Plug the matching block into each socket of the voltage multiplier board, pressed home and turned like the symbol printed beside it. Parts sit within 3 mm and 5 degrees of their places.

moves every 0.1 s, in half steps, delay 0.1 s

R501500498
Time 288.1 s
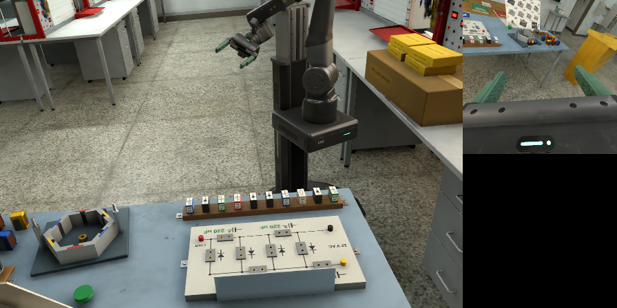C529 R491601616438521424424458550110e585521625

B504498500
B513491500
B525482500
B537475500
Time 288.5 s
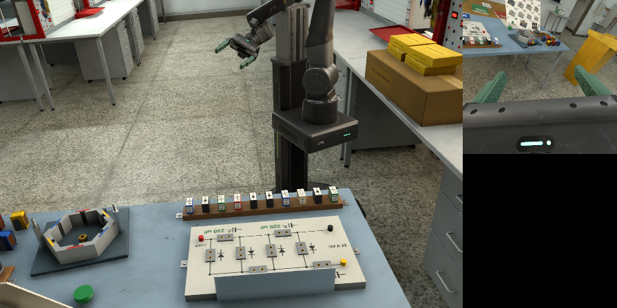C529 R491601613438520424424458550110e584521623

R499500494 B545470500
B549467500
B549467500
B545470500
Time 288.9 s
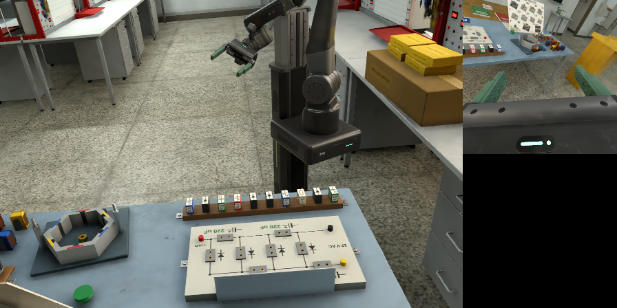C529 R487601589438521424424458550110e581522602

B537475500
B526482501
B514490501
hold
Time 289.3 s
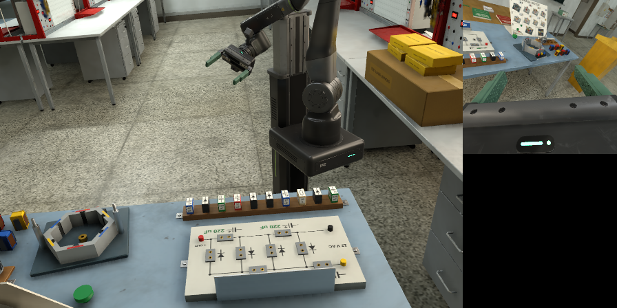C529 R484601571438521424424458550110e578521582

hold
hold
hold
hold
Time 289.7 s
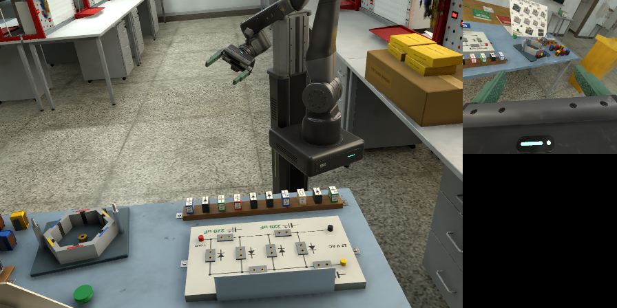C529 R484601572438521424424458550110e578521581

R505506484500500500460
R508514466501498498460
R511522448502496497460
R513530432503494492500
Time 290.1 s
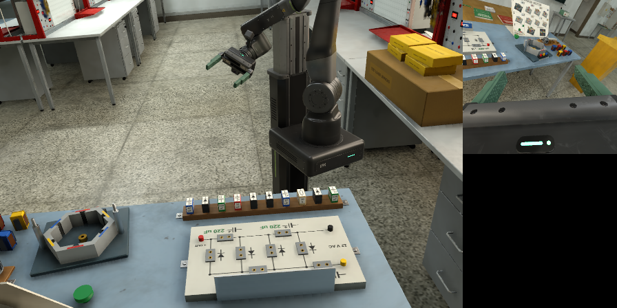C529 R485603567439521423423458549100e578522581

R518538419506488485460
R521544408510484480460
R522546407513482480480
R522548407513482480500
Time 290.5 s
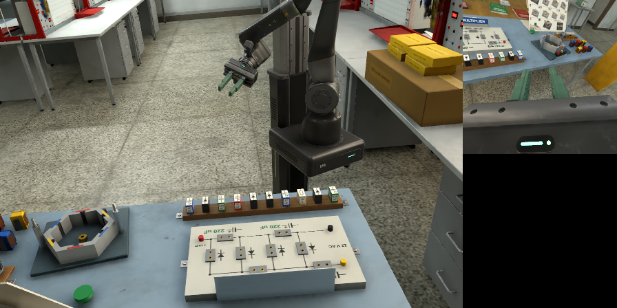C529 R489612547451534419414466538030e579522582

R522546407513482480500
R522546407516484479500
R523548410516484479500
R523548410514484481500
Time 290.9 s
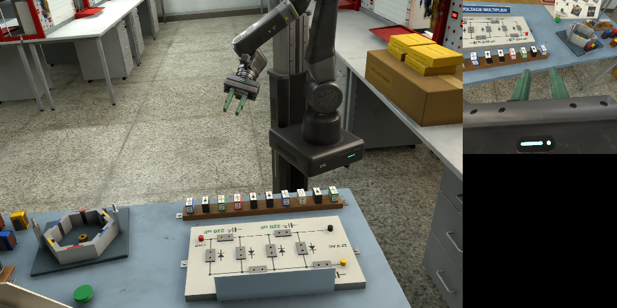C529 R493621530465547419407475525030e575521582

R522548411516484482500
R522548411518486483500
R522550411518486483500
R523550412519486484500
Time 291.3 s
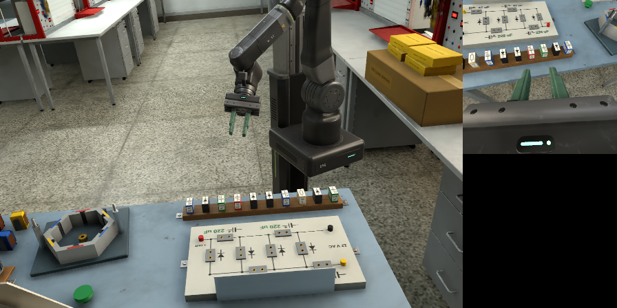C529 R497632510481560422402486512030e565522578

R522550414518486486500
R521550416518488486500
R520554417518490489500
R519554422517490490500
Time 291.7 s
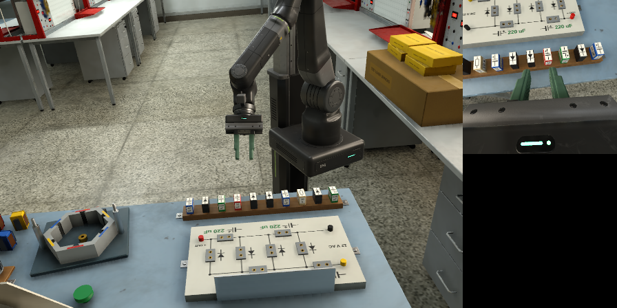C529 R502643492496572430400496502030e554525565

R516548435512492494500
R512542451505496496500
R507530470
R504522485500500500500
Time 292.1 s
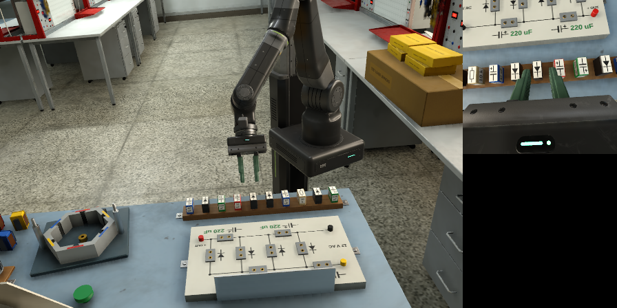C529 R504654479502577436400500497030e546530551

hold
hold
R502498501500500500500
hold
hold
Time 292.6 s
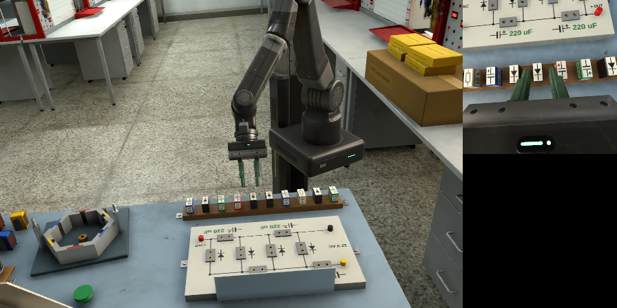C529 R505656478502577436400500497030e545532548

hold
hold
hold
R503498502
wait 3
R504506495
R508514489
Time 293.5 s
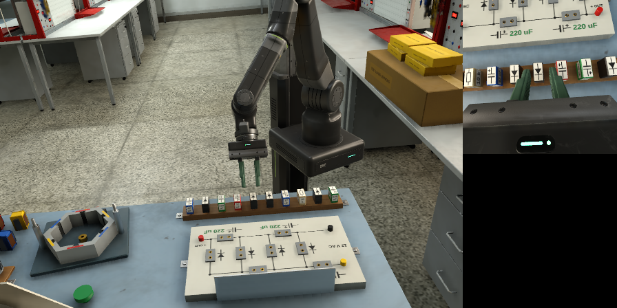C529 R505656478502577436400500497030e545532548

R508526483
R505534484
R502540487
R502536491500500500471
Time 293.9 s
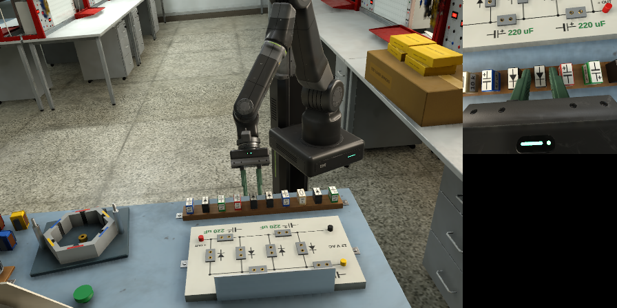C529 R506662474502577436400500497030e542534543

R501524496
R503512500
hold
hold
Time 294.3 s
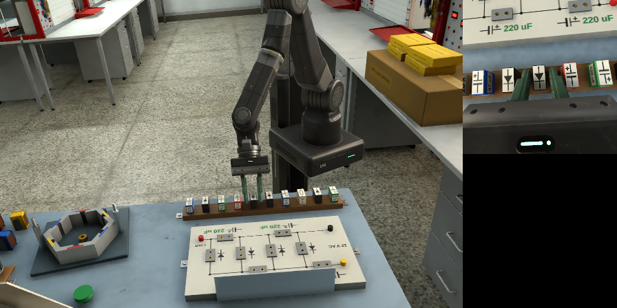C529 R506667473502577436400500497030e538538539

hold
hold
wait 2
R502486501
R501472498
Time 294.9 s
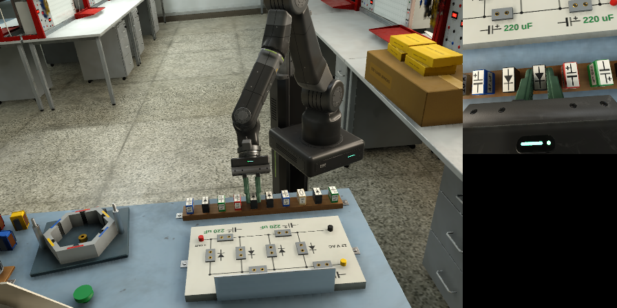C529 R506666473502577436400500497019e538538539

R506464482
R511464458
R518470433
R524476415
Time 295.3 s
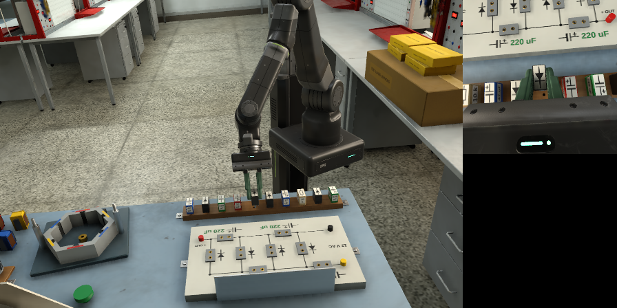C529 R507659467502577436400500497019e543535541

R525482406
R524484408
R520488423
R517490440
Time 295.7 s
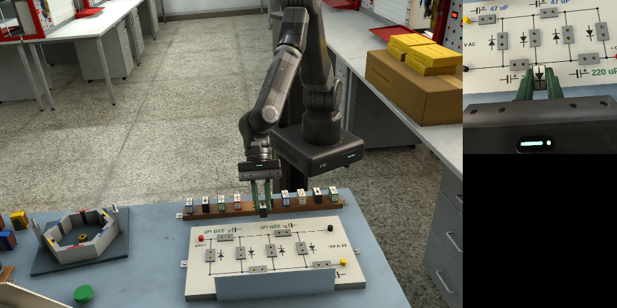C529 R512656448502577437400500497019e548537533

R513494460
R508496476
R503496490
hold
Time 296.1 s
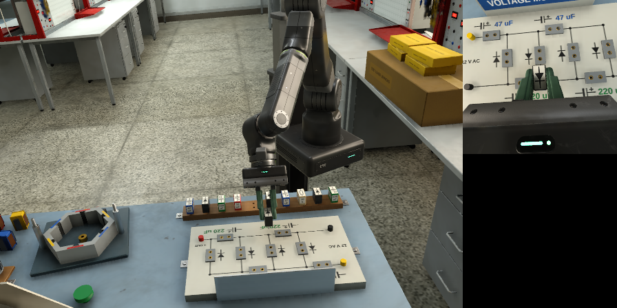C529 R514655440502577436400500497019e550539528

R502498501
hold
R502498501
R502500491
R502502477
R502504464
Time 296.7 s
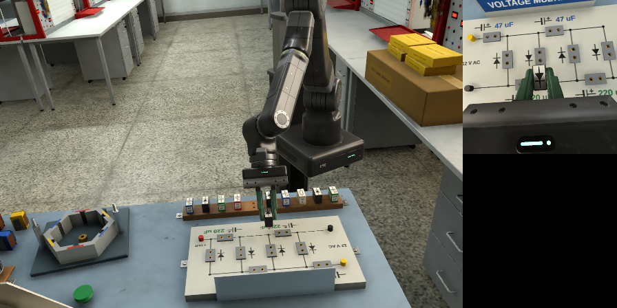C529 R514655439502577436400500497019e550540528

R502504454
R502506451
R502510457
R500510470
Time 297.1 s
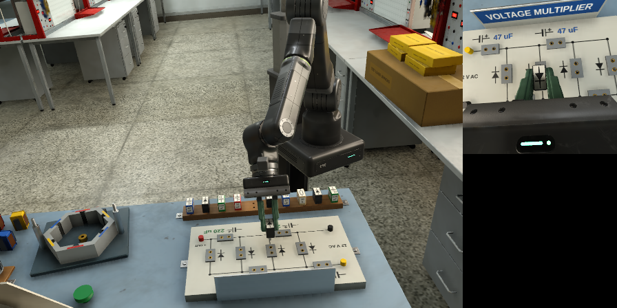C529 R515657428502577437400500497019e550545520

R500512483
R502516494
R503520500
R500522503
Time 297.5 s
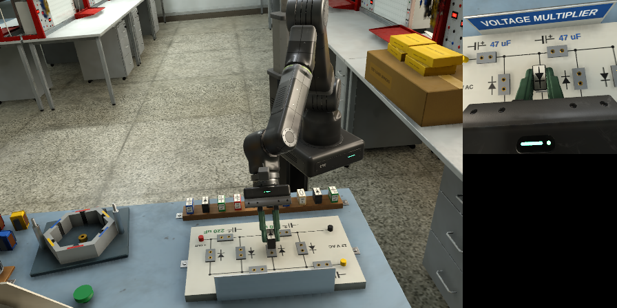C529 R515661425502577436400500497019e549548517

R500524503
R500526503
R502528501
R502530501
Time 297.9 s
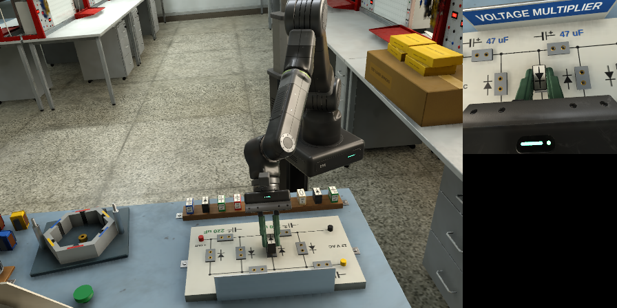C529 R515663425502576436400500497019e548549516

R502532501
R502530501
R502518501
R502508501
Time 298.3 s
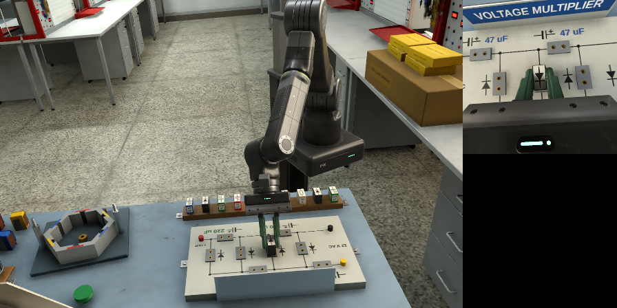C529 R515665425502576435400500497019e548550515

R502500501
R500498503
R500496503
hold
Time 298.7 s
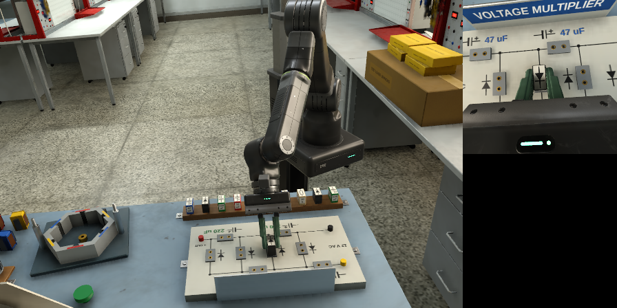C529 R515665425502577436400500497019e548550515

hold
R500496503502500501510
hold
hold
hold
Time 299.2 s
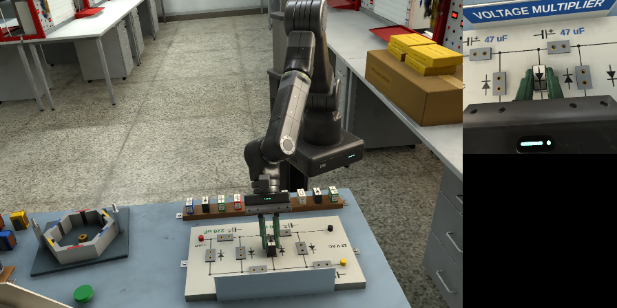C529 R515664425502577436400500497025e548549515

hold
hold
R502490504
R504474505500498500500
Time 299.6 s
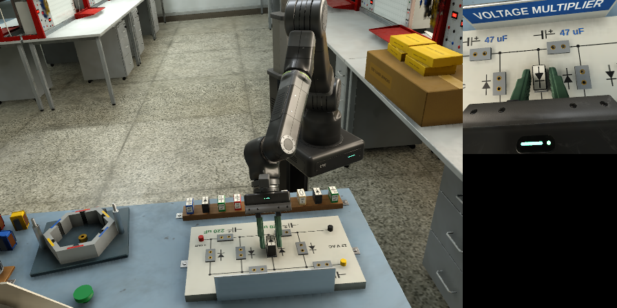C529 R515664425502577436400500497029e548549515

R506456515500488500500
R510448527500472500500
R513448542500456500520
R519456554500444500500
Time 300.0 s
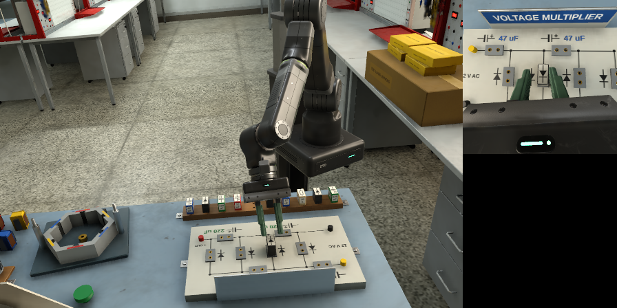C529 R516655429511577437401500483029e549545520

R522466567500436500500
R525474574501432498500
R524482578501430498500
R524490581501430498500
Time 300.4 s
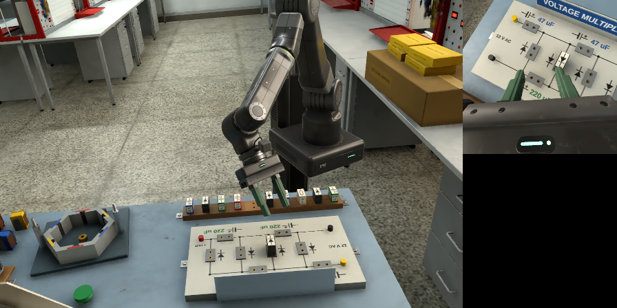C529 R521649443537578449420500440049e545542528

R522498584501430498500
R521504586500430500500
R520510583500430500500
R519516582501430498500
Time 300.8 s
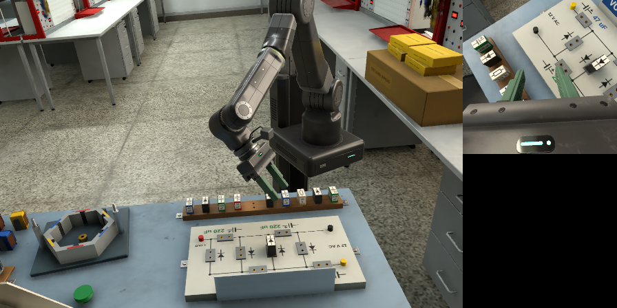C529 R526649462559577477464499407049e540543528

R515526574501438498500
R513532562501450498500
R511534546502466501500
R505528526502482501500
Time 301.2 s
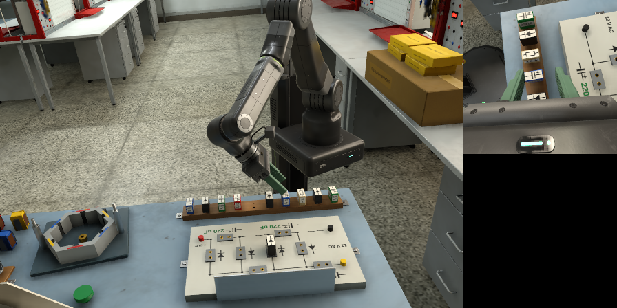C529 R528655475564577500500500400049e539546525

R503520512
hold
hold
hold
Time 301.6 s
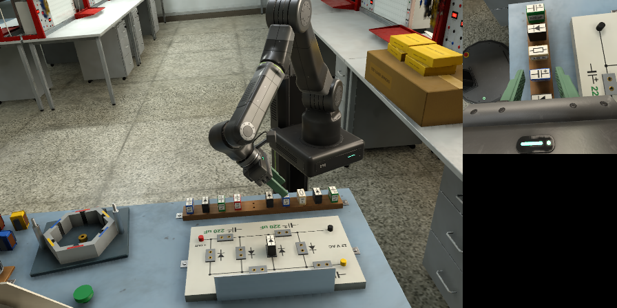C529 R528657476563577502503500400049e538547524

R507514500
R513530502
R516538502
R513536502500500500460
R509526502500500500460
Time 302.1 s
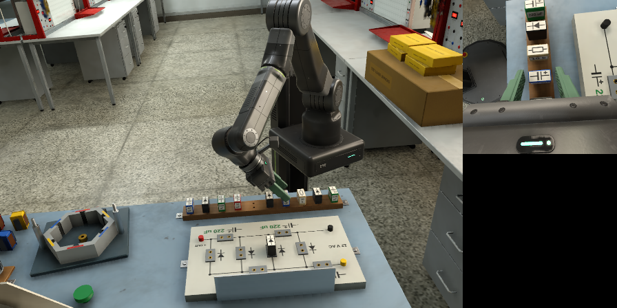C529 R530663476563577502503501400049e538549521

R503512502500500500460
R500504503499500502460
R499502502499500502490
R499502502500500500490
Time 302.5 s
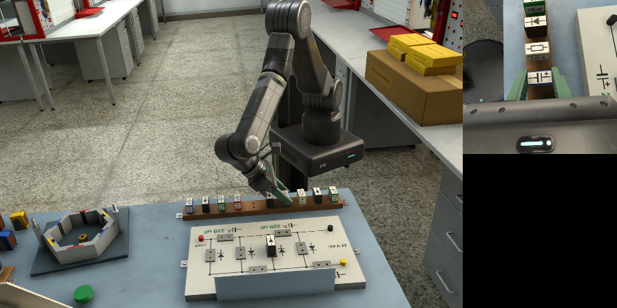C529 R531666476563577502503500400037e537550520

R500502500500500500490
hold
R502502501
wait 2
R502488501
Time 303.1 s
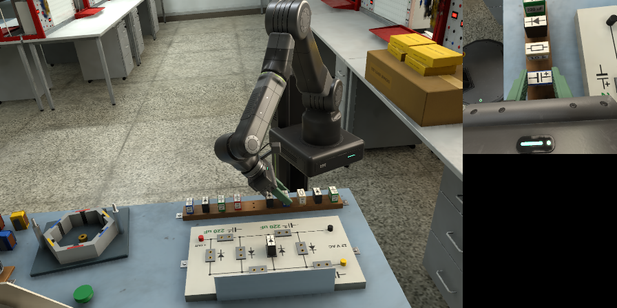C529 R531666476564577502504500400037e537550520

R501472498500502500500
R506458482500506500500
R513456460500516500500
R519464442499534502500
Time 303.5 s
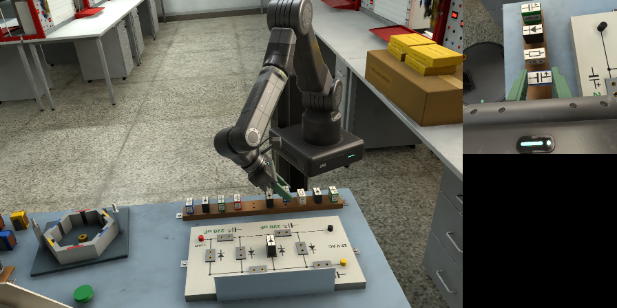C529 R532660474564577500500500400037e539548521

R519476432499552502500
R518482429498562499500
R517488430498564499500
R516490432500564500500
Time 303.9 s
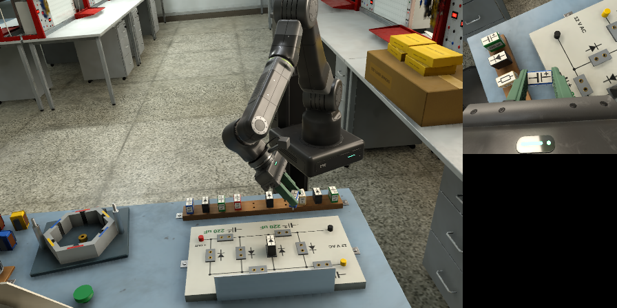C529 R536655457558577474458500409037e544544525

R514492431499564502500
R513492432499564502500
R512494434499562502500
R512496437498560499500
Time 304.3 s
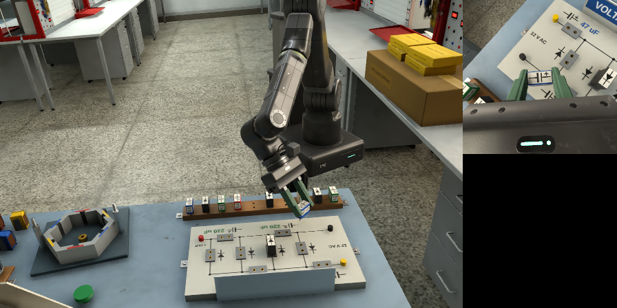C529 R539654444542578453425500433037e549541526

R511496438497560500500
R509496444499556502500
R507498450500550503500
R508498456500544500500
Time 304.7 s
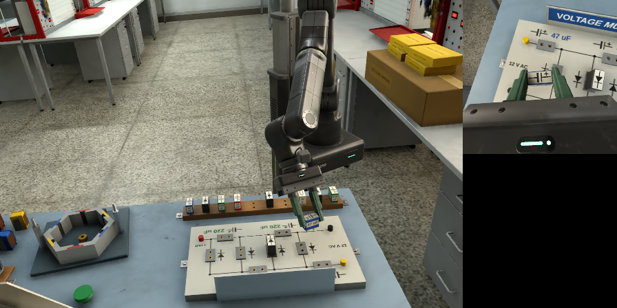C529 R541654431519577440405500470037e557540525

R508498459500538500500
R509496464499528502500
R510496470497518500500
R507498478497510500500
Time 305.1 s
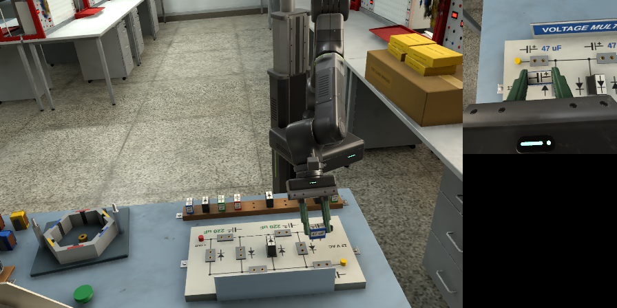C529 R542654422504577437400500494037e564541521

R505500484
hold
R503498500
R500496503
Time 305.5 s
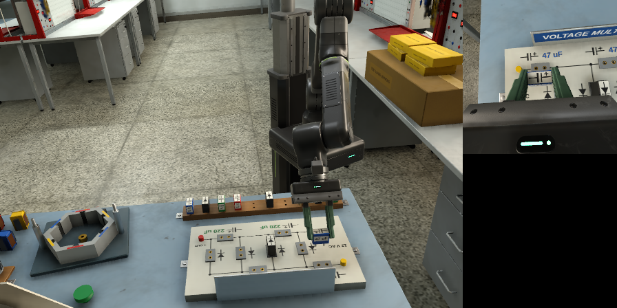C529 R543654419502577436400500497037e566543519

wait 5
R499496504
hold
R502498504
hold
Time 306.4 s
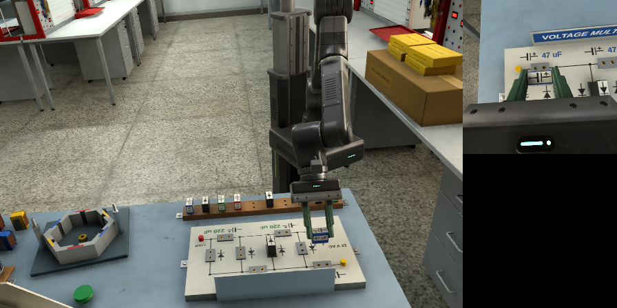C529 R543654419502577436400500496037e566543519

R502500497
R501502488
R502506477
R504508468
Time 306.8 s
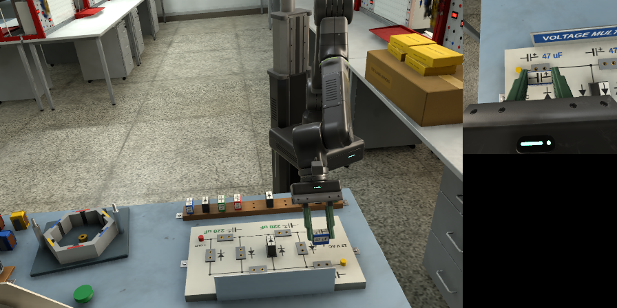C529 R543654418502577436400500496037e566543518

R503514470
R501518478
R501520488
R502518497
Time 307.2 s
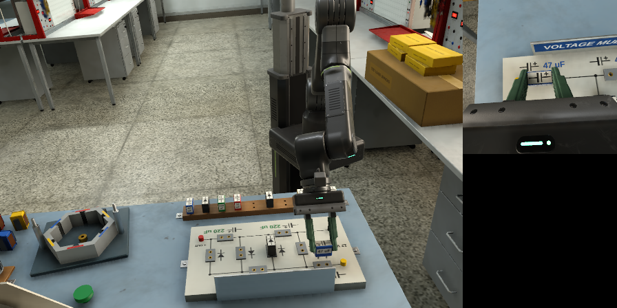C529 R543658412502577436400500496037e566548512

R502522501
R500524503
R500524503
R500528503
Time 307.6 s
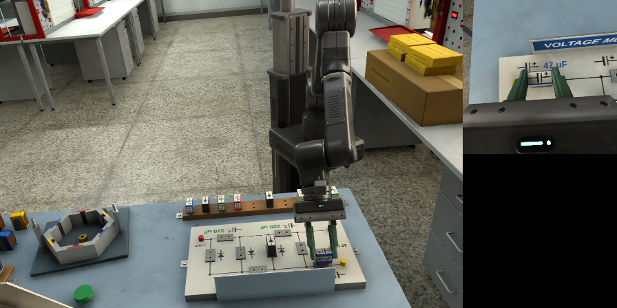C529 R543662411502577436400500496037e566551509

R500526503503500500500
R500530503
hold
hold
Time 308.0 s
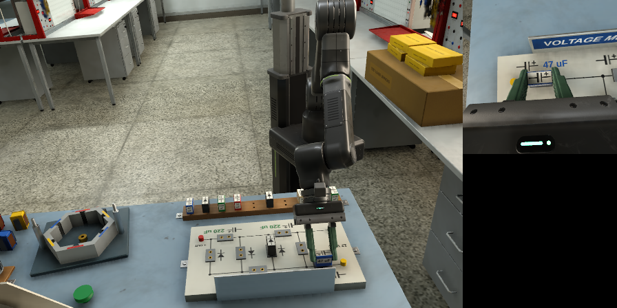C529 R543663411502576435400500497037e565551509

R502512504
R502502504
R502496504
hold
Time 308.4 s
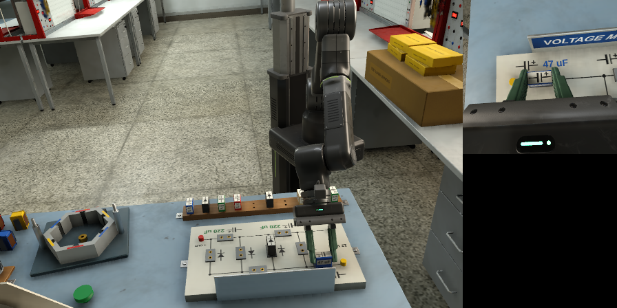C529 R543664411502577436400500497037e565551509

R502494504
hold
hold
R502494504500500500510
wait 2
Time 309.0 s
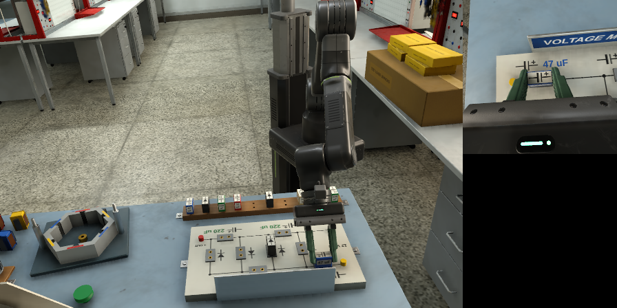C529 R543664411502577436400500497037e566551509

hold
hold
hold
R500490503
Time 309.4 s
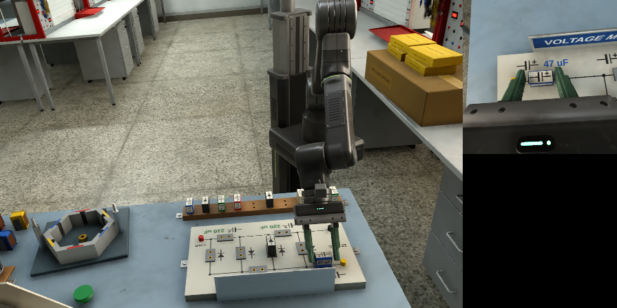C529 R544664411502577436400500497047e566551509

R501472506
R503456512500492500500
R509446522500482500500
R512446534500470500503
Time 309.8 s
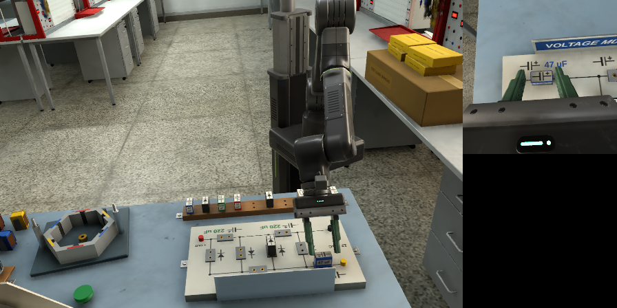C529 R544657413504577437400500493047e566548512

R518452549500458500500
R523464562500450500500
R526476575501444498500
R529486582501440498500
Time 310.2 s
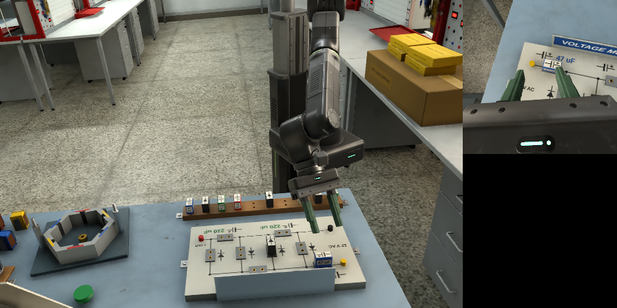C529 R548649423523577441407499463050e562541522

R530494587500438500500
R529504592500436500500
R528508596503434500500
R527514598503434500500
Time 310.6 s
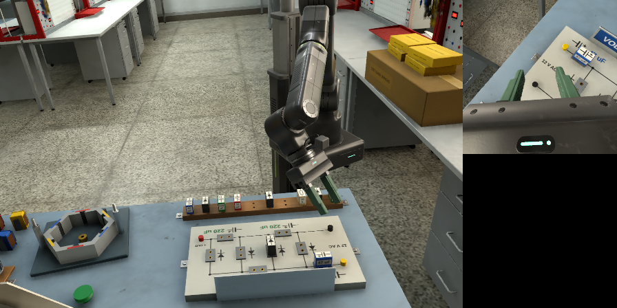C529 R554648441547577457433499426050e558538527

R528518596502434501500
R525524596502434501500
R524526595503434500500
R521526588503442500500
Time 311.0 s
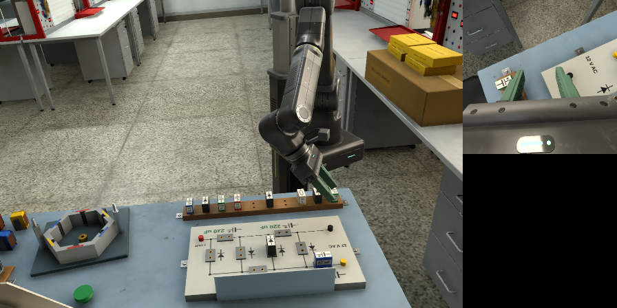C529 R560653464561578487481500402050e556539527

R517524578502456501500
R513520562500474500500
R509514542500488500500
R505508524
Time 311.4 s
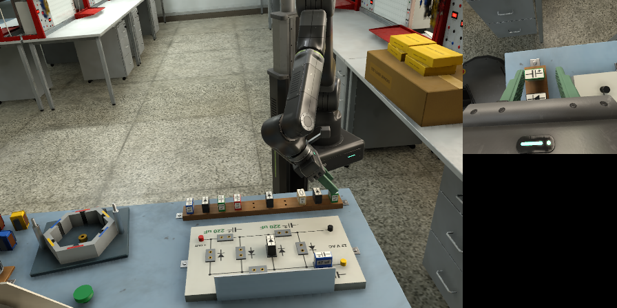C529 R563657476563578501502500400050e557539527

R503502510502498501500
hold
hold
hold
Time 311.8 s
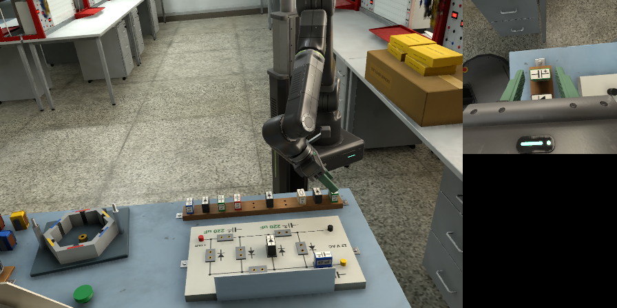C529 R563658478562578502503500400050e557539527

hold
hold
R502500501
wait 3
R508514503
R513530502
R515538504
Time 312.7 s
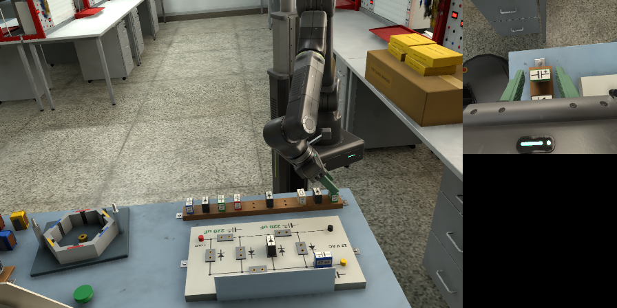C529 R564660478562578502503500400050e557539526

R510536503500500500460
R508524503500500500460
R504512501500500500460
R502504501
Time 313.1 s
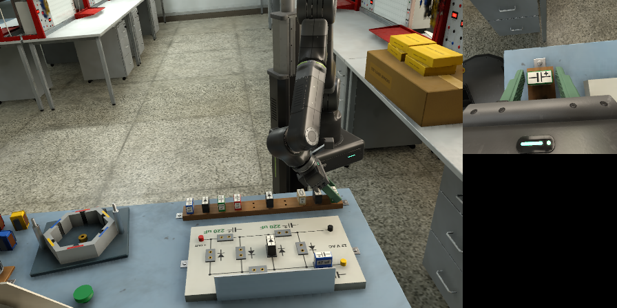C529 R566666478562578503503501400050e556542521

R499500502498500499460
R500500503498500499490
R500500503500500500490
R502500501499500502490
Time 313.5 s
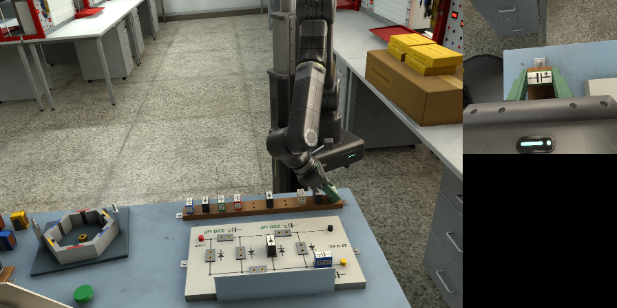C529 R566667478563578502503500400037e556543521

hold
R502500501500500500500
hold
hold
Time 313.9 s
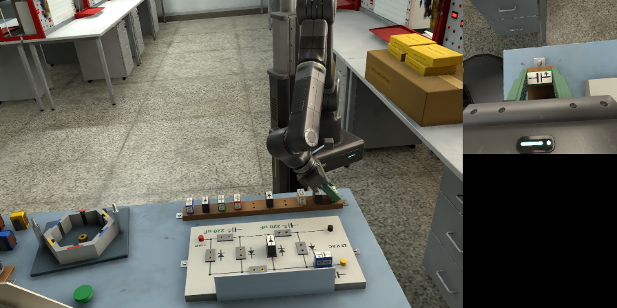C529 R566667478563578502503501400037e556543521

hold
R502484501
R500468500
R491450498499504502500
R476440492500510500500
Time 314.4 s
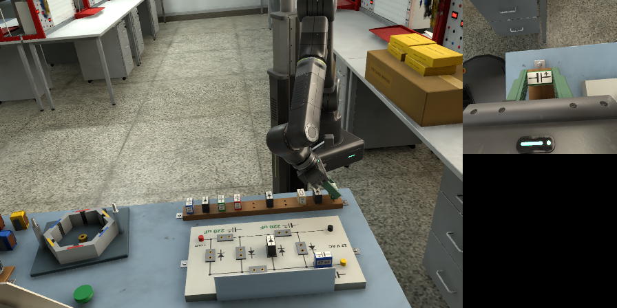C529 R565662477563578502503500400037e557541523

R450436483500524500500
R429444472500540500500
R418456466500552500500
R415468464500558500500
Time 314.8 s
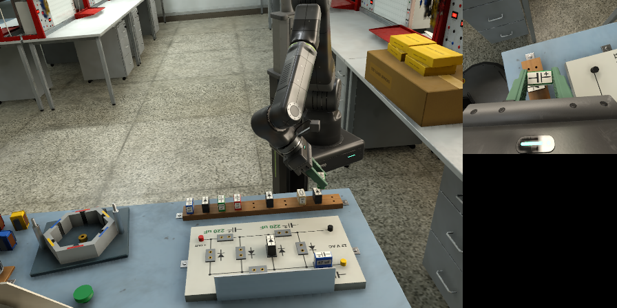C529 R553650473561578489481500402037e555536532

R410478463499558502500
R408482463499558502500
R406488465500558500500
R405492464499558502500
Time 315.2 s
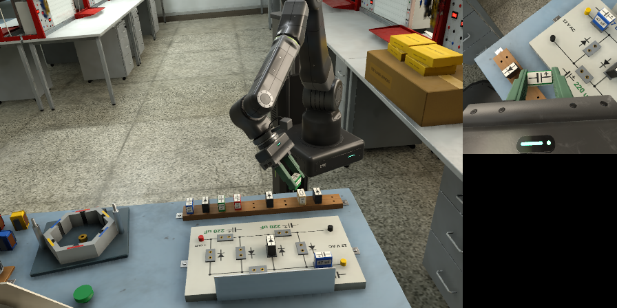C529 R534646465551578464442501419037e549535537

R405496464499558502500
R404498465499560502500
R404502465499560502500
R404508468499558502500
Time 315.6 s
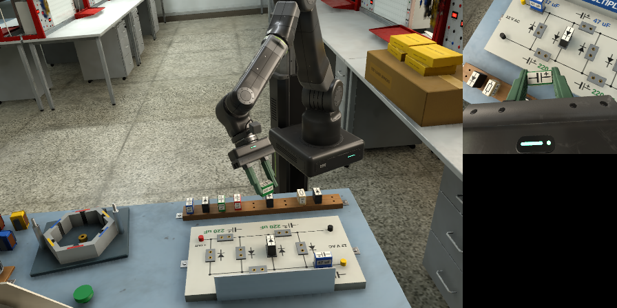C529 R513645457531578446413500451037e545536538

R406514469499556502500
R408518469500554500500
R424524475500540500500
R442528481500526503500
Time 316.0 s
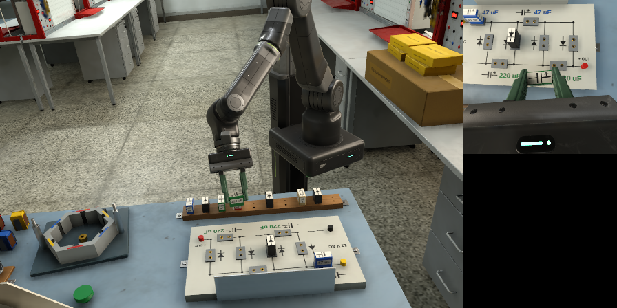C529 R493648450508578438401501488037e540539535

R464528491500512503500
R484520495499504502500
R496512499
hold
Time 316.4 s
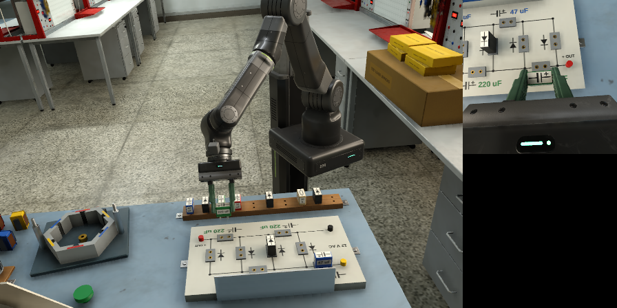C529 R486654448502578437400500497037e536543531

hold
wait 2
R502502491
R503504480
R503510470
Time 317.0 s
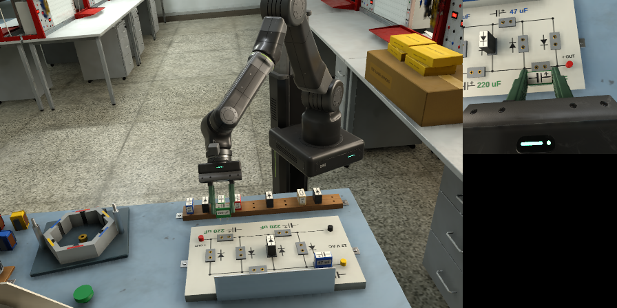C529 R486654447502578437400500496037e535544530

R502512464
R502518471
R502520481
R502520491
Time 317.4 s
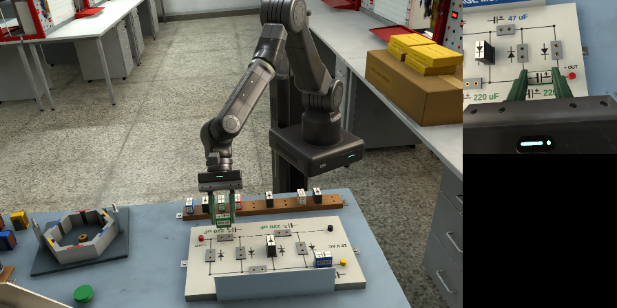C529 R486658440502578437400500496037e534548524

R501522498
R502524501
R500524503
R502526501
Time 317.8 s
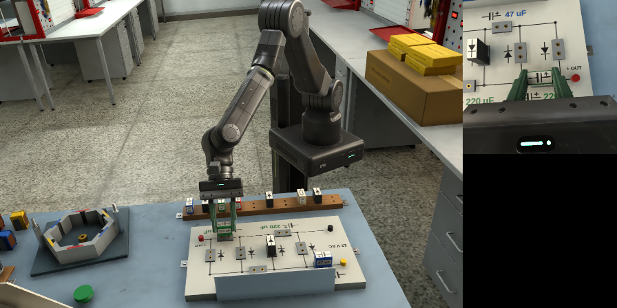C529 R486662439502578437400500496037e533550523

R502530501
R502528501
R502530501
hold
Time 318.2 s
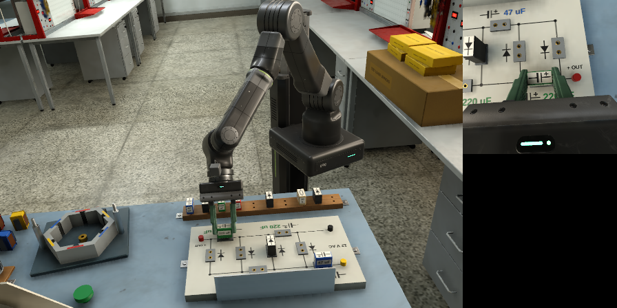C529 R486664439502577436400500496037e532551522

R502522501
R502508501
R502498501
hold
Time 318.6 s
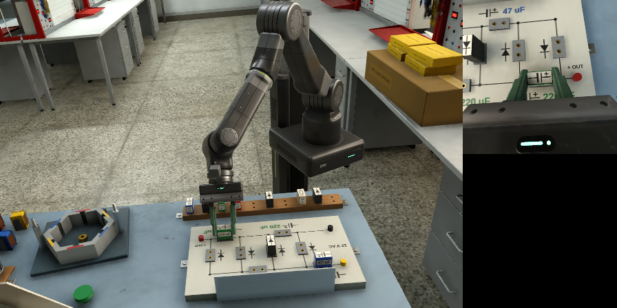C529 R486665439502577436400500496037e532552522

R503496502
hold
hold
R502496501500500500510
hold
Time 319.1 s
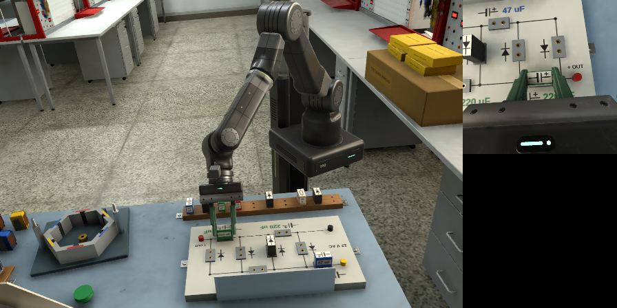C529 R486665439502578437400500496037e532551522

hold
hold
R500490503
R500474503
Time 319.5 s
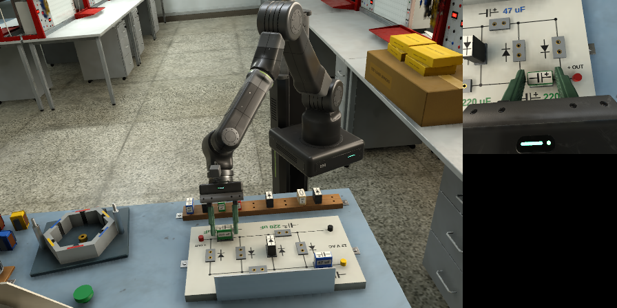C529 R486664439502578437400500496047e532551522

R495466516
R485470544
R474478571497500500482
R467486590
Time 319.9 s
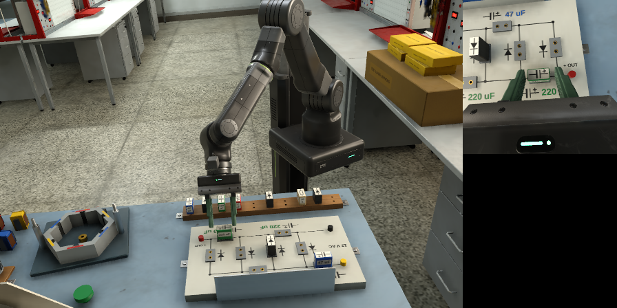C529 R484658445502578437400500496047e532546529

R464492598497500500500
R464498598496500499500
R468500589
R475500574
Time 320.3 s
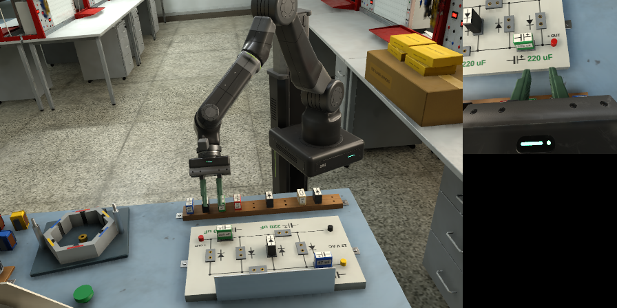C529 R476657465502576435400500497029e528543540

R482500554500500500500
R488502536
R493502520
R498500509
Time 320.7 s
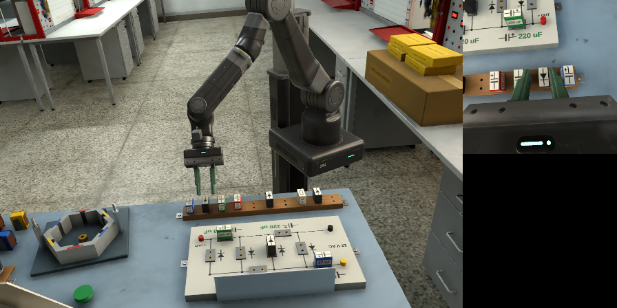C529 R473657475502575434400500496029e526542543

hold
hold
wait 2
R500506497
R498512493
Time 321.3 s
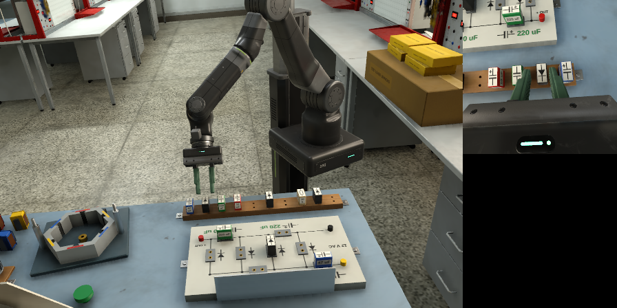C529 R472657476502576435400500497029e525542543

R498520489
R500526487
R501530488
R502530491499500502471
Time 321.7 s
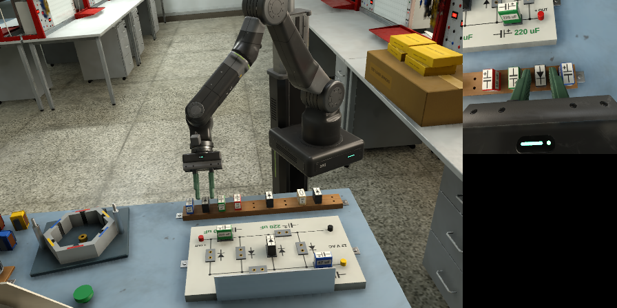C529 R472662474502576435400500496029e523544541

R502520497
R503510500
hold
hold
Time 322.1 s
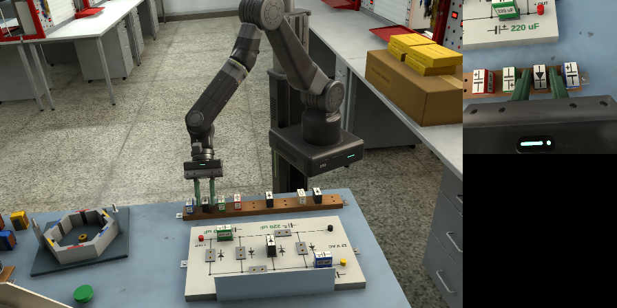C529 R472666472502575434400500496029e521547539

hold
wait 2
R500486500
R501472498
R504462481
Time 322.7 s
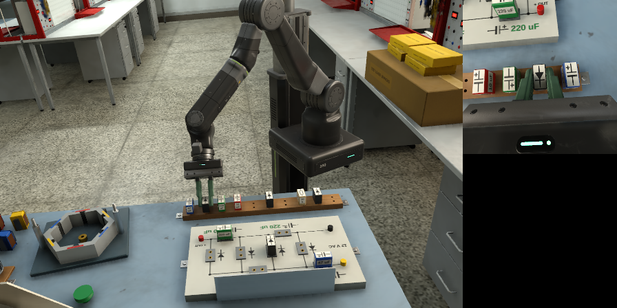C529 R472666472502575434400500497019e521547539

R508464459
R513468432
R515474414
R517480408
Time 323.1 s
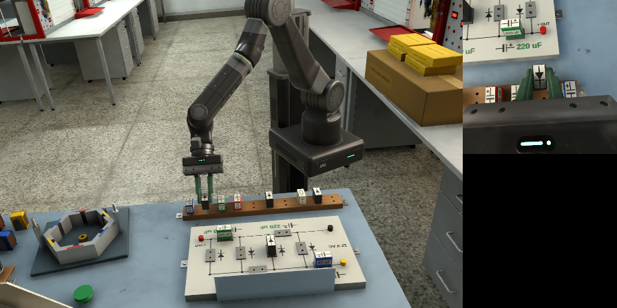C529 R473658462502575434400500496019e527545535

R516482409
R513486422
R511490438
R508494459
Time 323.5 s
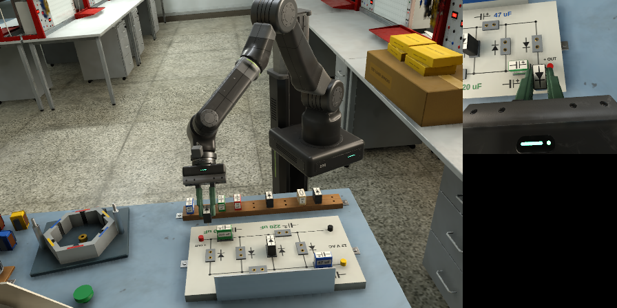C529 R476655444502576434400500496019e529549527

R505494476
R503494490
hold
hold
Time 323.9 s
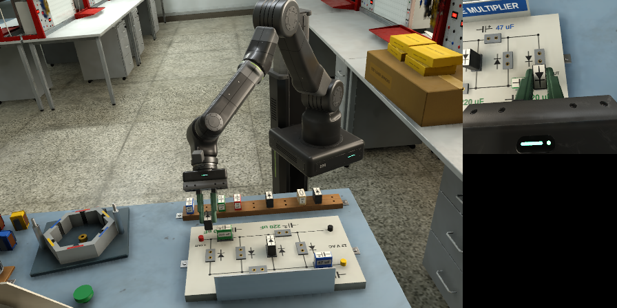C529 R477654439502575434400500496019e530549526

R502500491
R502502477
R503506462
R504508455
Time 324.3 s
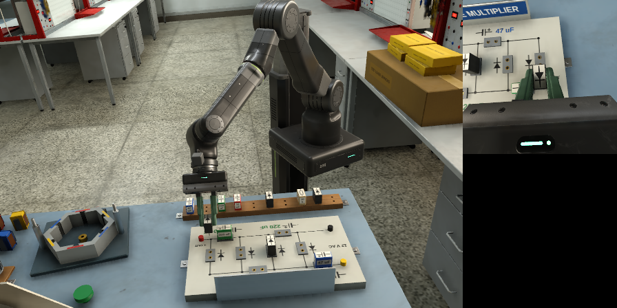C529 R477654435502575434400500496019e530551524

R503510452
R502512457
R503512470
R503514482
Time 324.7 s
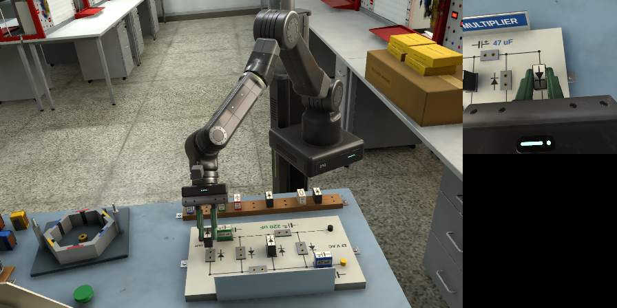C529 R477657425502575434400500496019e529556518

R500516493
R500520500
R500524503
R500524503
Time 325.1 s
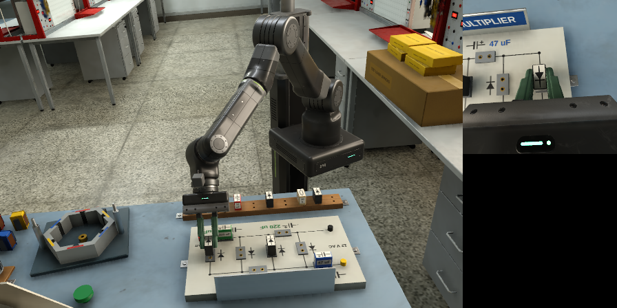C529 R477661424502575434400500496019e529559515

R500526503
R502530501
R502528501
R502530501
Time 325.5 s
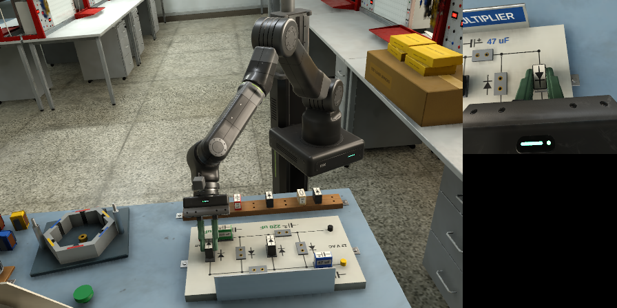C529 R477663424502574433400499496019e527560515

hold
R502526501
R502514501
R502500501
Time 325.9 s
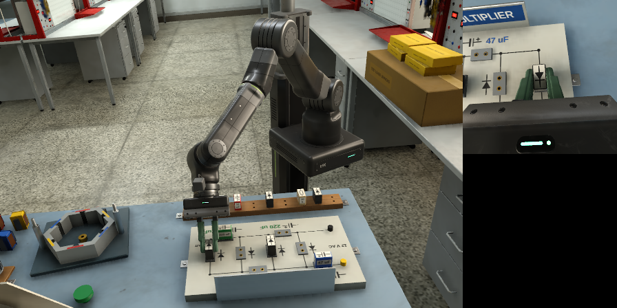C529 R477664424502574433400500496019e527561514

R502498501
hold
hold
R500498503500500500510
hold
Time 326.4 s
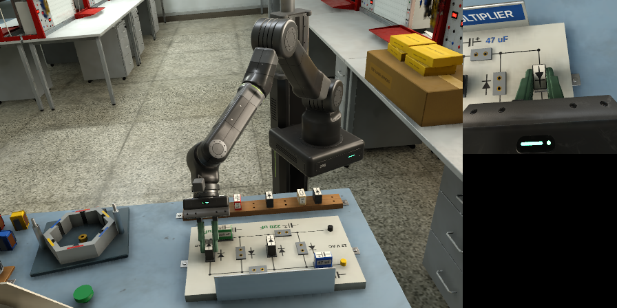C529 R477664424502575434400500496019e528560514

hold
hold
R502488504
R504472505
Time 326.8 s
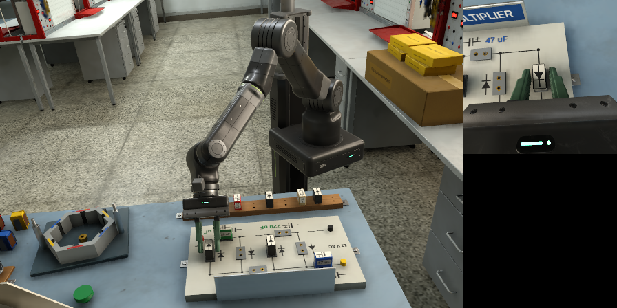C529 R477664424502575434400500496029e527560515

R504458521
R506448542503500500500
R508452569
R512466591
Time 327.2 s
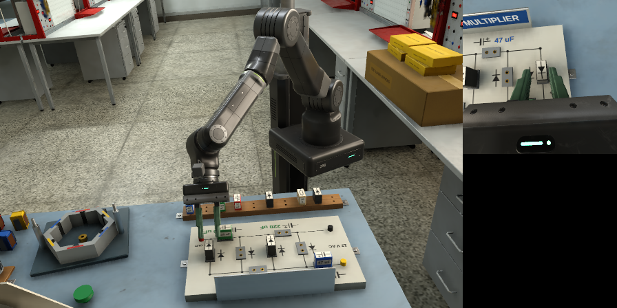C529 R478655430502576435400500497029e530555519

R512484607
R512498611503500500500
R512508611
R513516610
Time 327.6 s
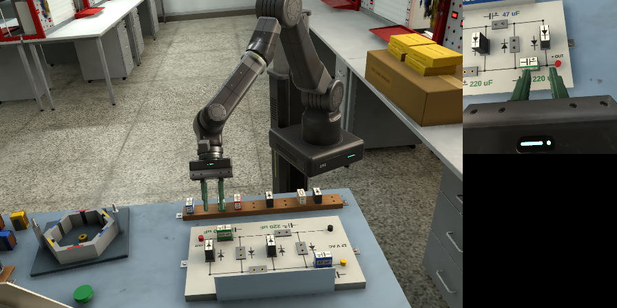C529 R480653452502576435400500497029e532544532

R513518600503500500500
R510518583
R508514559
R506510539
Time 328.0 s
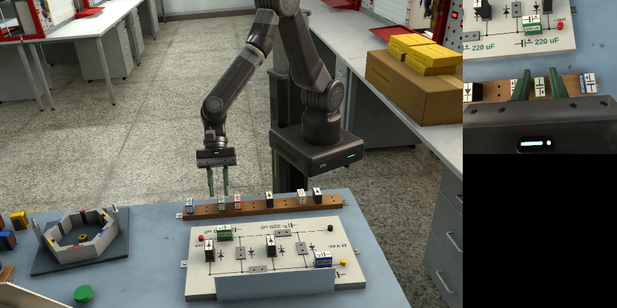C529 R482656472502577436400500497029e532539542

R503506522
R503502510
hold
hold
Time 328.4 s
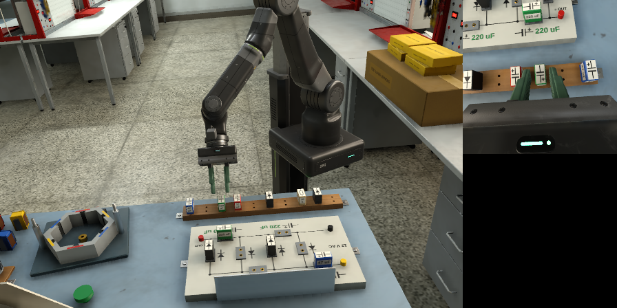C529 R483658476502577436400500497029e532538544

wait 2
R502514494
R501530488
R501538488
R502536491500500500471
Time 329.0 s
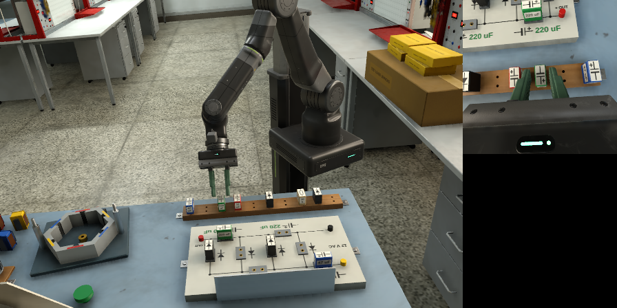C529 R483661474502577436400500497029e530540542

R502524494
R501514498
hold
R502502501
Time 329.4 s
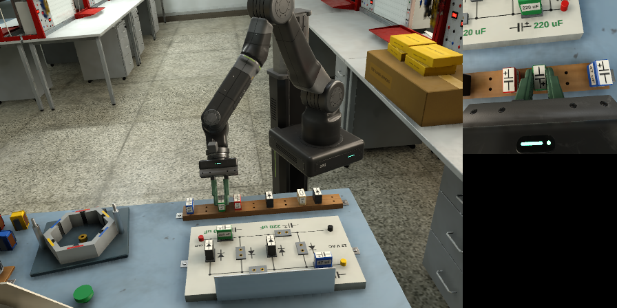C529 R483666473502577436400500497019e527543539

hold
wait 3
R502488501
R503474500500498500500
R512458487499492502500
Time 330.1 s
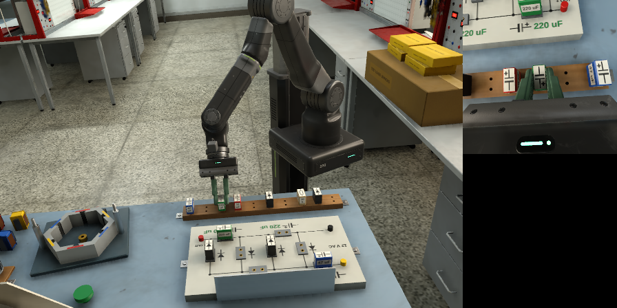C529 R483665473503577436400501497019e527543539

R522454474500482500500
R531464466500464500500
R536476462500448500500
R538486463500440500500
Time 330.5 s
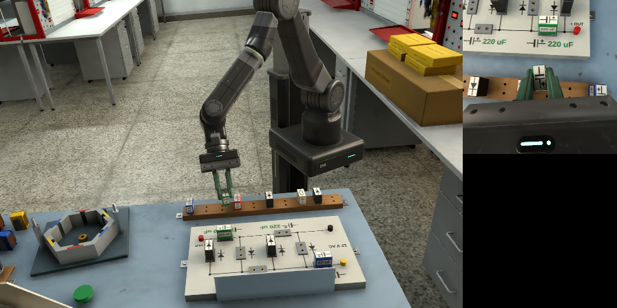C529 R488657467514577438403500478019e531541540

R538488463500440500500
R538490463500440500500
R538492466500438500500
R537494468498438499500
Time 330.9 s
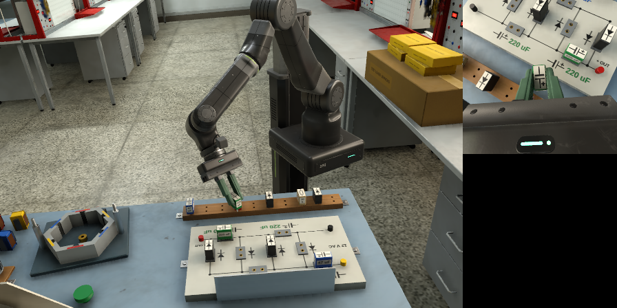C529 R495655459540577451422500438019e529546532

R535494466498440499500
R534496468500440500500
R534496468500440500500
R534496468500440500500
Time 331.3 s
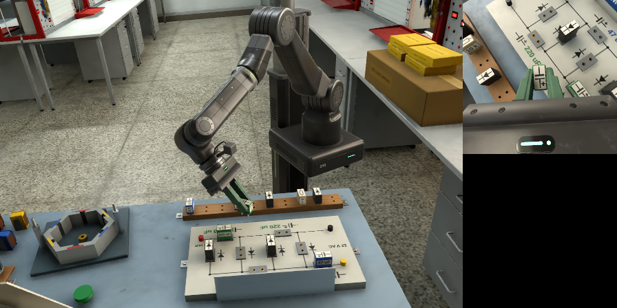C529 R503654452557577473457500410019e527554522

R531496468500442500500
R529498472500450500500
R524500475500462500500
R518498479498478499500
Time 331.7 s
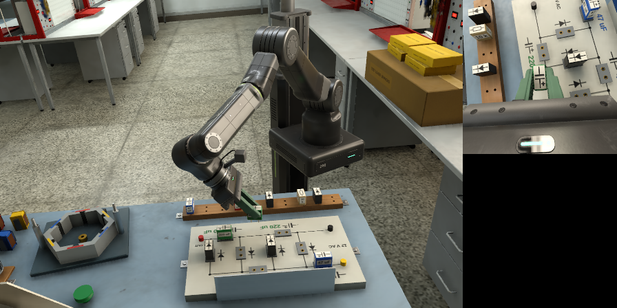C529 R509654445563577497496500400019e528565510

R515498484498490499500
R509498492
hold
R500498503500500500500
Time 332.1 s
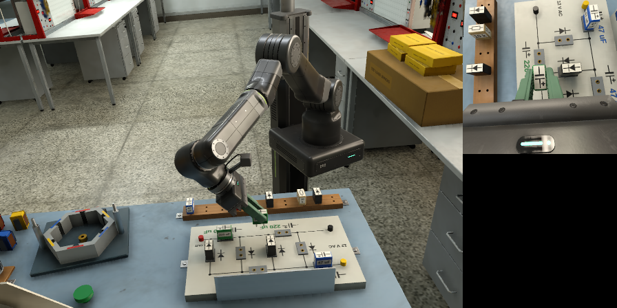C529 R511654442564577502503500400019e529569506

hold
R502498501
R512500501
R525502504
R539504504
R546506505
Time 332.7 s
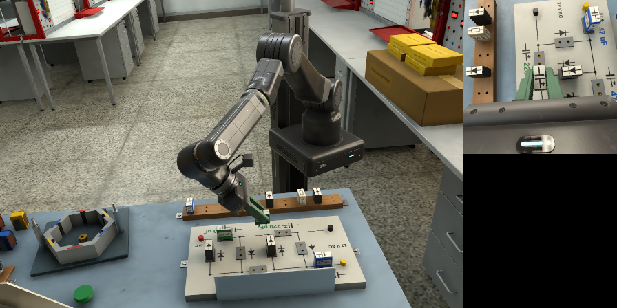C529 R514654442564577502503500400019e530568506

R549508504
R544510505
R532514504
R518516503
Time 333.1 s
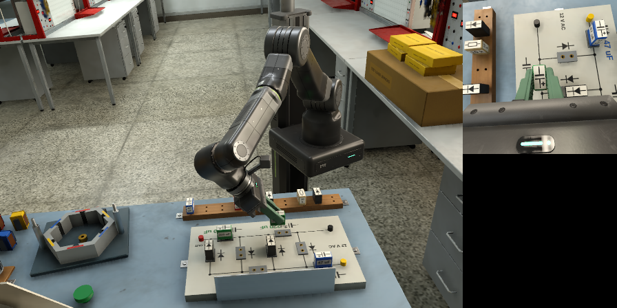C529 R523656442564577502503500400019e535564506

R509518502
R504520501
R502522501
R500524503
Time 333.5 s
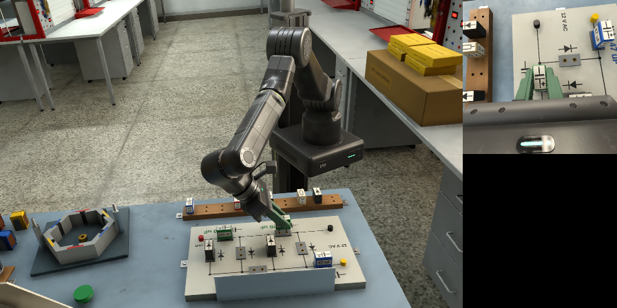C529 R526661442564577502503500400019e536565505

R502526501
R502526501
R502526501
R502526501
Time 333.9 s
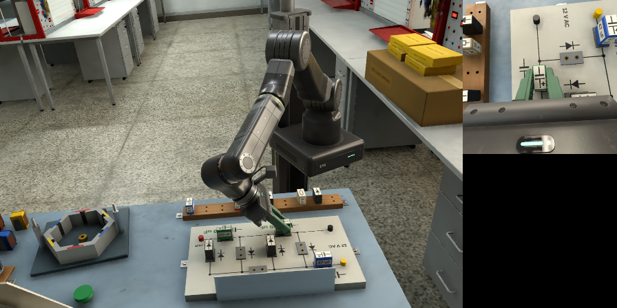C529 R526664443564577502503500400019e535567504

hold
R502518501
R502508501
R502498501
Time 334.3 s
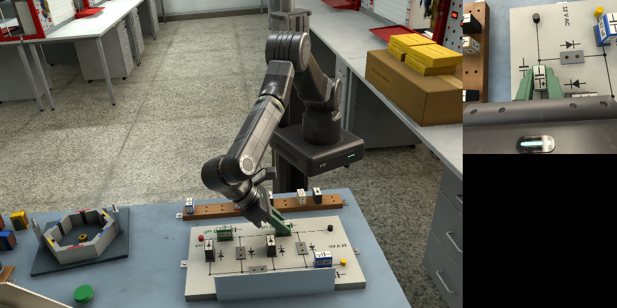C529 R526664443564577502503500400019e535568504

R502496501
hold
hold
R502496501499500502510
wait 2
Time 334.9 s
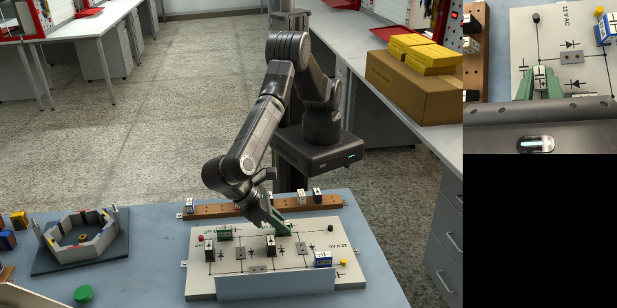C529 R526664443564577502503500400019e535567504

hold
hold
hold
R500492503
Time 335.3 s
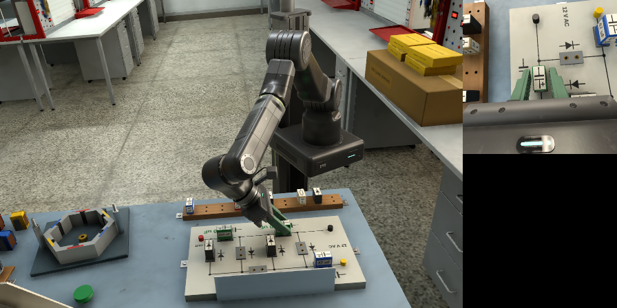C529 R526664442564577502503500400029e536567504

R500476503
R500460507
R498448516502500501500
R495452534500500513500
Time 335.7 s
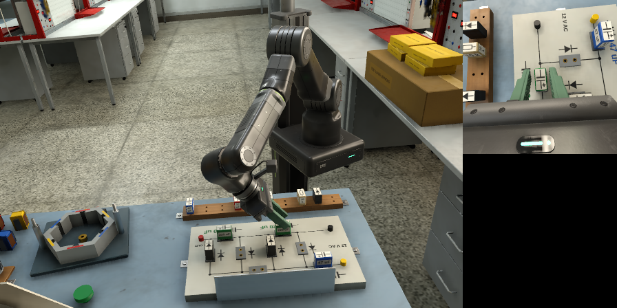C529 R526658443563577502503500400029e536564506

R488472559499500532500
R485492574498500546520
R481506578499500552500
R480512577498500553500
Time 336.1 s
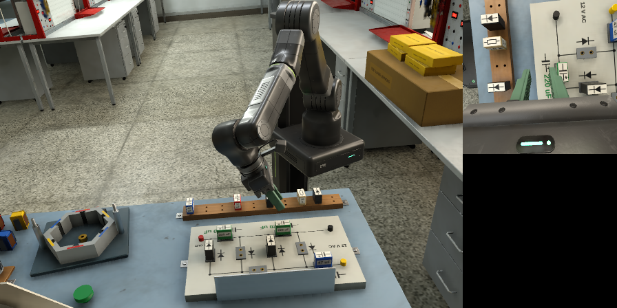C529 R523654455543590501503500400029e543551516

R479514574499500552500
R481514568500498547500
R484514558498498539500
R489510544500500527500
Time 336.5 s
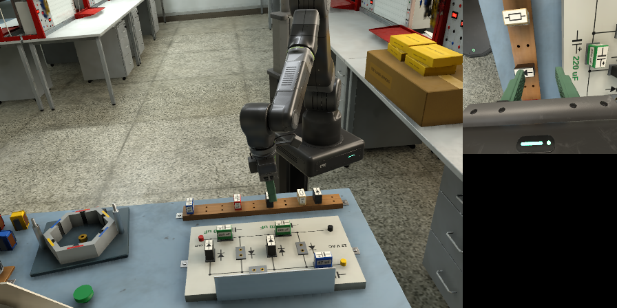C529 R519657470509600500503500400049e553539527

R494506531
R498504519501500506500
hold
hold
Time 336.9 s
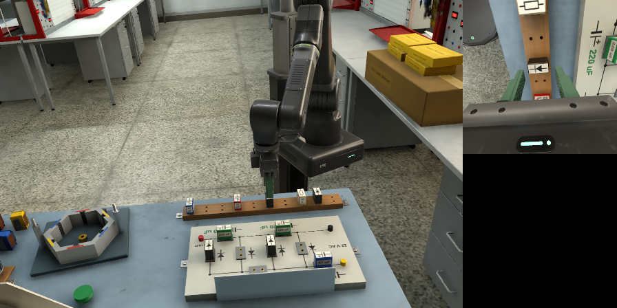C529 R517658476500600500503500400049e556536531

hold
R502514504
R504530505
R502538504
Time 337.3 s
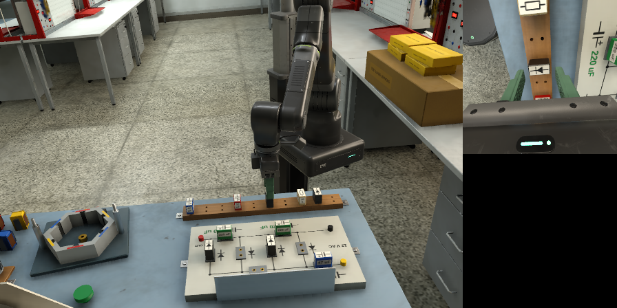C529 R517660476500600500503500400049e556537531

R502536501500500500460
R502526501500500500460
R502514501500500500460
hold
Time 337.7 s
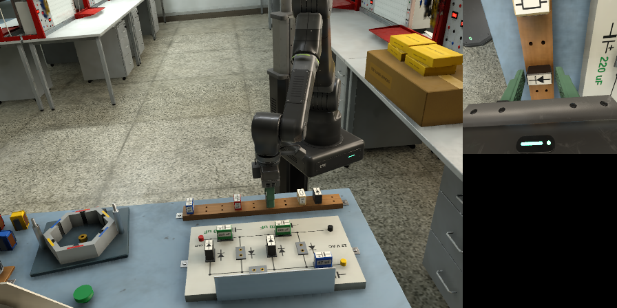C529 R518667476500600501503501400039e554540526

R500502503498500499490
R500502503498500499490
R500502503500500500490
hold
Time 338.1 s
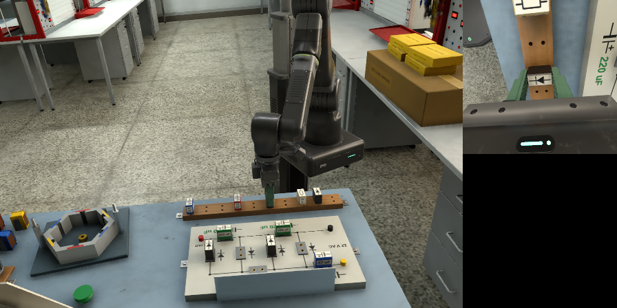C529 R518667476500600500503500400037e554540526

hold
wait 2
R502486501
R503470500
R506452492499490502500
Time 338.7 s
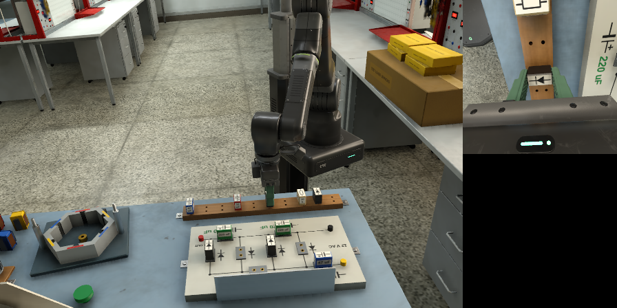C529 R518665476500600501503501400037e554539527

R509446482499478502500
R509456474500458500500
R510470470501444498500
R511480468500436500500
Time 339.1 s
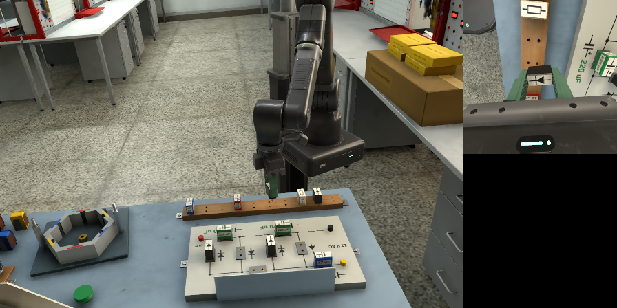C529 R519656472500600500526500403037e557537530

R512484471500434500500
R510486473500436500500
R512488471498436499500
R512490471500436500500
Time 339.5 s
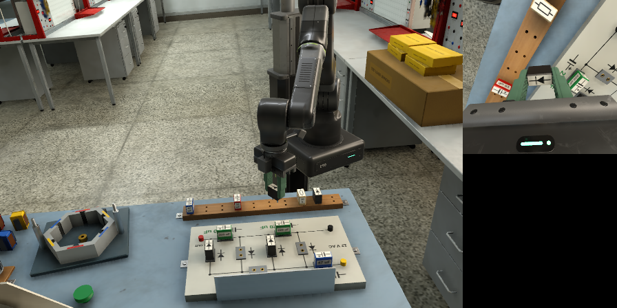C529 R521653465500600500567500426037e558537528

R512492471500436500500
R512494471500434500500
R513494470500434500500
R511494468500436500500
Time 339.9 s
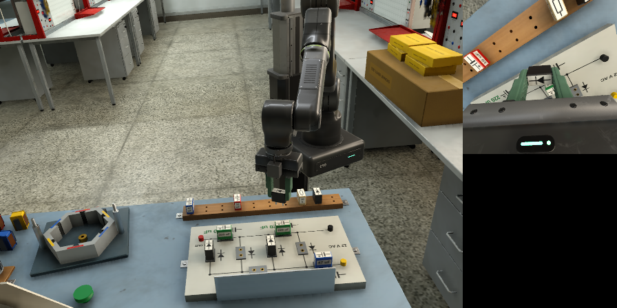C529 R524652457500600500596500471037e559540524

R512494471500436500500
R512494471498436499500
R512496471498434499500
R510498470500434500500
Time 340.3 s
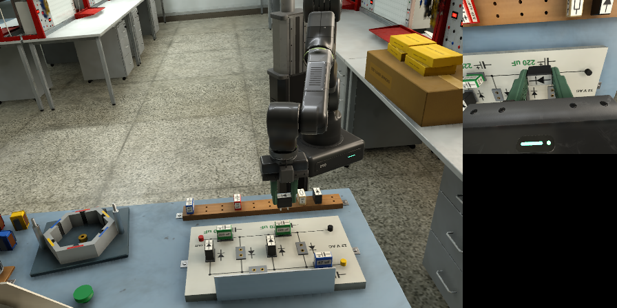C529 R526651451500600500599500513037e560541522

R511498468500436500500
R513498470499436502500
R512498471499436502500
R512498471500436500500
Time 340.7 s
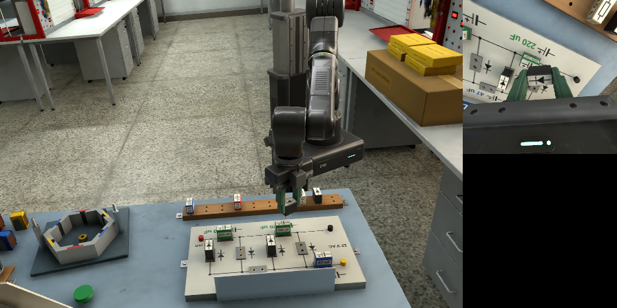C529 R528651444500600500582500557037e561544518

R510500470500436500500
R510502470498434499500
R512502471498434499500
R512502471500436500500
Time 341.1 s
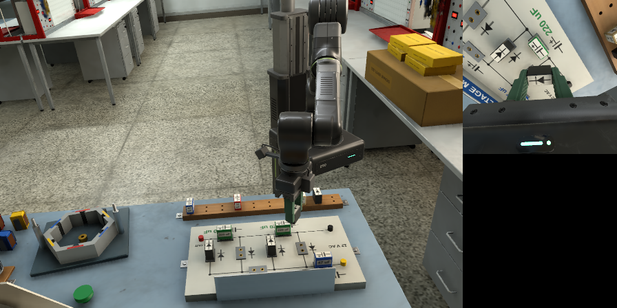C529 R531651437500600500541500591037e562548512

R513504470500438500500
R513506470500448500500
R512510471500458500500
R507512478497474500500
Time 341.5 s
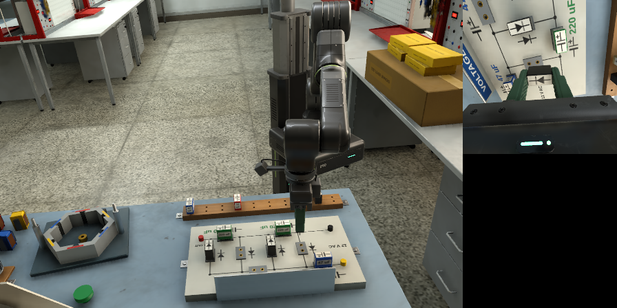C529 R533653431500600501506499600037e562552508

R505514486497488500500
R504506495
R503500500500498500500
hold
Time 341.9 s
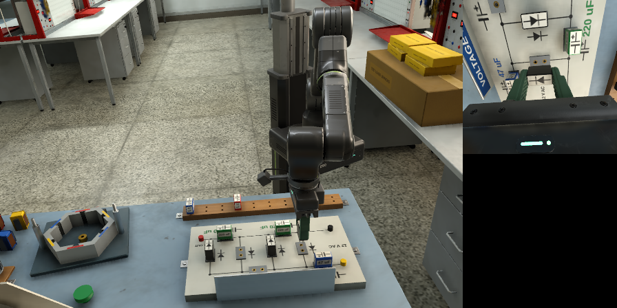C529 R534655428500600500497500600037e563554506

hold
R500504503
R499510502
R499518502
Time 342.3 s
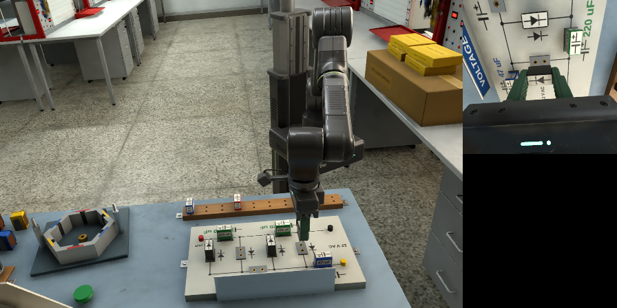C529 R534656428500600500497500600037e563555505

R500522503
R500522503
R500520503
R500522503
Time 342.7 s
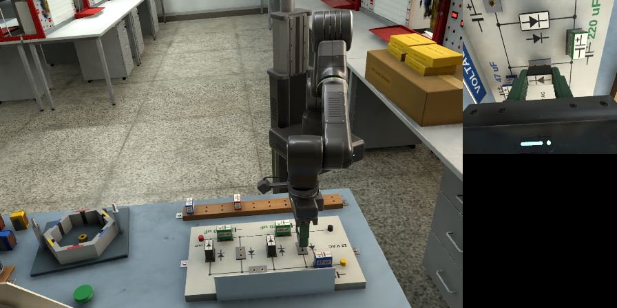C529 R533661428500600500497500600037e562557504

R500524503
R500526503
R500528503
R500530503
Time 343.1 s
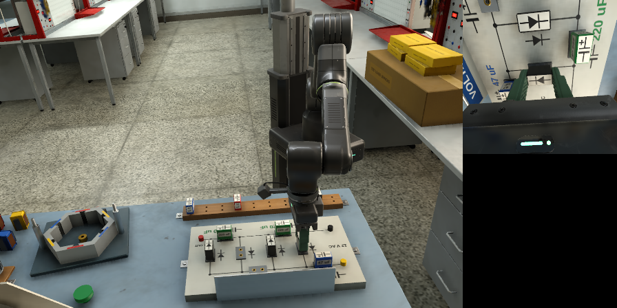C529 R533664428500600499497501600037e562558502

R500528503
hold
R500522503
R500510503
R500498503
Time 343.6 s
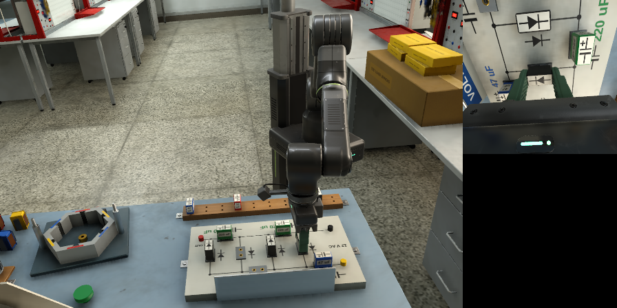C529 R533665428500600499497501600037e562559502

R500496503
hold
hold
R500496503502500501510
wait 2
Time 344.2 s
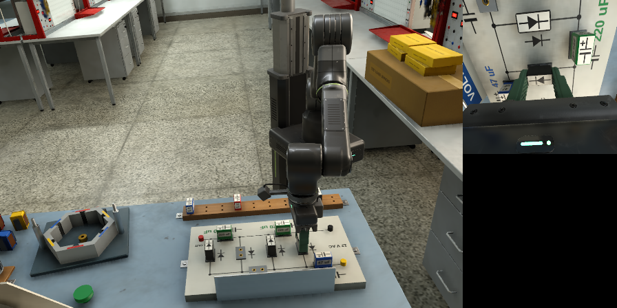C529 R533665428500600500497500600037e562558502

hold
R502488501
R502474501
R502456507
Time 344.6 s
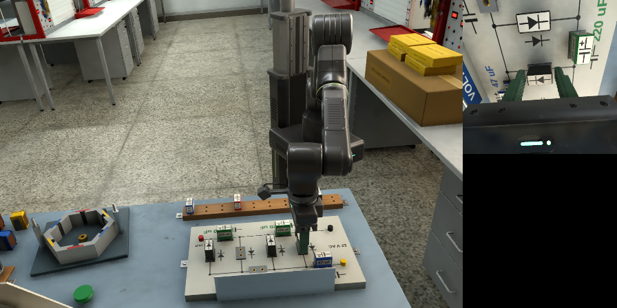C529 R533664428500600500497500600047e562558502

R506440515
R515440536500500500503
R525458566
R532478587
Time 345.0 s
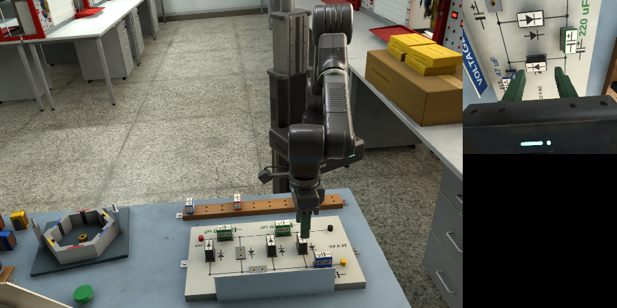C529 R535654431499600500497500600047e564552508

R536494595
R535506596
R535512596
R536516595
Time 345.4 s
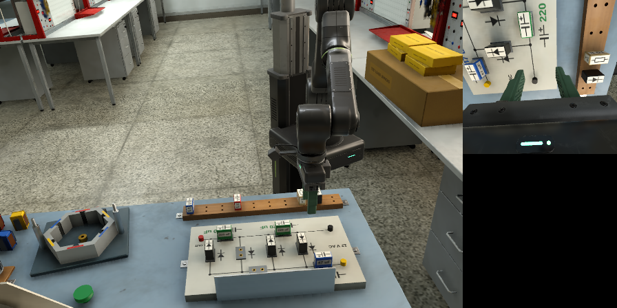C529 R542652450499600500497500600050e568540522

R535520594
R531520586
R526518569
R520514550
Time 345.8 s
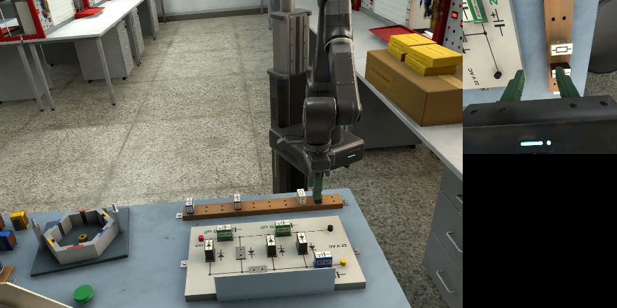C529 R549656469499600500497500600050e571534533

R514508535
R507504520
hold
hold
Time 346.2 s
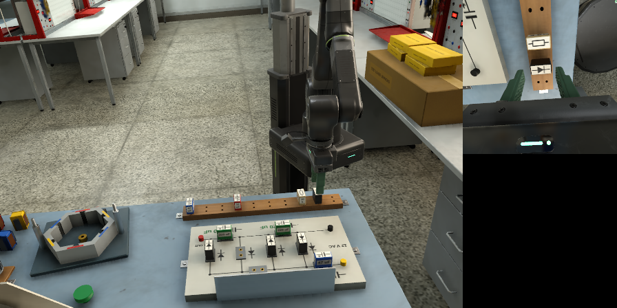C529 R552658477499600500497500600050e572532537

hold
hold
R502514501
R500528503
R500538503
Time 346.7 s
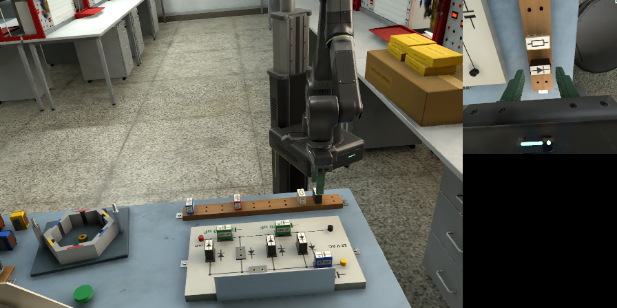C529 R552659477499600500497500600050e572532536

R500536503498500499460
R502526501498500499460
R502512501500502500460
R500504503500502500460
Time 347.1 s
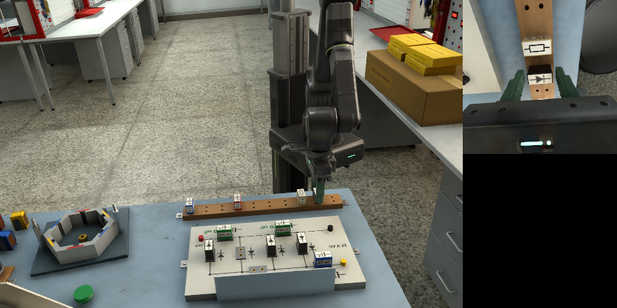C529 R552667477500600500497500600048e572535530

R500500503500500500490
R500500503500500500490
R502500501500500500490
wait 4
R502486501
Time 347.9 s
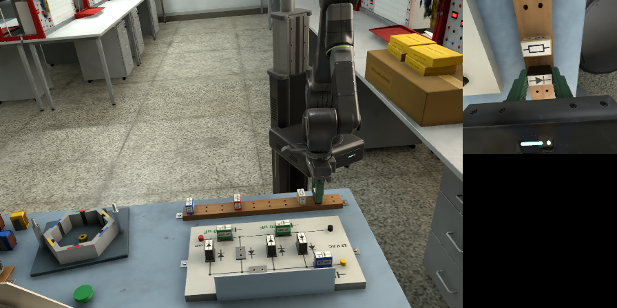C529 R552667477500600500497500600037e572535530

R500468500
R490448493500506500500
R481440486500518500500
R471446476500538500500
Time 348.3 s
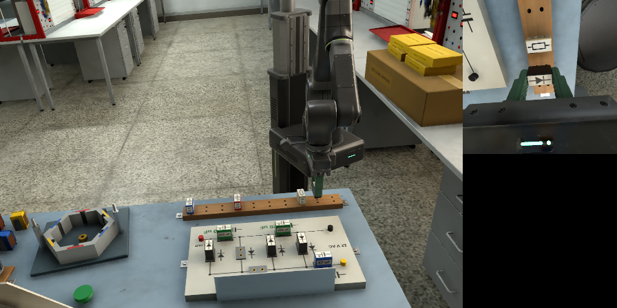C529 R550658475500600500503500600037e571532536

R464460468500556500500
R462472467500564500500
R464480468500566500500
R466486469500566500500
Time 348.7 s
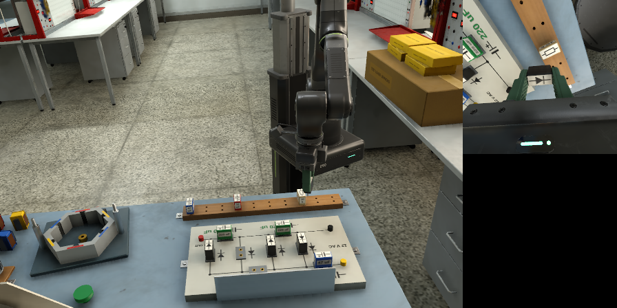C529 R542651468501600500546500589037e568533534

R463488470502566501500
R464490468500566503500
R464492468499566502500
R464494468499566502500
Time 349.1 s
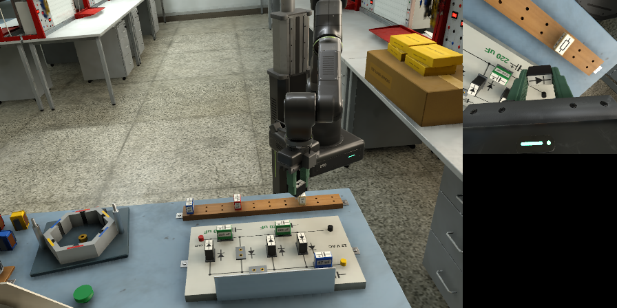C529 R535650462500600501579500562037e566535531

R463494470500566500500
R464496468500566500500
R466496469497566500500
R466496469499566502500
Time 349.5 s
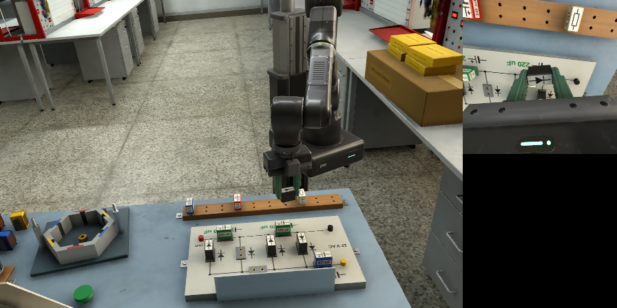C529 R527649455500600501598500517037e562539525

R463498470500566500500
R464500468500566500500
R464500468499566502500
R464500468499566502500
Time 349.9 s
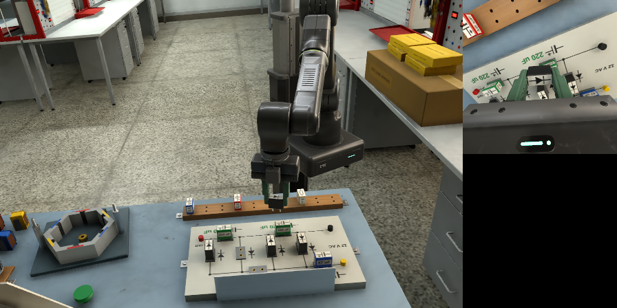C529 R519649448500600501595500469037e557543519

R463502470498566499500
R463502470498566499500
R464502468499566502500
R466504469499566502500
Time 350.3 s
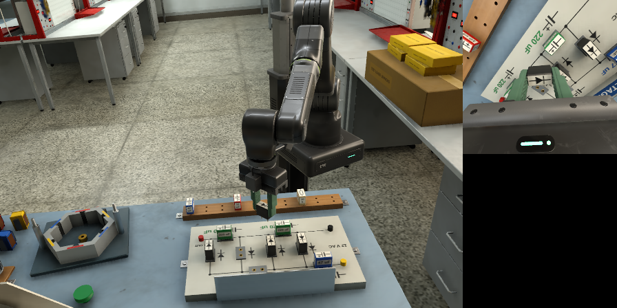C529 R511650441500600500569500428037e553549514

R466506469500566500500
R461508468500564500500
R462510467499562502500
R462512467499552502500
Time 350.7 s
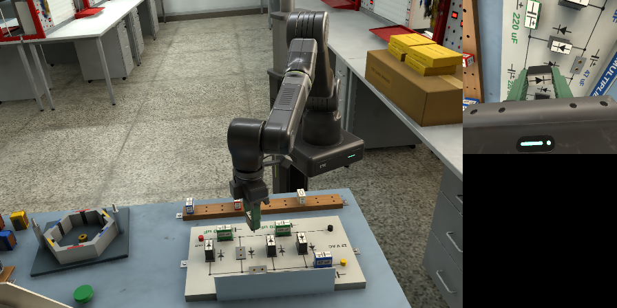C529 R503651433500600501528501404037e548556507

R464512468497538500500
R471514478498522499500
R484514488500510500500
R494508495
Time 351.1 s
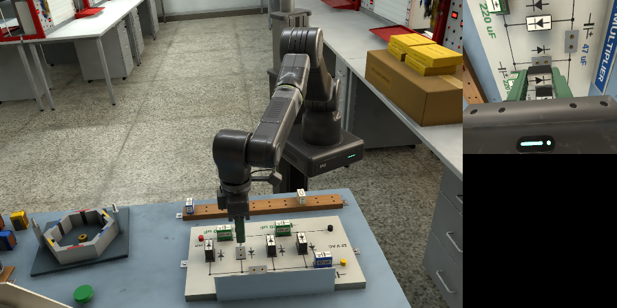C529 R496655427500600500504500400037e544565502

hold
hold
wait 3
R503496502
hold
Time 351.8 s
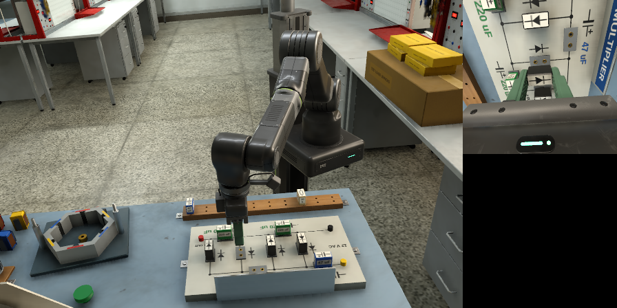C529 R496656427500600500503500400037e543567501

R500496503
hold
hold
R502504501
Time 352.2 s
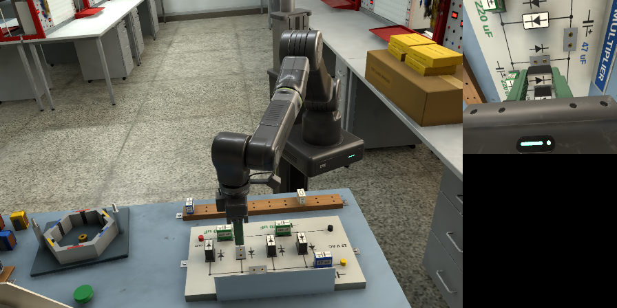C529 R496655427500600500503500400037e543566501

R502510501
R502516501
R502520501
R502522501
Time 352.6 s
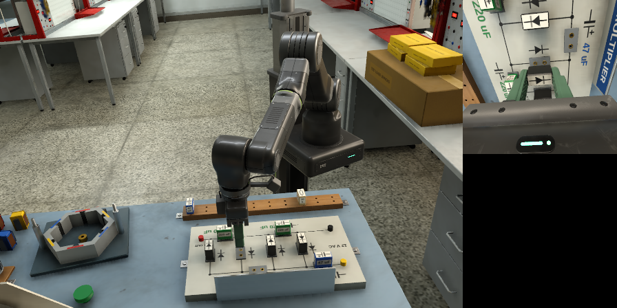C529 R496658426500600500503500400037e543567500

R500522503
R500522503
R500524503
R500526503
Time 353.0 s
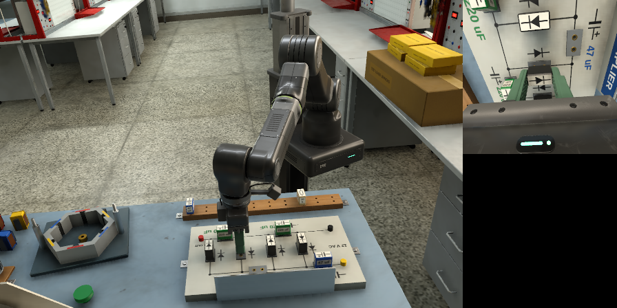C529 R496663426500600500503500400037e542569499

R500530503
R500530503
R500530503
R500526503
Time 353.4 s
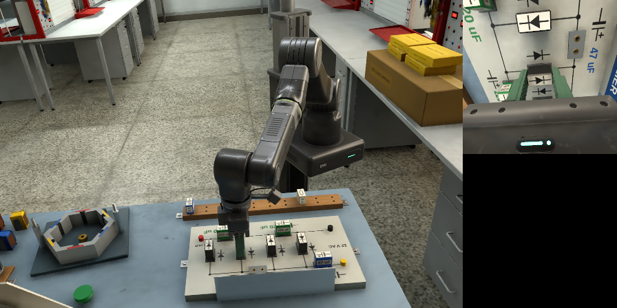C529 R496665426500600500503500400037e542570498

R500522503
R500510503
R500498503
R500494503
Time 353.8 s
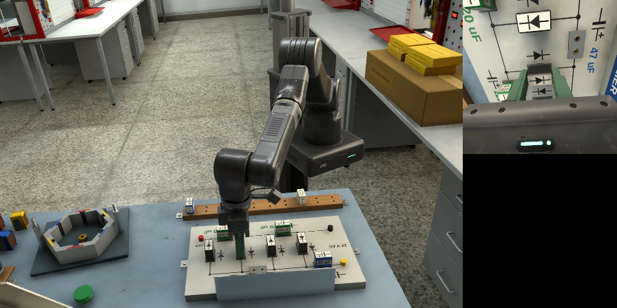C529 R496665426500600500503500400037e542570498

hold
hold
R500494503500500500510
hold
hold
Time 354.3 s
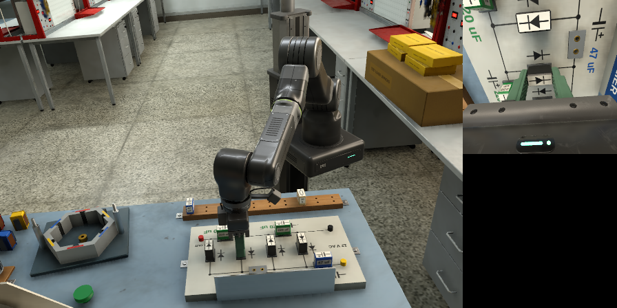C529 R496665426500600500503500400037e542570499

hold
R502490501
R502474501
R496452509
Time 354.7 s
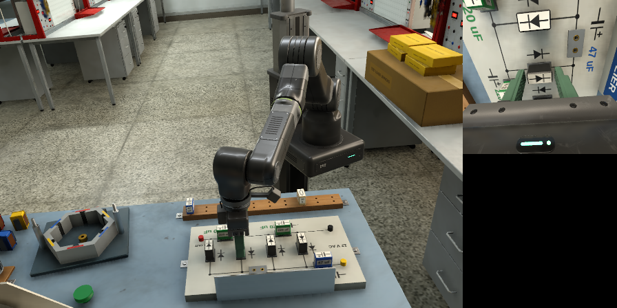C529 R496663426500600500503500400047e542569499

R488438523
R471442546500500500503
R451456568
R438476583
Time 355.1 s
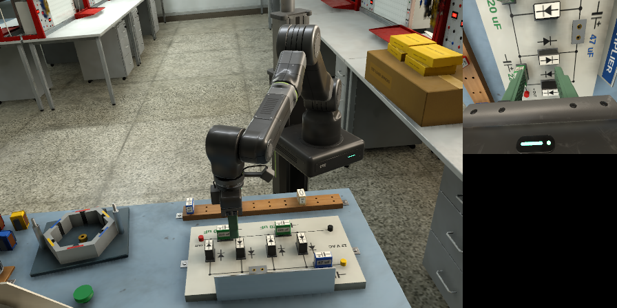C529 R491652433500600500503500400047e542563504

R436492589
R436504592
R436512592
R436518589
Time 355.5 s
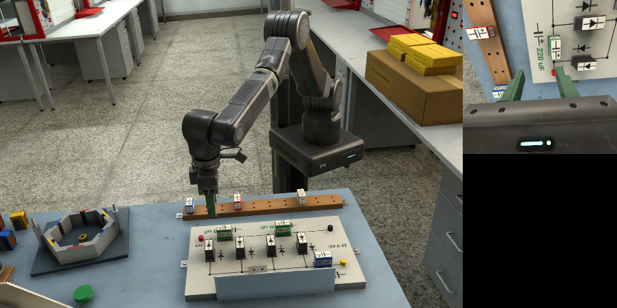C529 R478651451500600500503500400050e536556514

R437522588
R443522580
R455520566
R467514548
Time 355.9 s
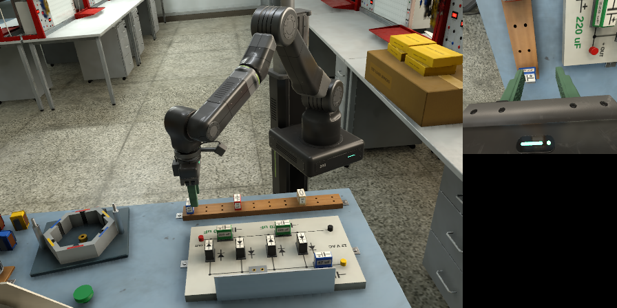C529 R465656469500600500503500400050e528554521

R479510532
R490506517
R497502508
hold
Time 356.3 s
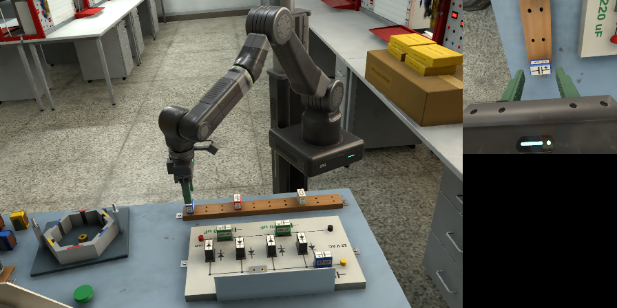C529 R460658474500600500503500400050e525554524

R502498501
hold
R502506501
R500520500
R500534500
R500540500
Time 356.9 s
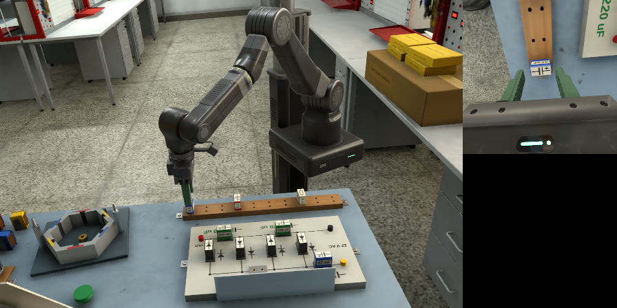C529 R460661474500600500503500400050e524556523

R502532501500500500460
R500518500500500500460
R502506501500500500460
R502502501500500500460
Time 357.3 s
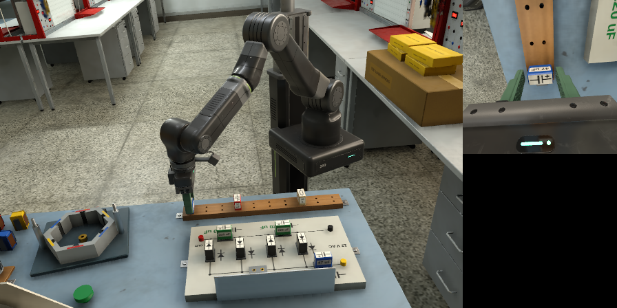C529 R460667474500600500503500400037e522558521

hold
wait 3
R502486501
R504470498
R512450487500504500500
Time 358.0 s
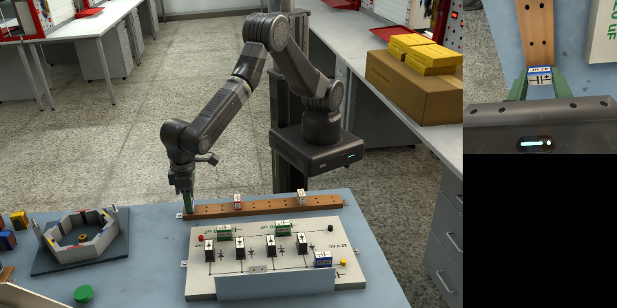C529 R460666474500600501503500400037e523558521

R523442472500510500500
R536446452500528500500
R547456438500544500500
R553468432500552500500
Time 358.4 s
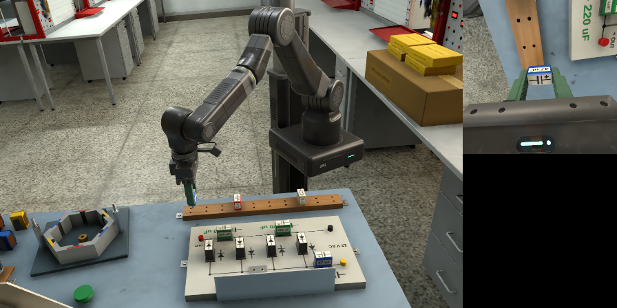C529 R464656468500600500494500400037e527554521

R553474432500556500500
R552480431499556502500
R552484431499556502500
R554488431498558499500
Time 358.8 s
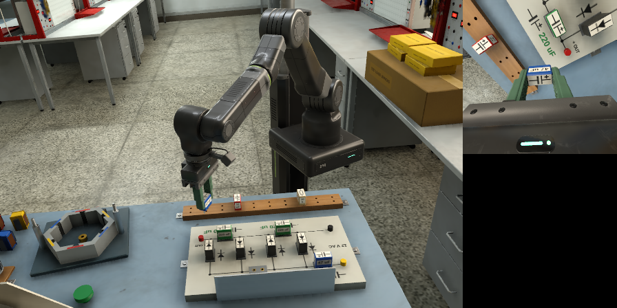C529 R475650453500600501455501411037e534555516

R554490431498558499500
R552492431500558500500
R553496432500556500500
R554498431498556499500
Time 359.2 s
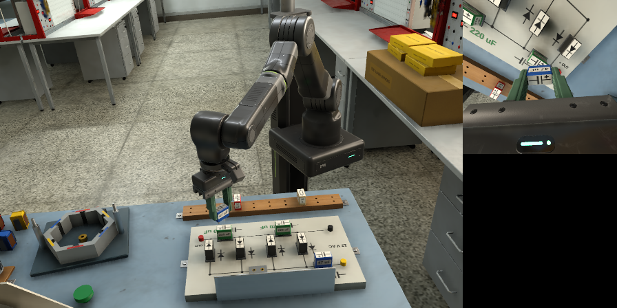C529 R486648438500600501422500437037e539560508

R554500431497558500500
R553506430499558502500
R550512433500554500500
R546518442500542500500
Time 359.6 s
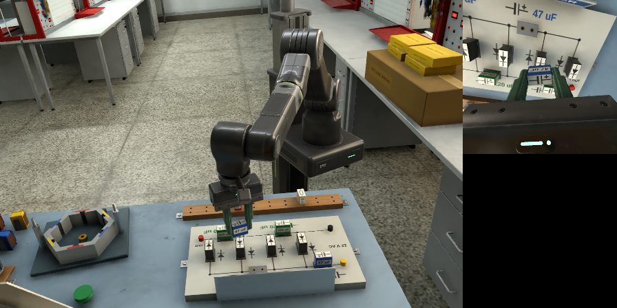C529 R499649421500600500402500479037e545570497

R536522455498526499500
R523522472497514500500
R511520488
R504510498
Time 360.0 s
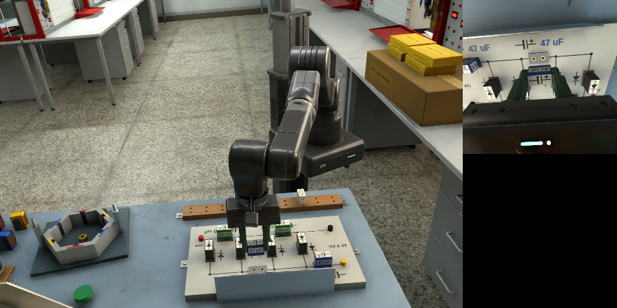C529 R505654412500600500400500496037e548575493

R502502501500500500500
hold
hold
R500502503
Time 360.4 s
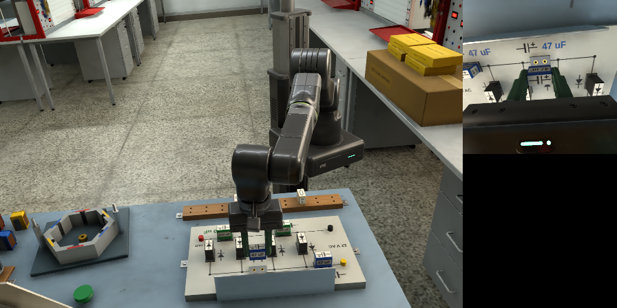C529 R506655412500600500400500497037e548576492

R500510503
R500516503
R500520503
R500522503
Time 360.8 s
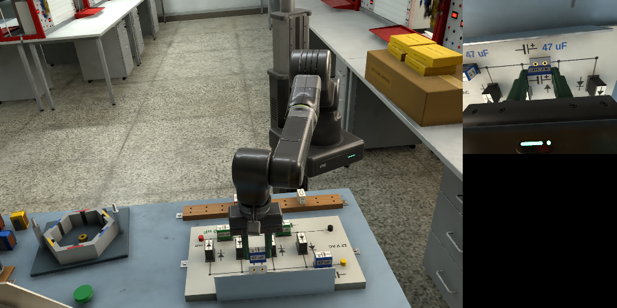C529 R506658412500600500400500497037e548577492

R500522503
R500522503
R500524503
R500526503
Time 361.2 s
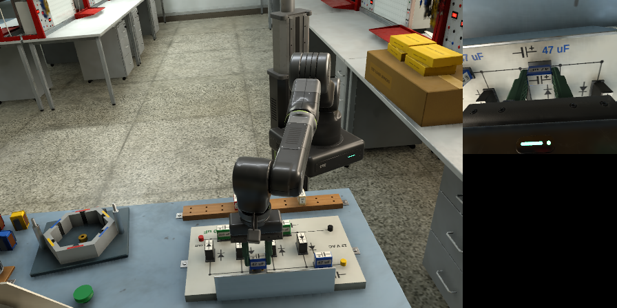C529 R506663412500600500400500497037e547578491

R500528503
R502532501
R502532501
hold
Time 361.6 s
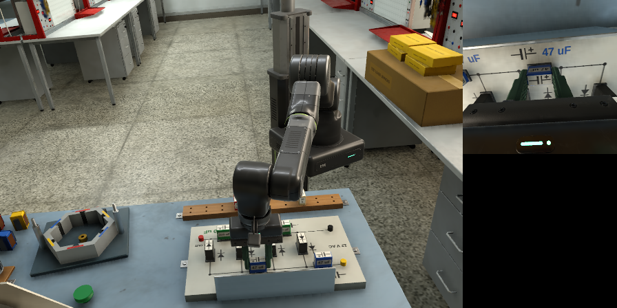C529 R506665412500600500400500497037e547580491

R502522501
R502510501
R502498501
R502494501
hold
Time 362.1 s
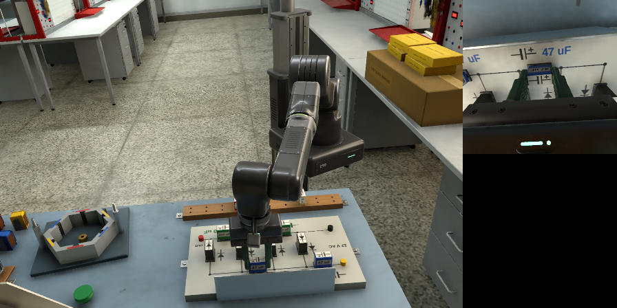C529 R506665412500600500400500497037e547580491

hold
R500494503500500500510
hold
hold
hold
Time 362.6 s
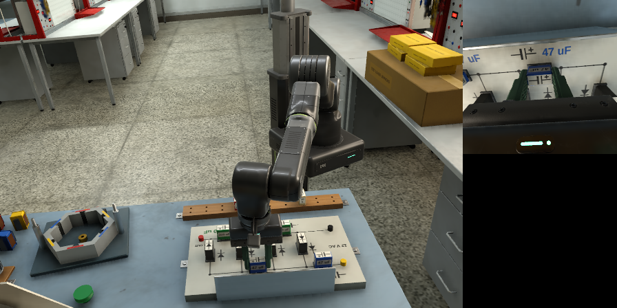C529 R506665412500600500400500497039e547580491

hold
hold
R503492502
R503478502
R502460504
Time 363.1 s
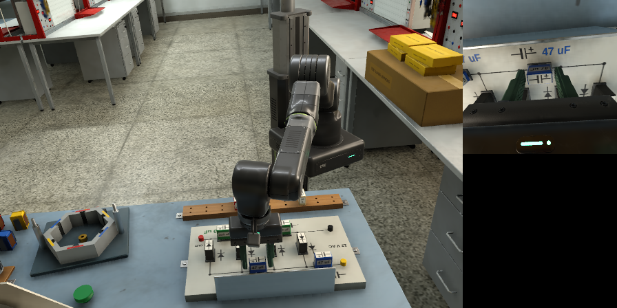C529 R506664412500600500400500497047e547579491

R501446508
R506434519499500502513
R510428530
R518426546500500500500
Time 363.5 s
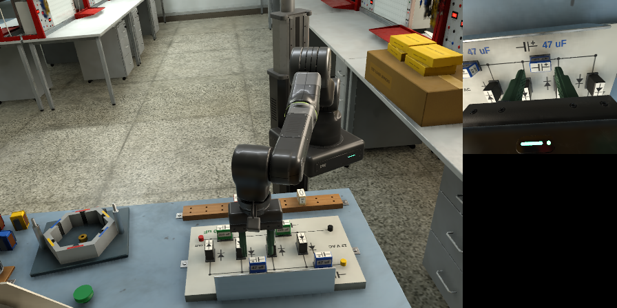C529 R506654413500600500400500497047e548574494

R522434564
R525446574
R525460574
R523476562
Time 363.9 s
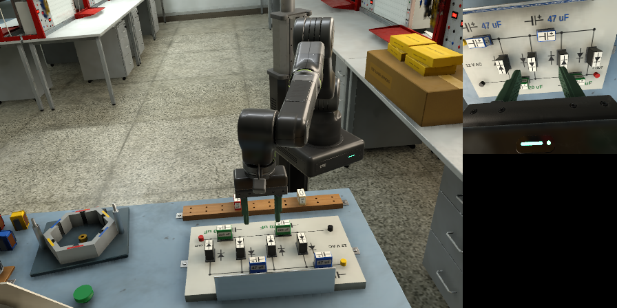C529 R511639427500600500400500497060e553554508

R515488546
R508494529
R505496514
hold
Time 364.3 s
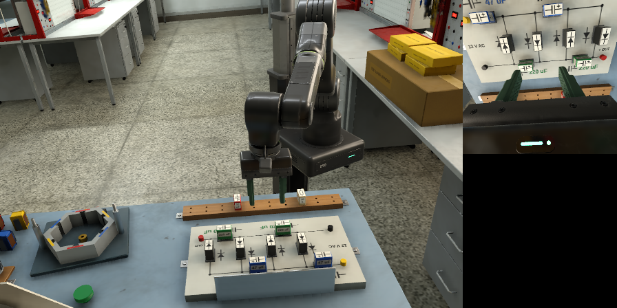C529 R514637435500600500400500497060e555549513

hold
hold
hold
hold
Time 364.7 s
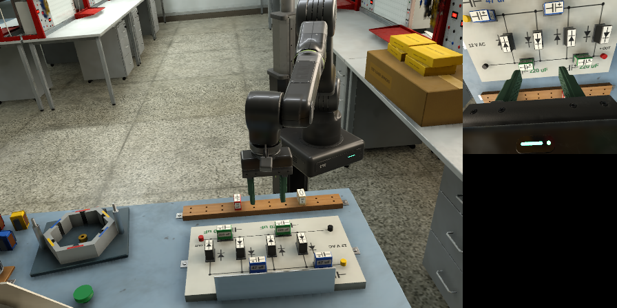C529 R514637435500600500400500497060e555549514

hold
hold
hold
hold
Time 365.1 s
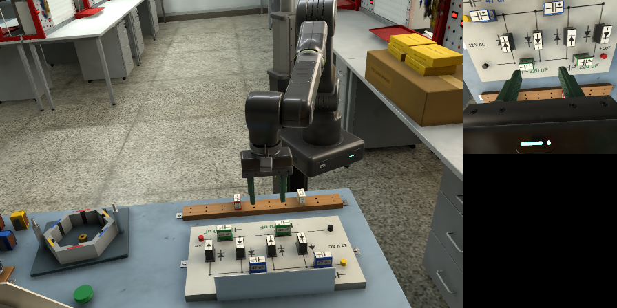C529 R514637435500600500400500497060e555549514

done
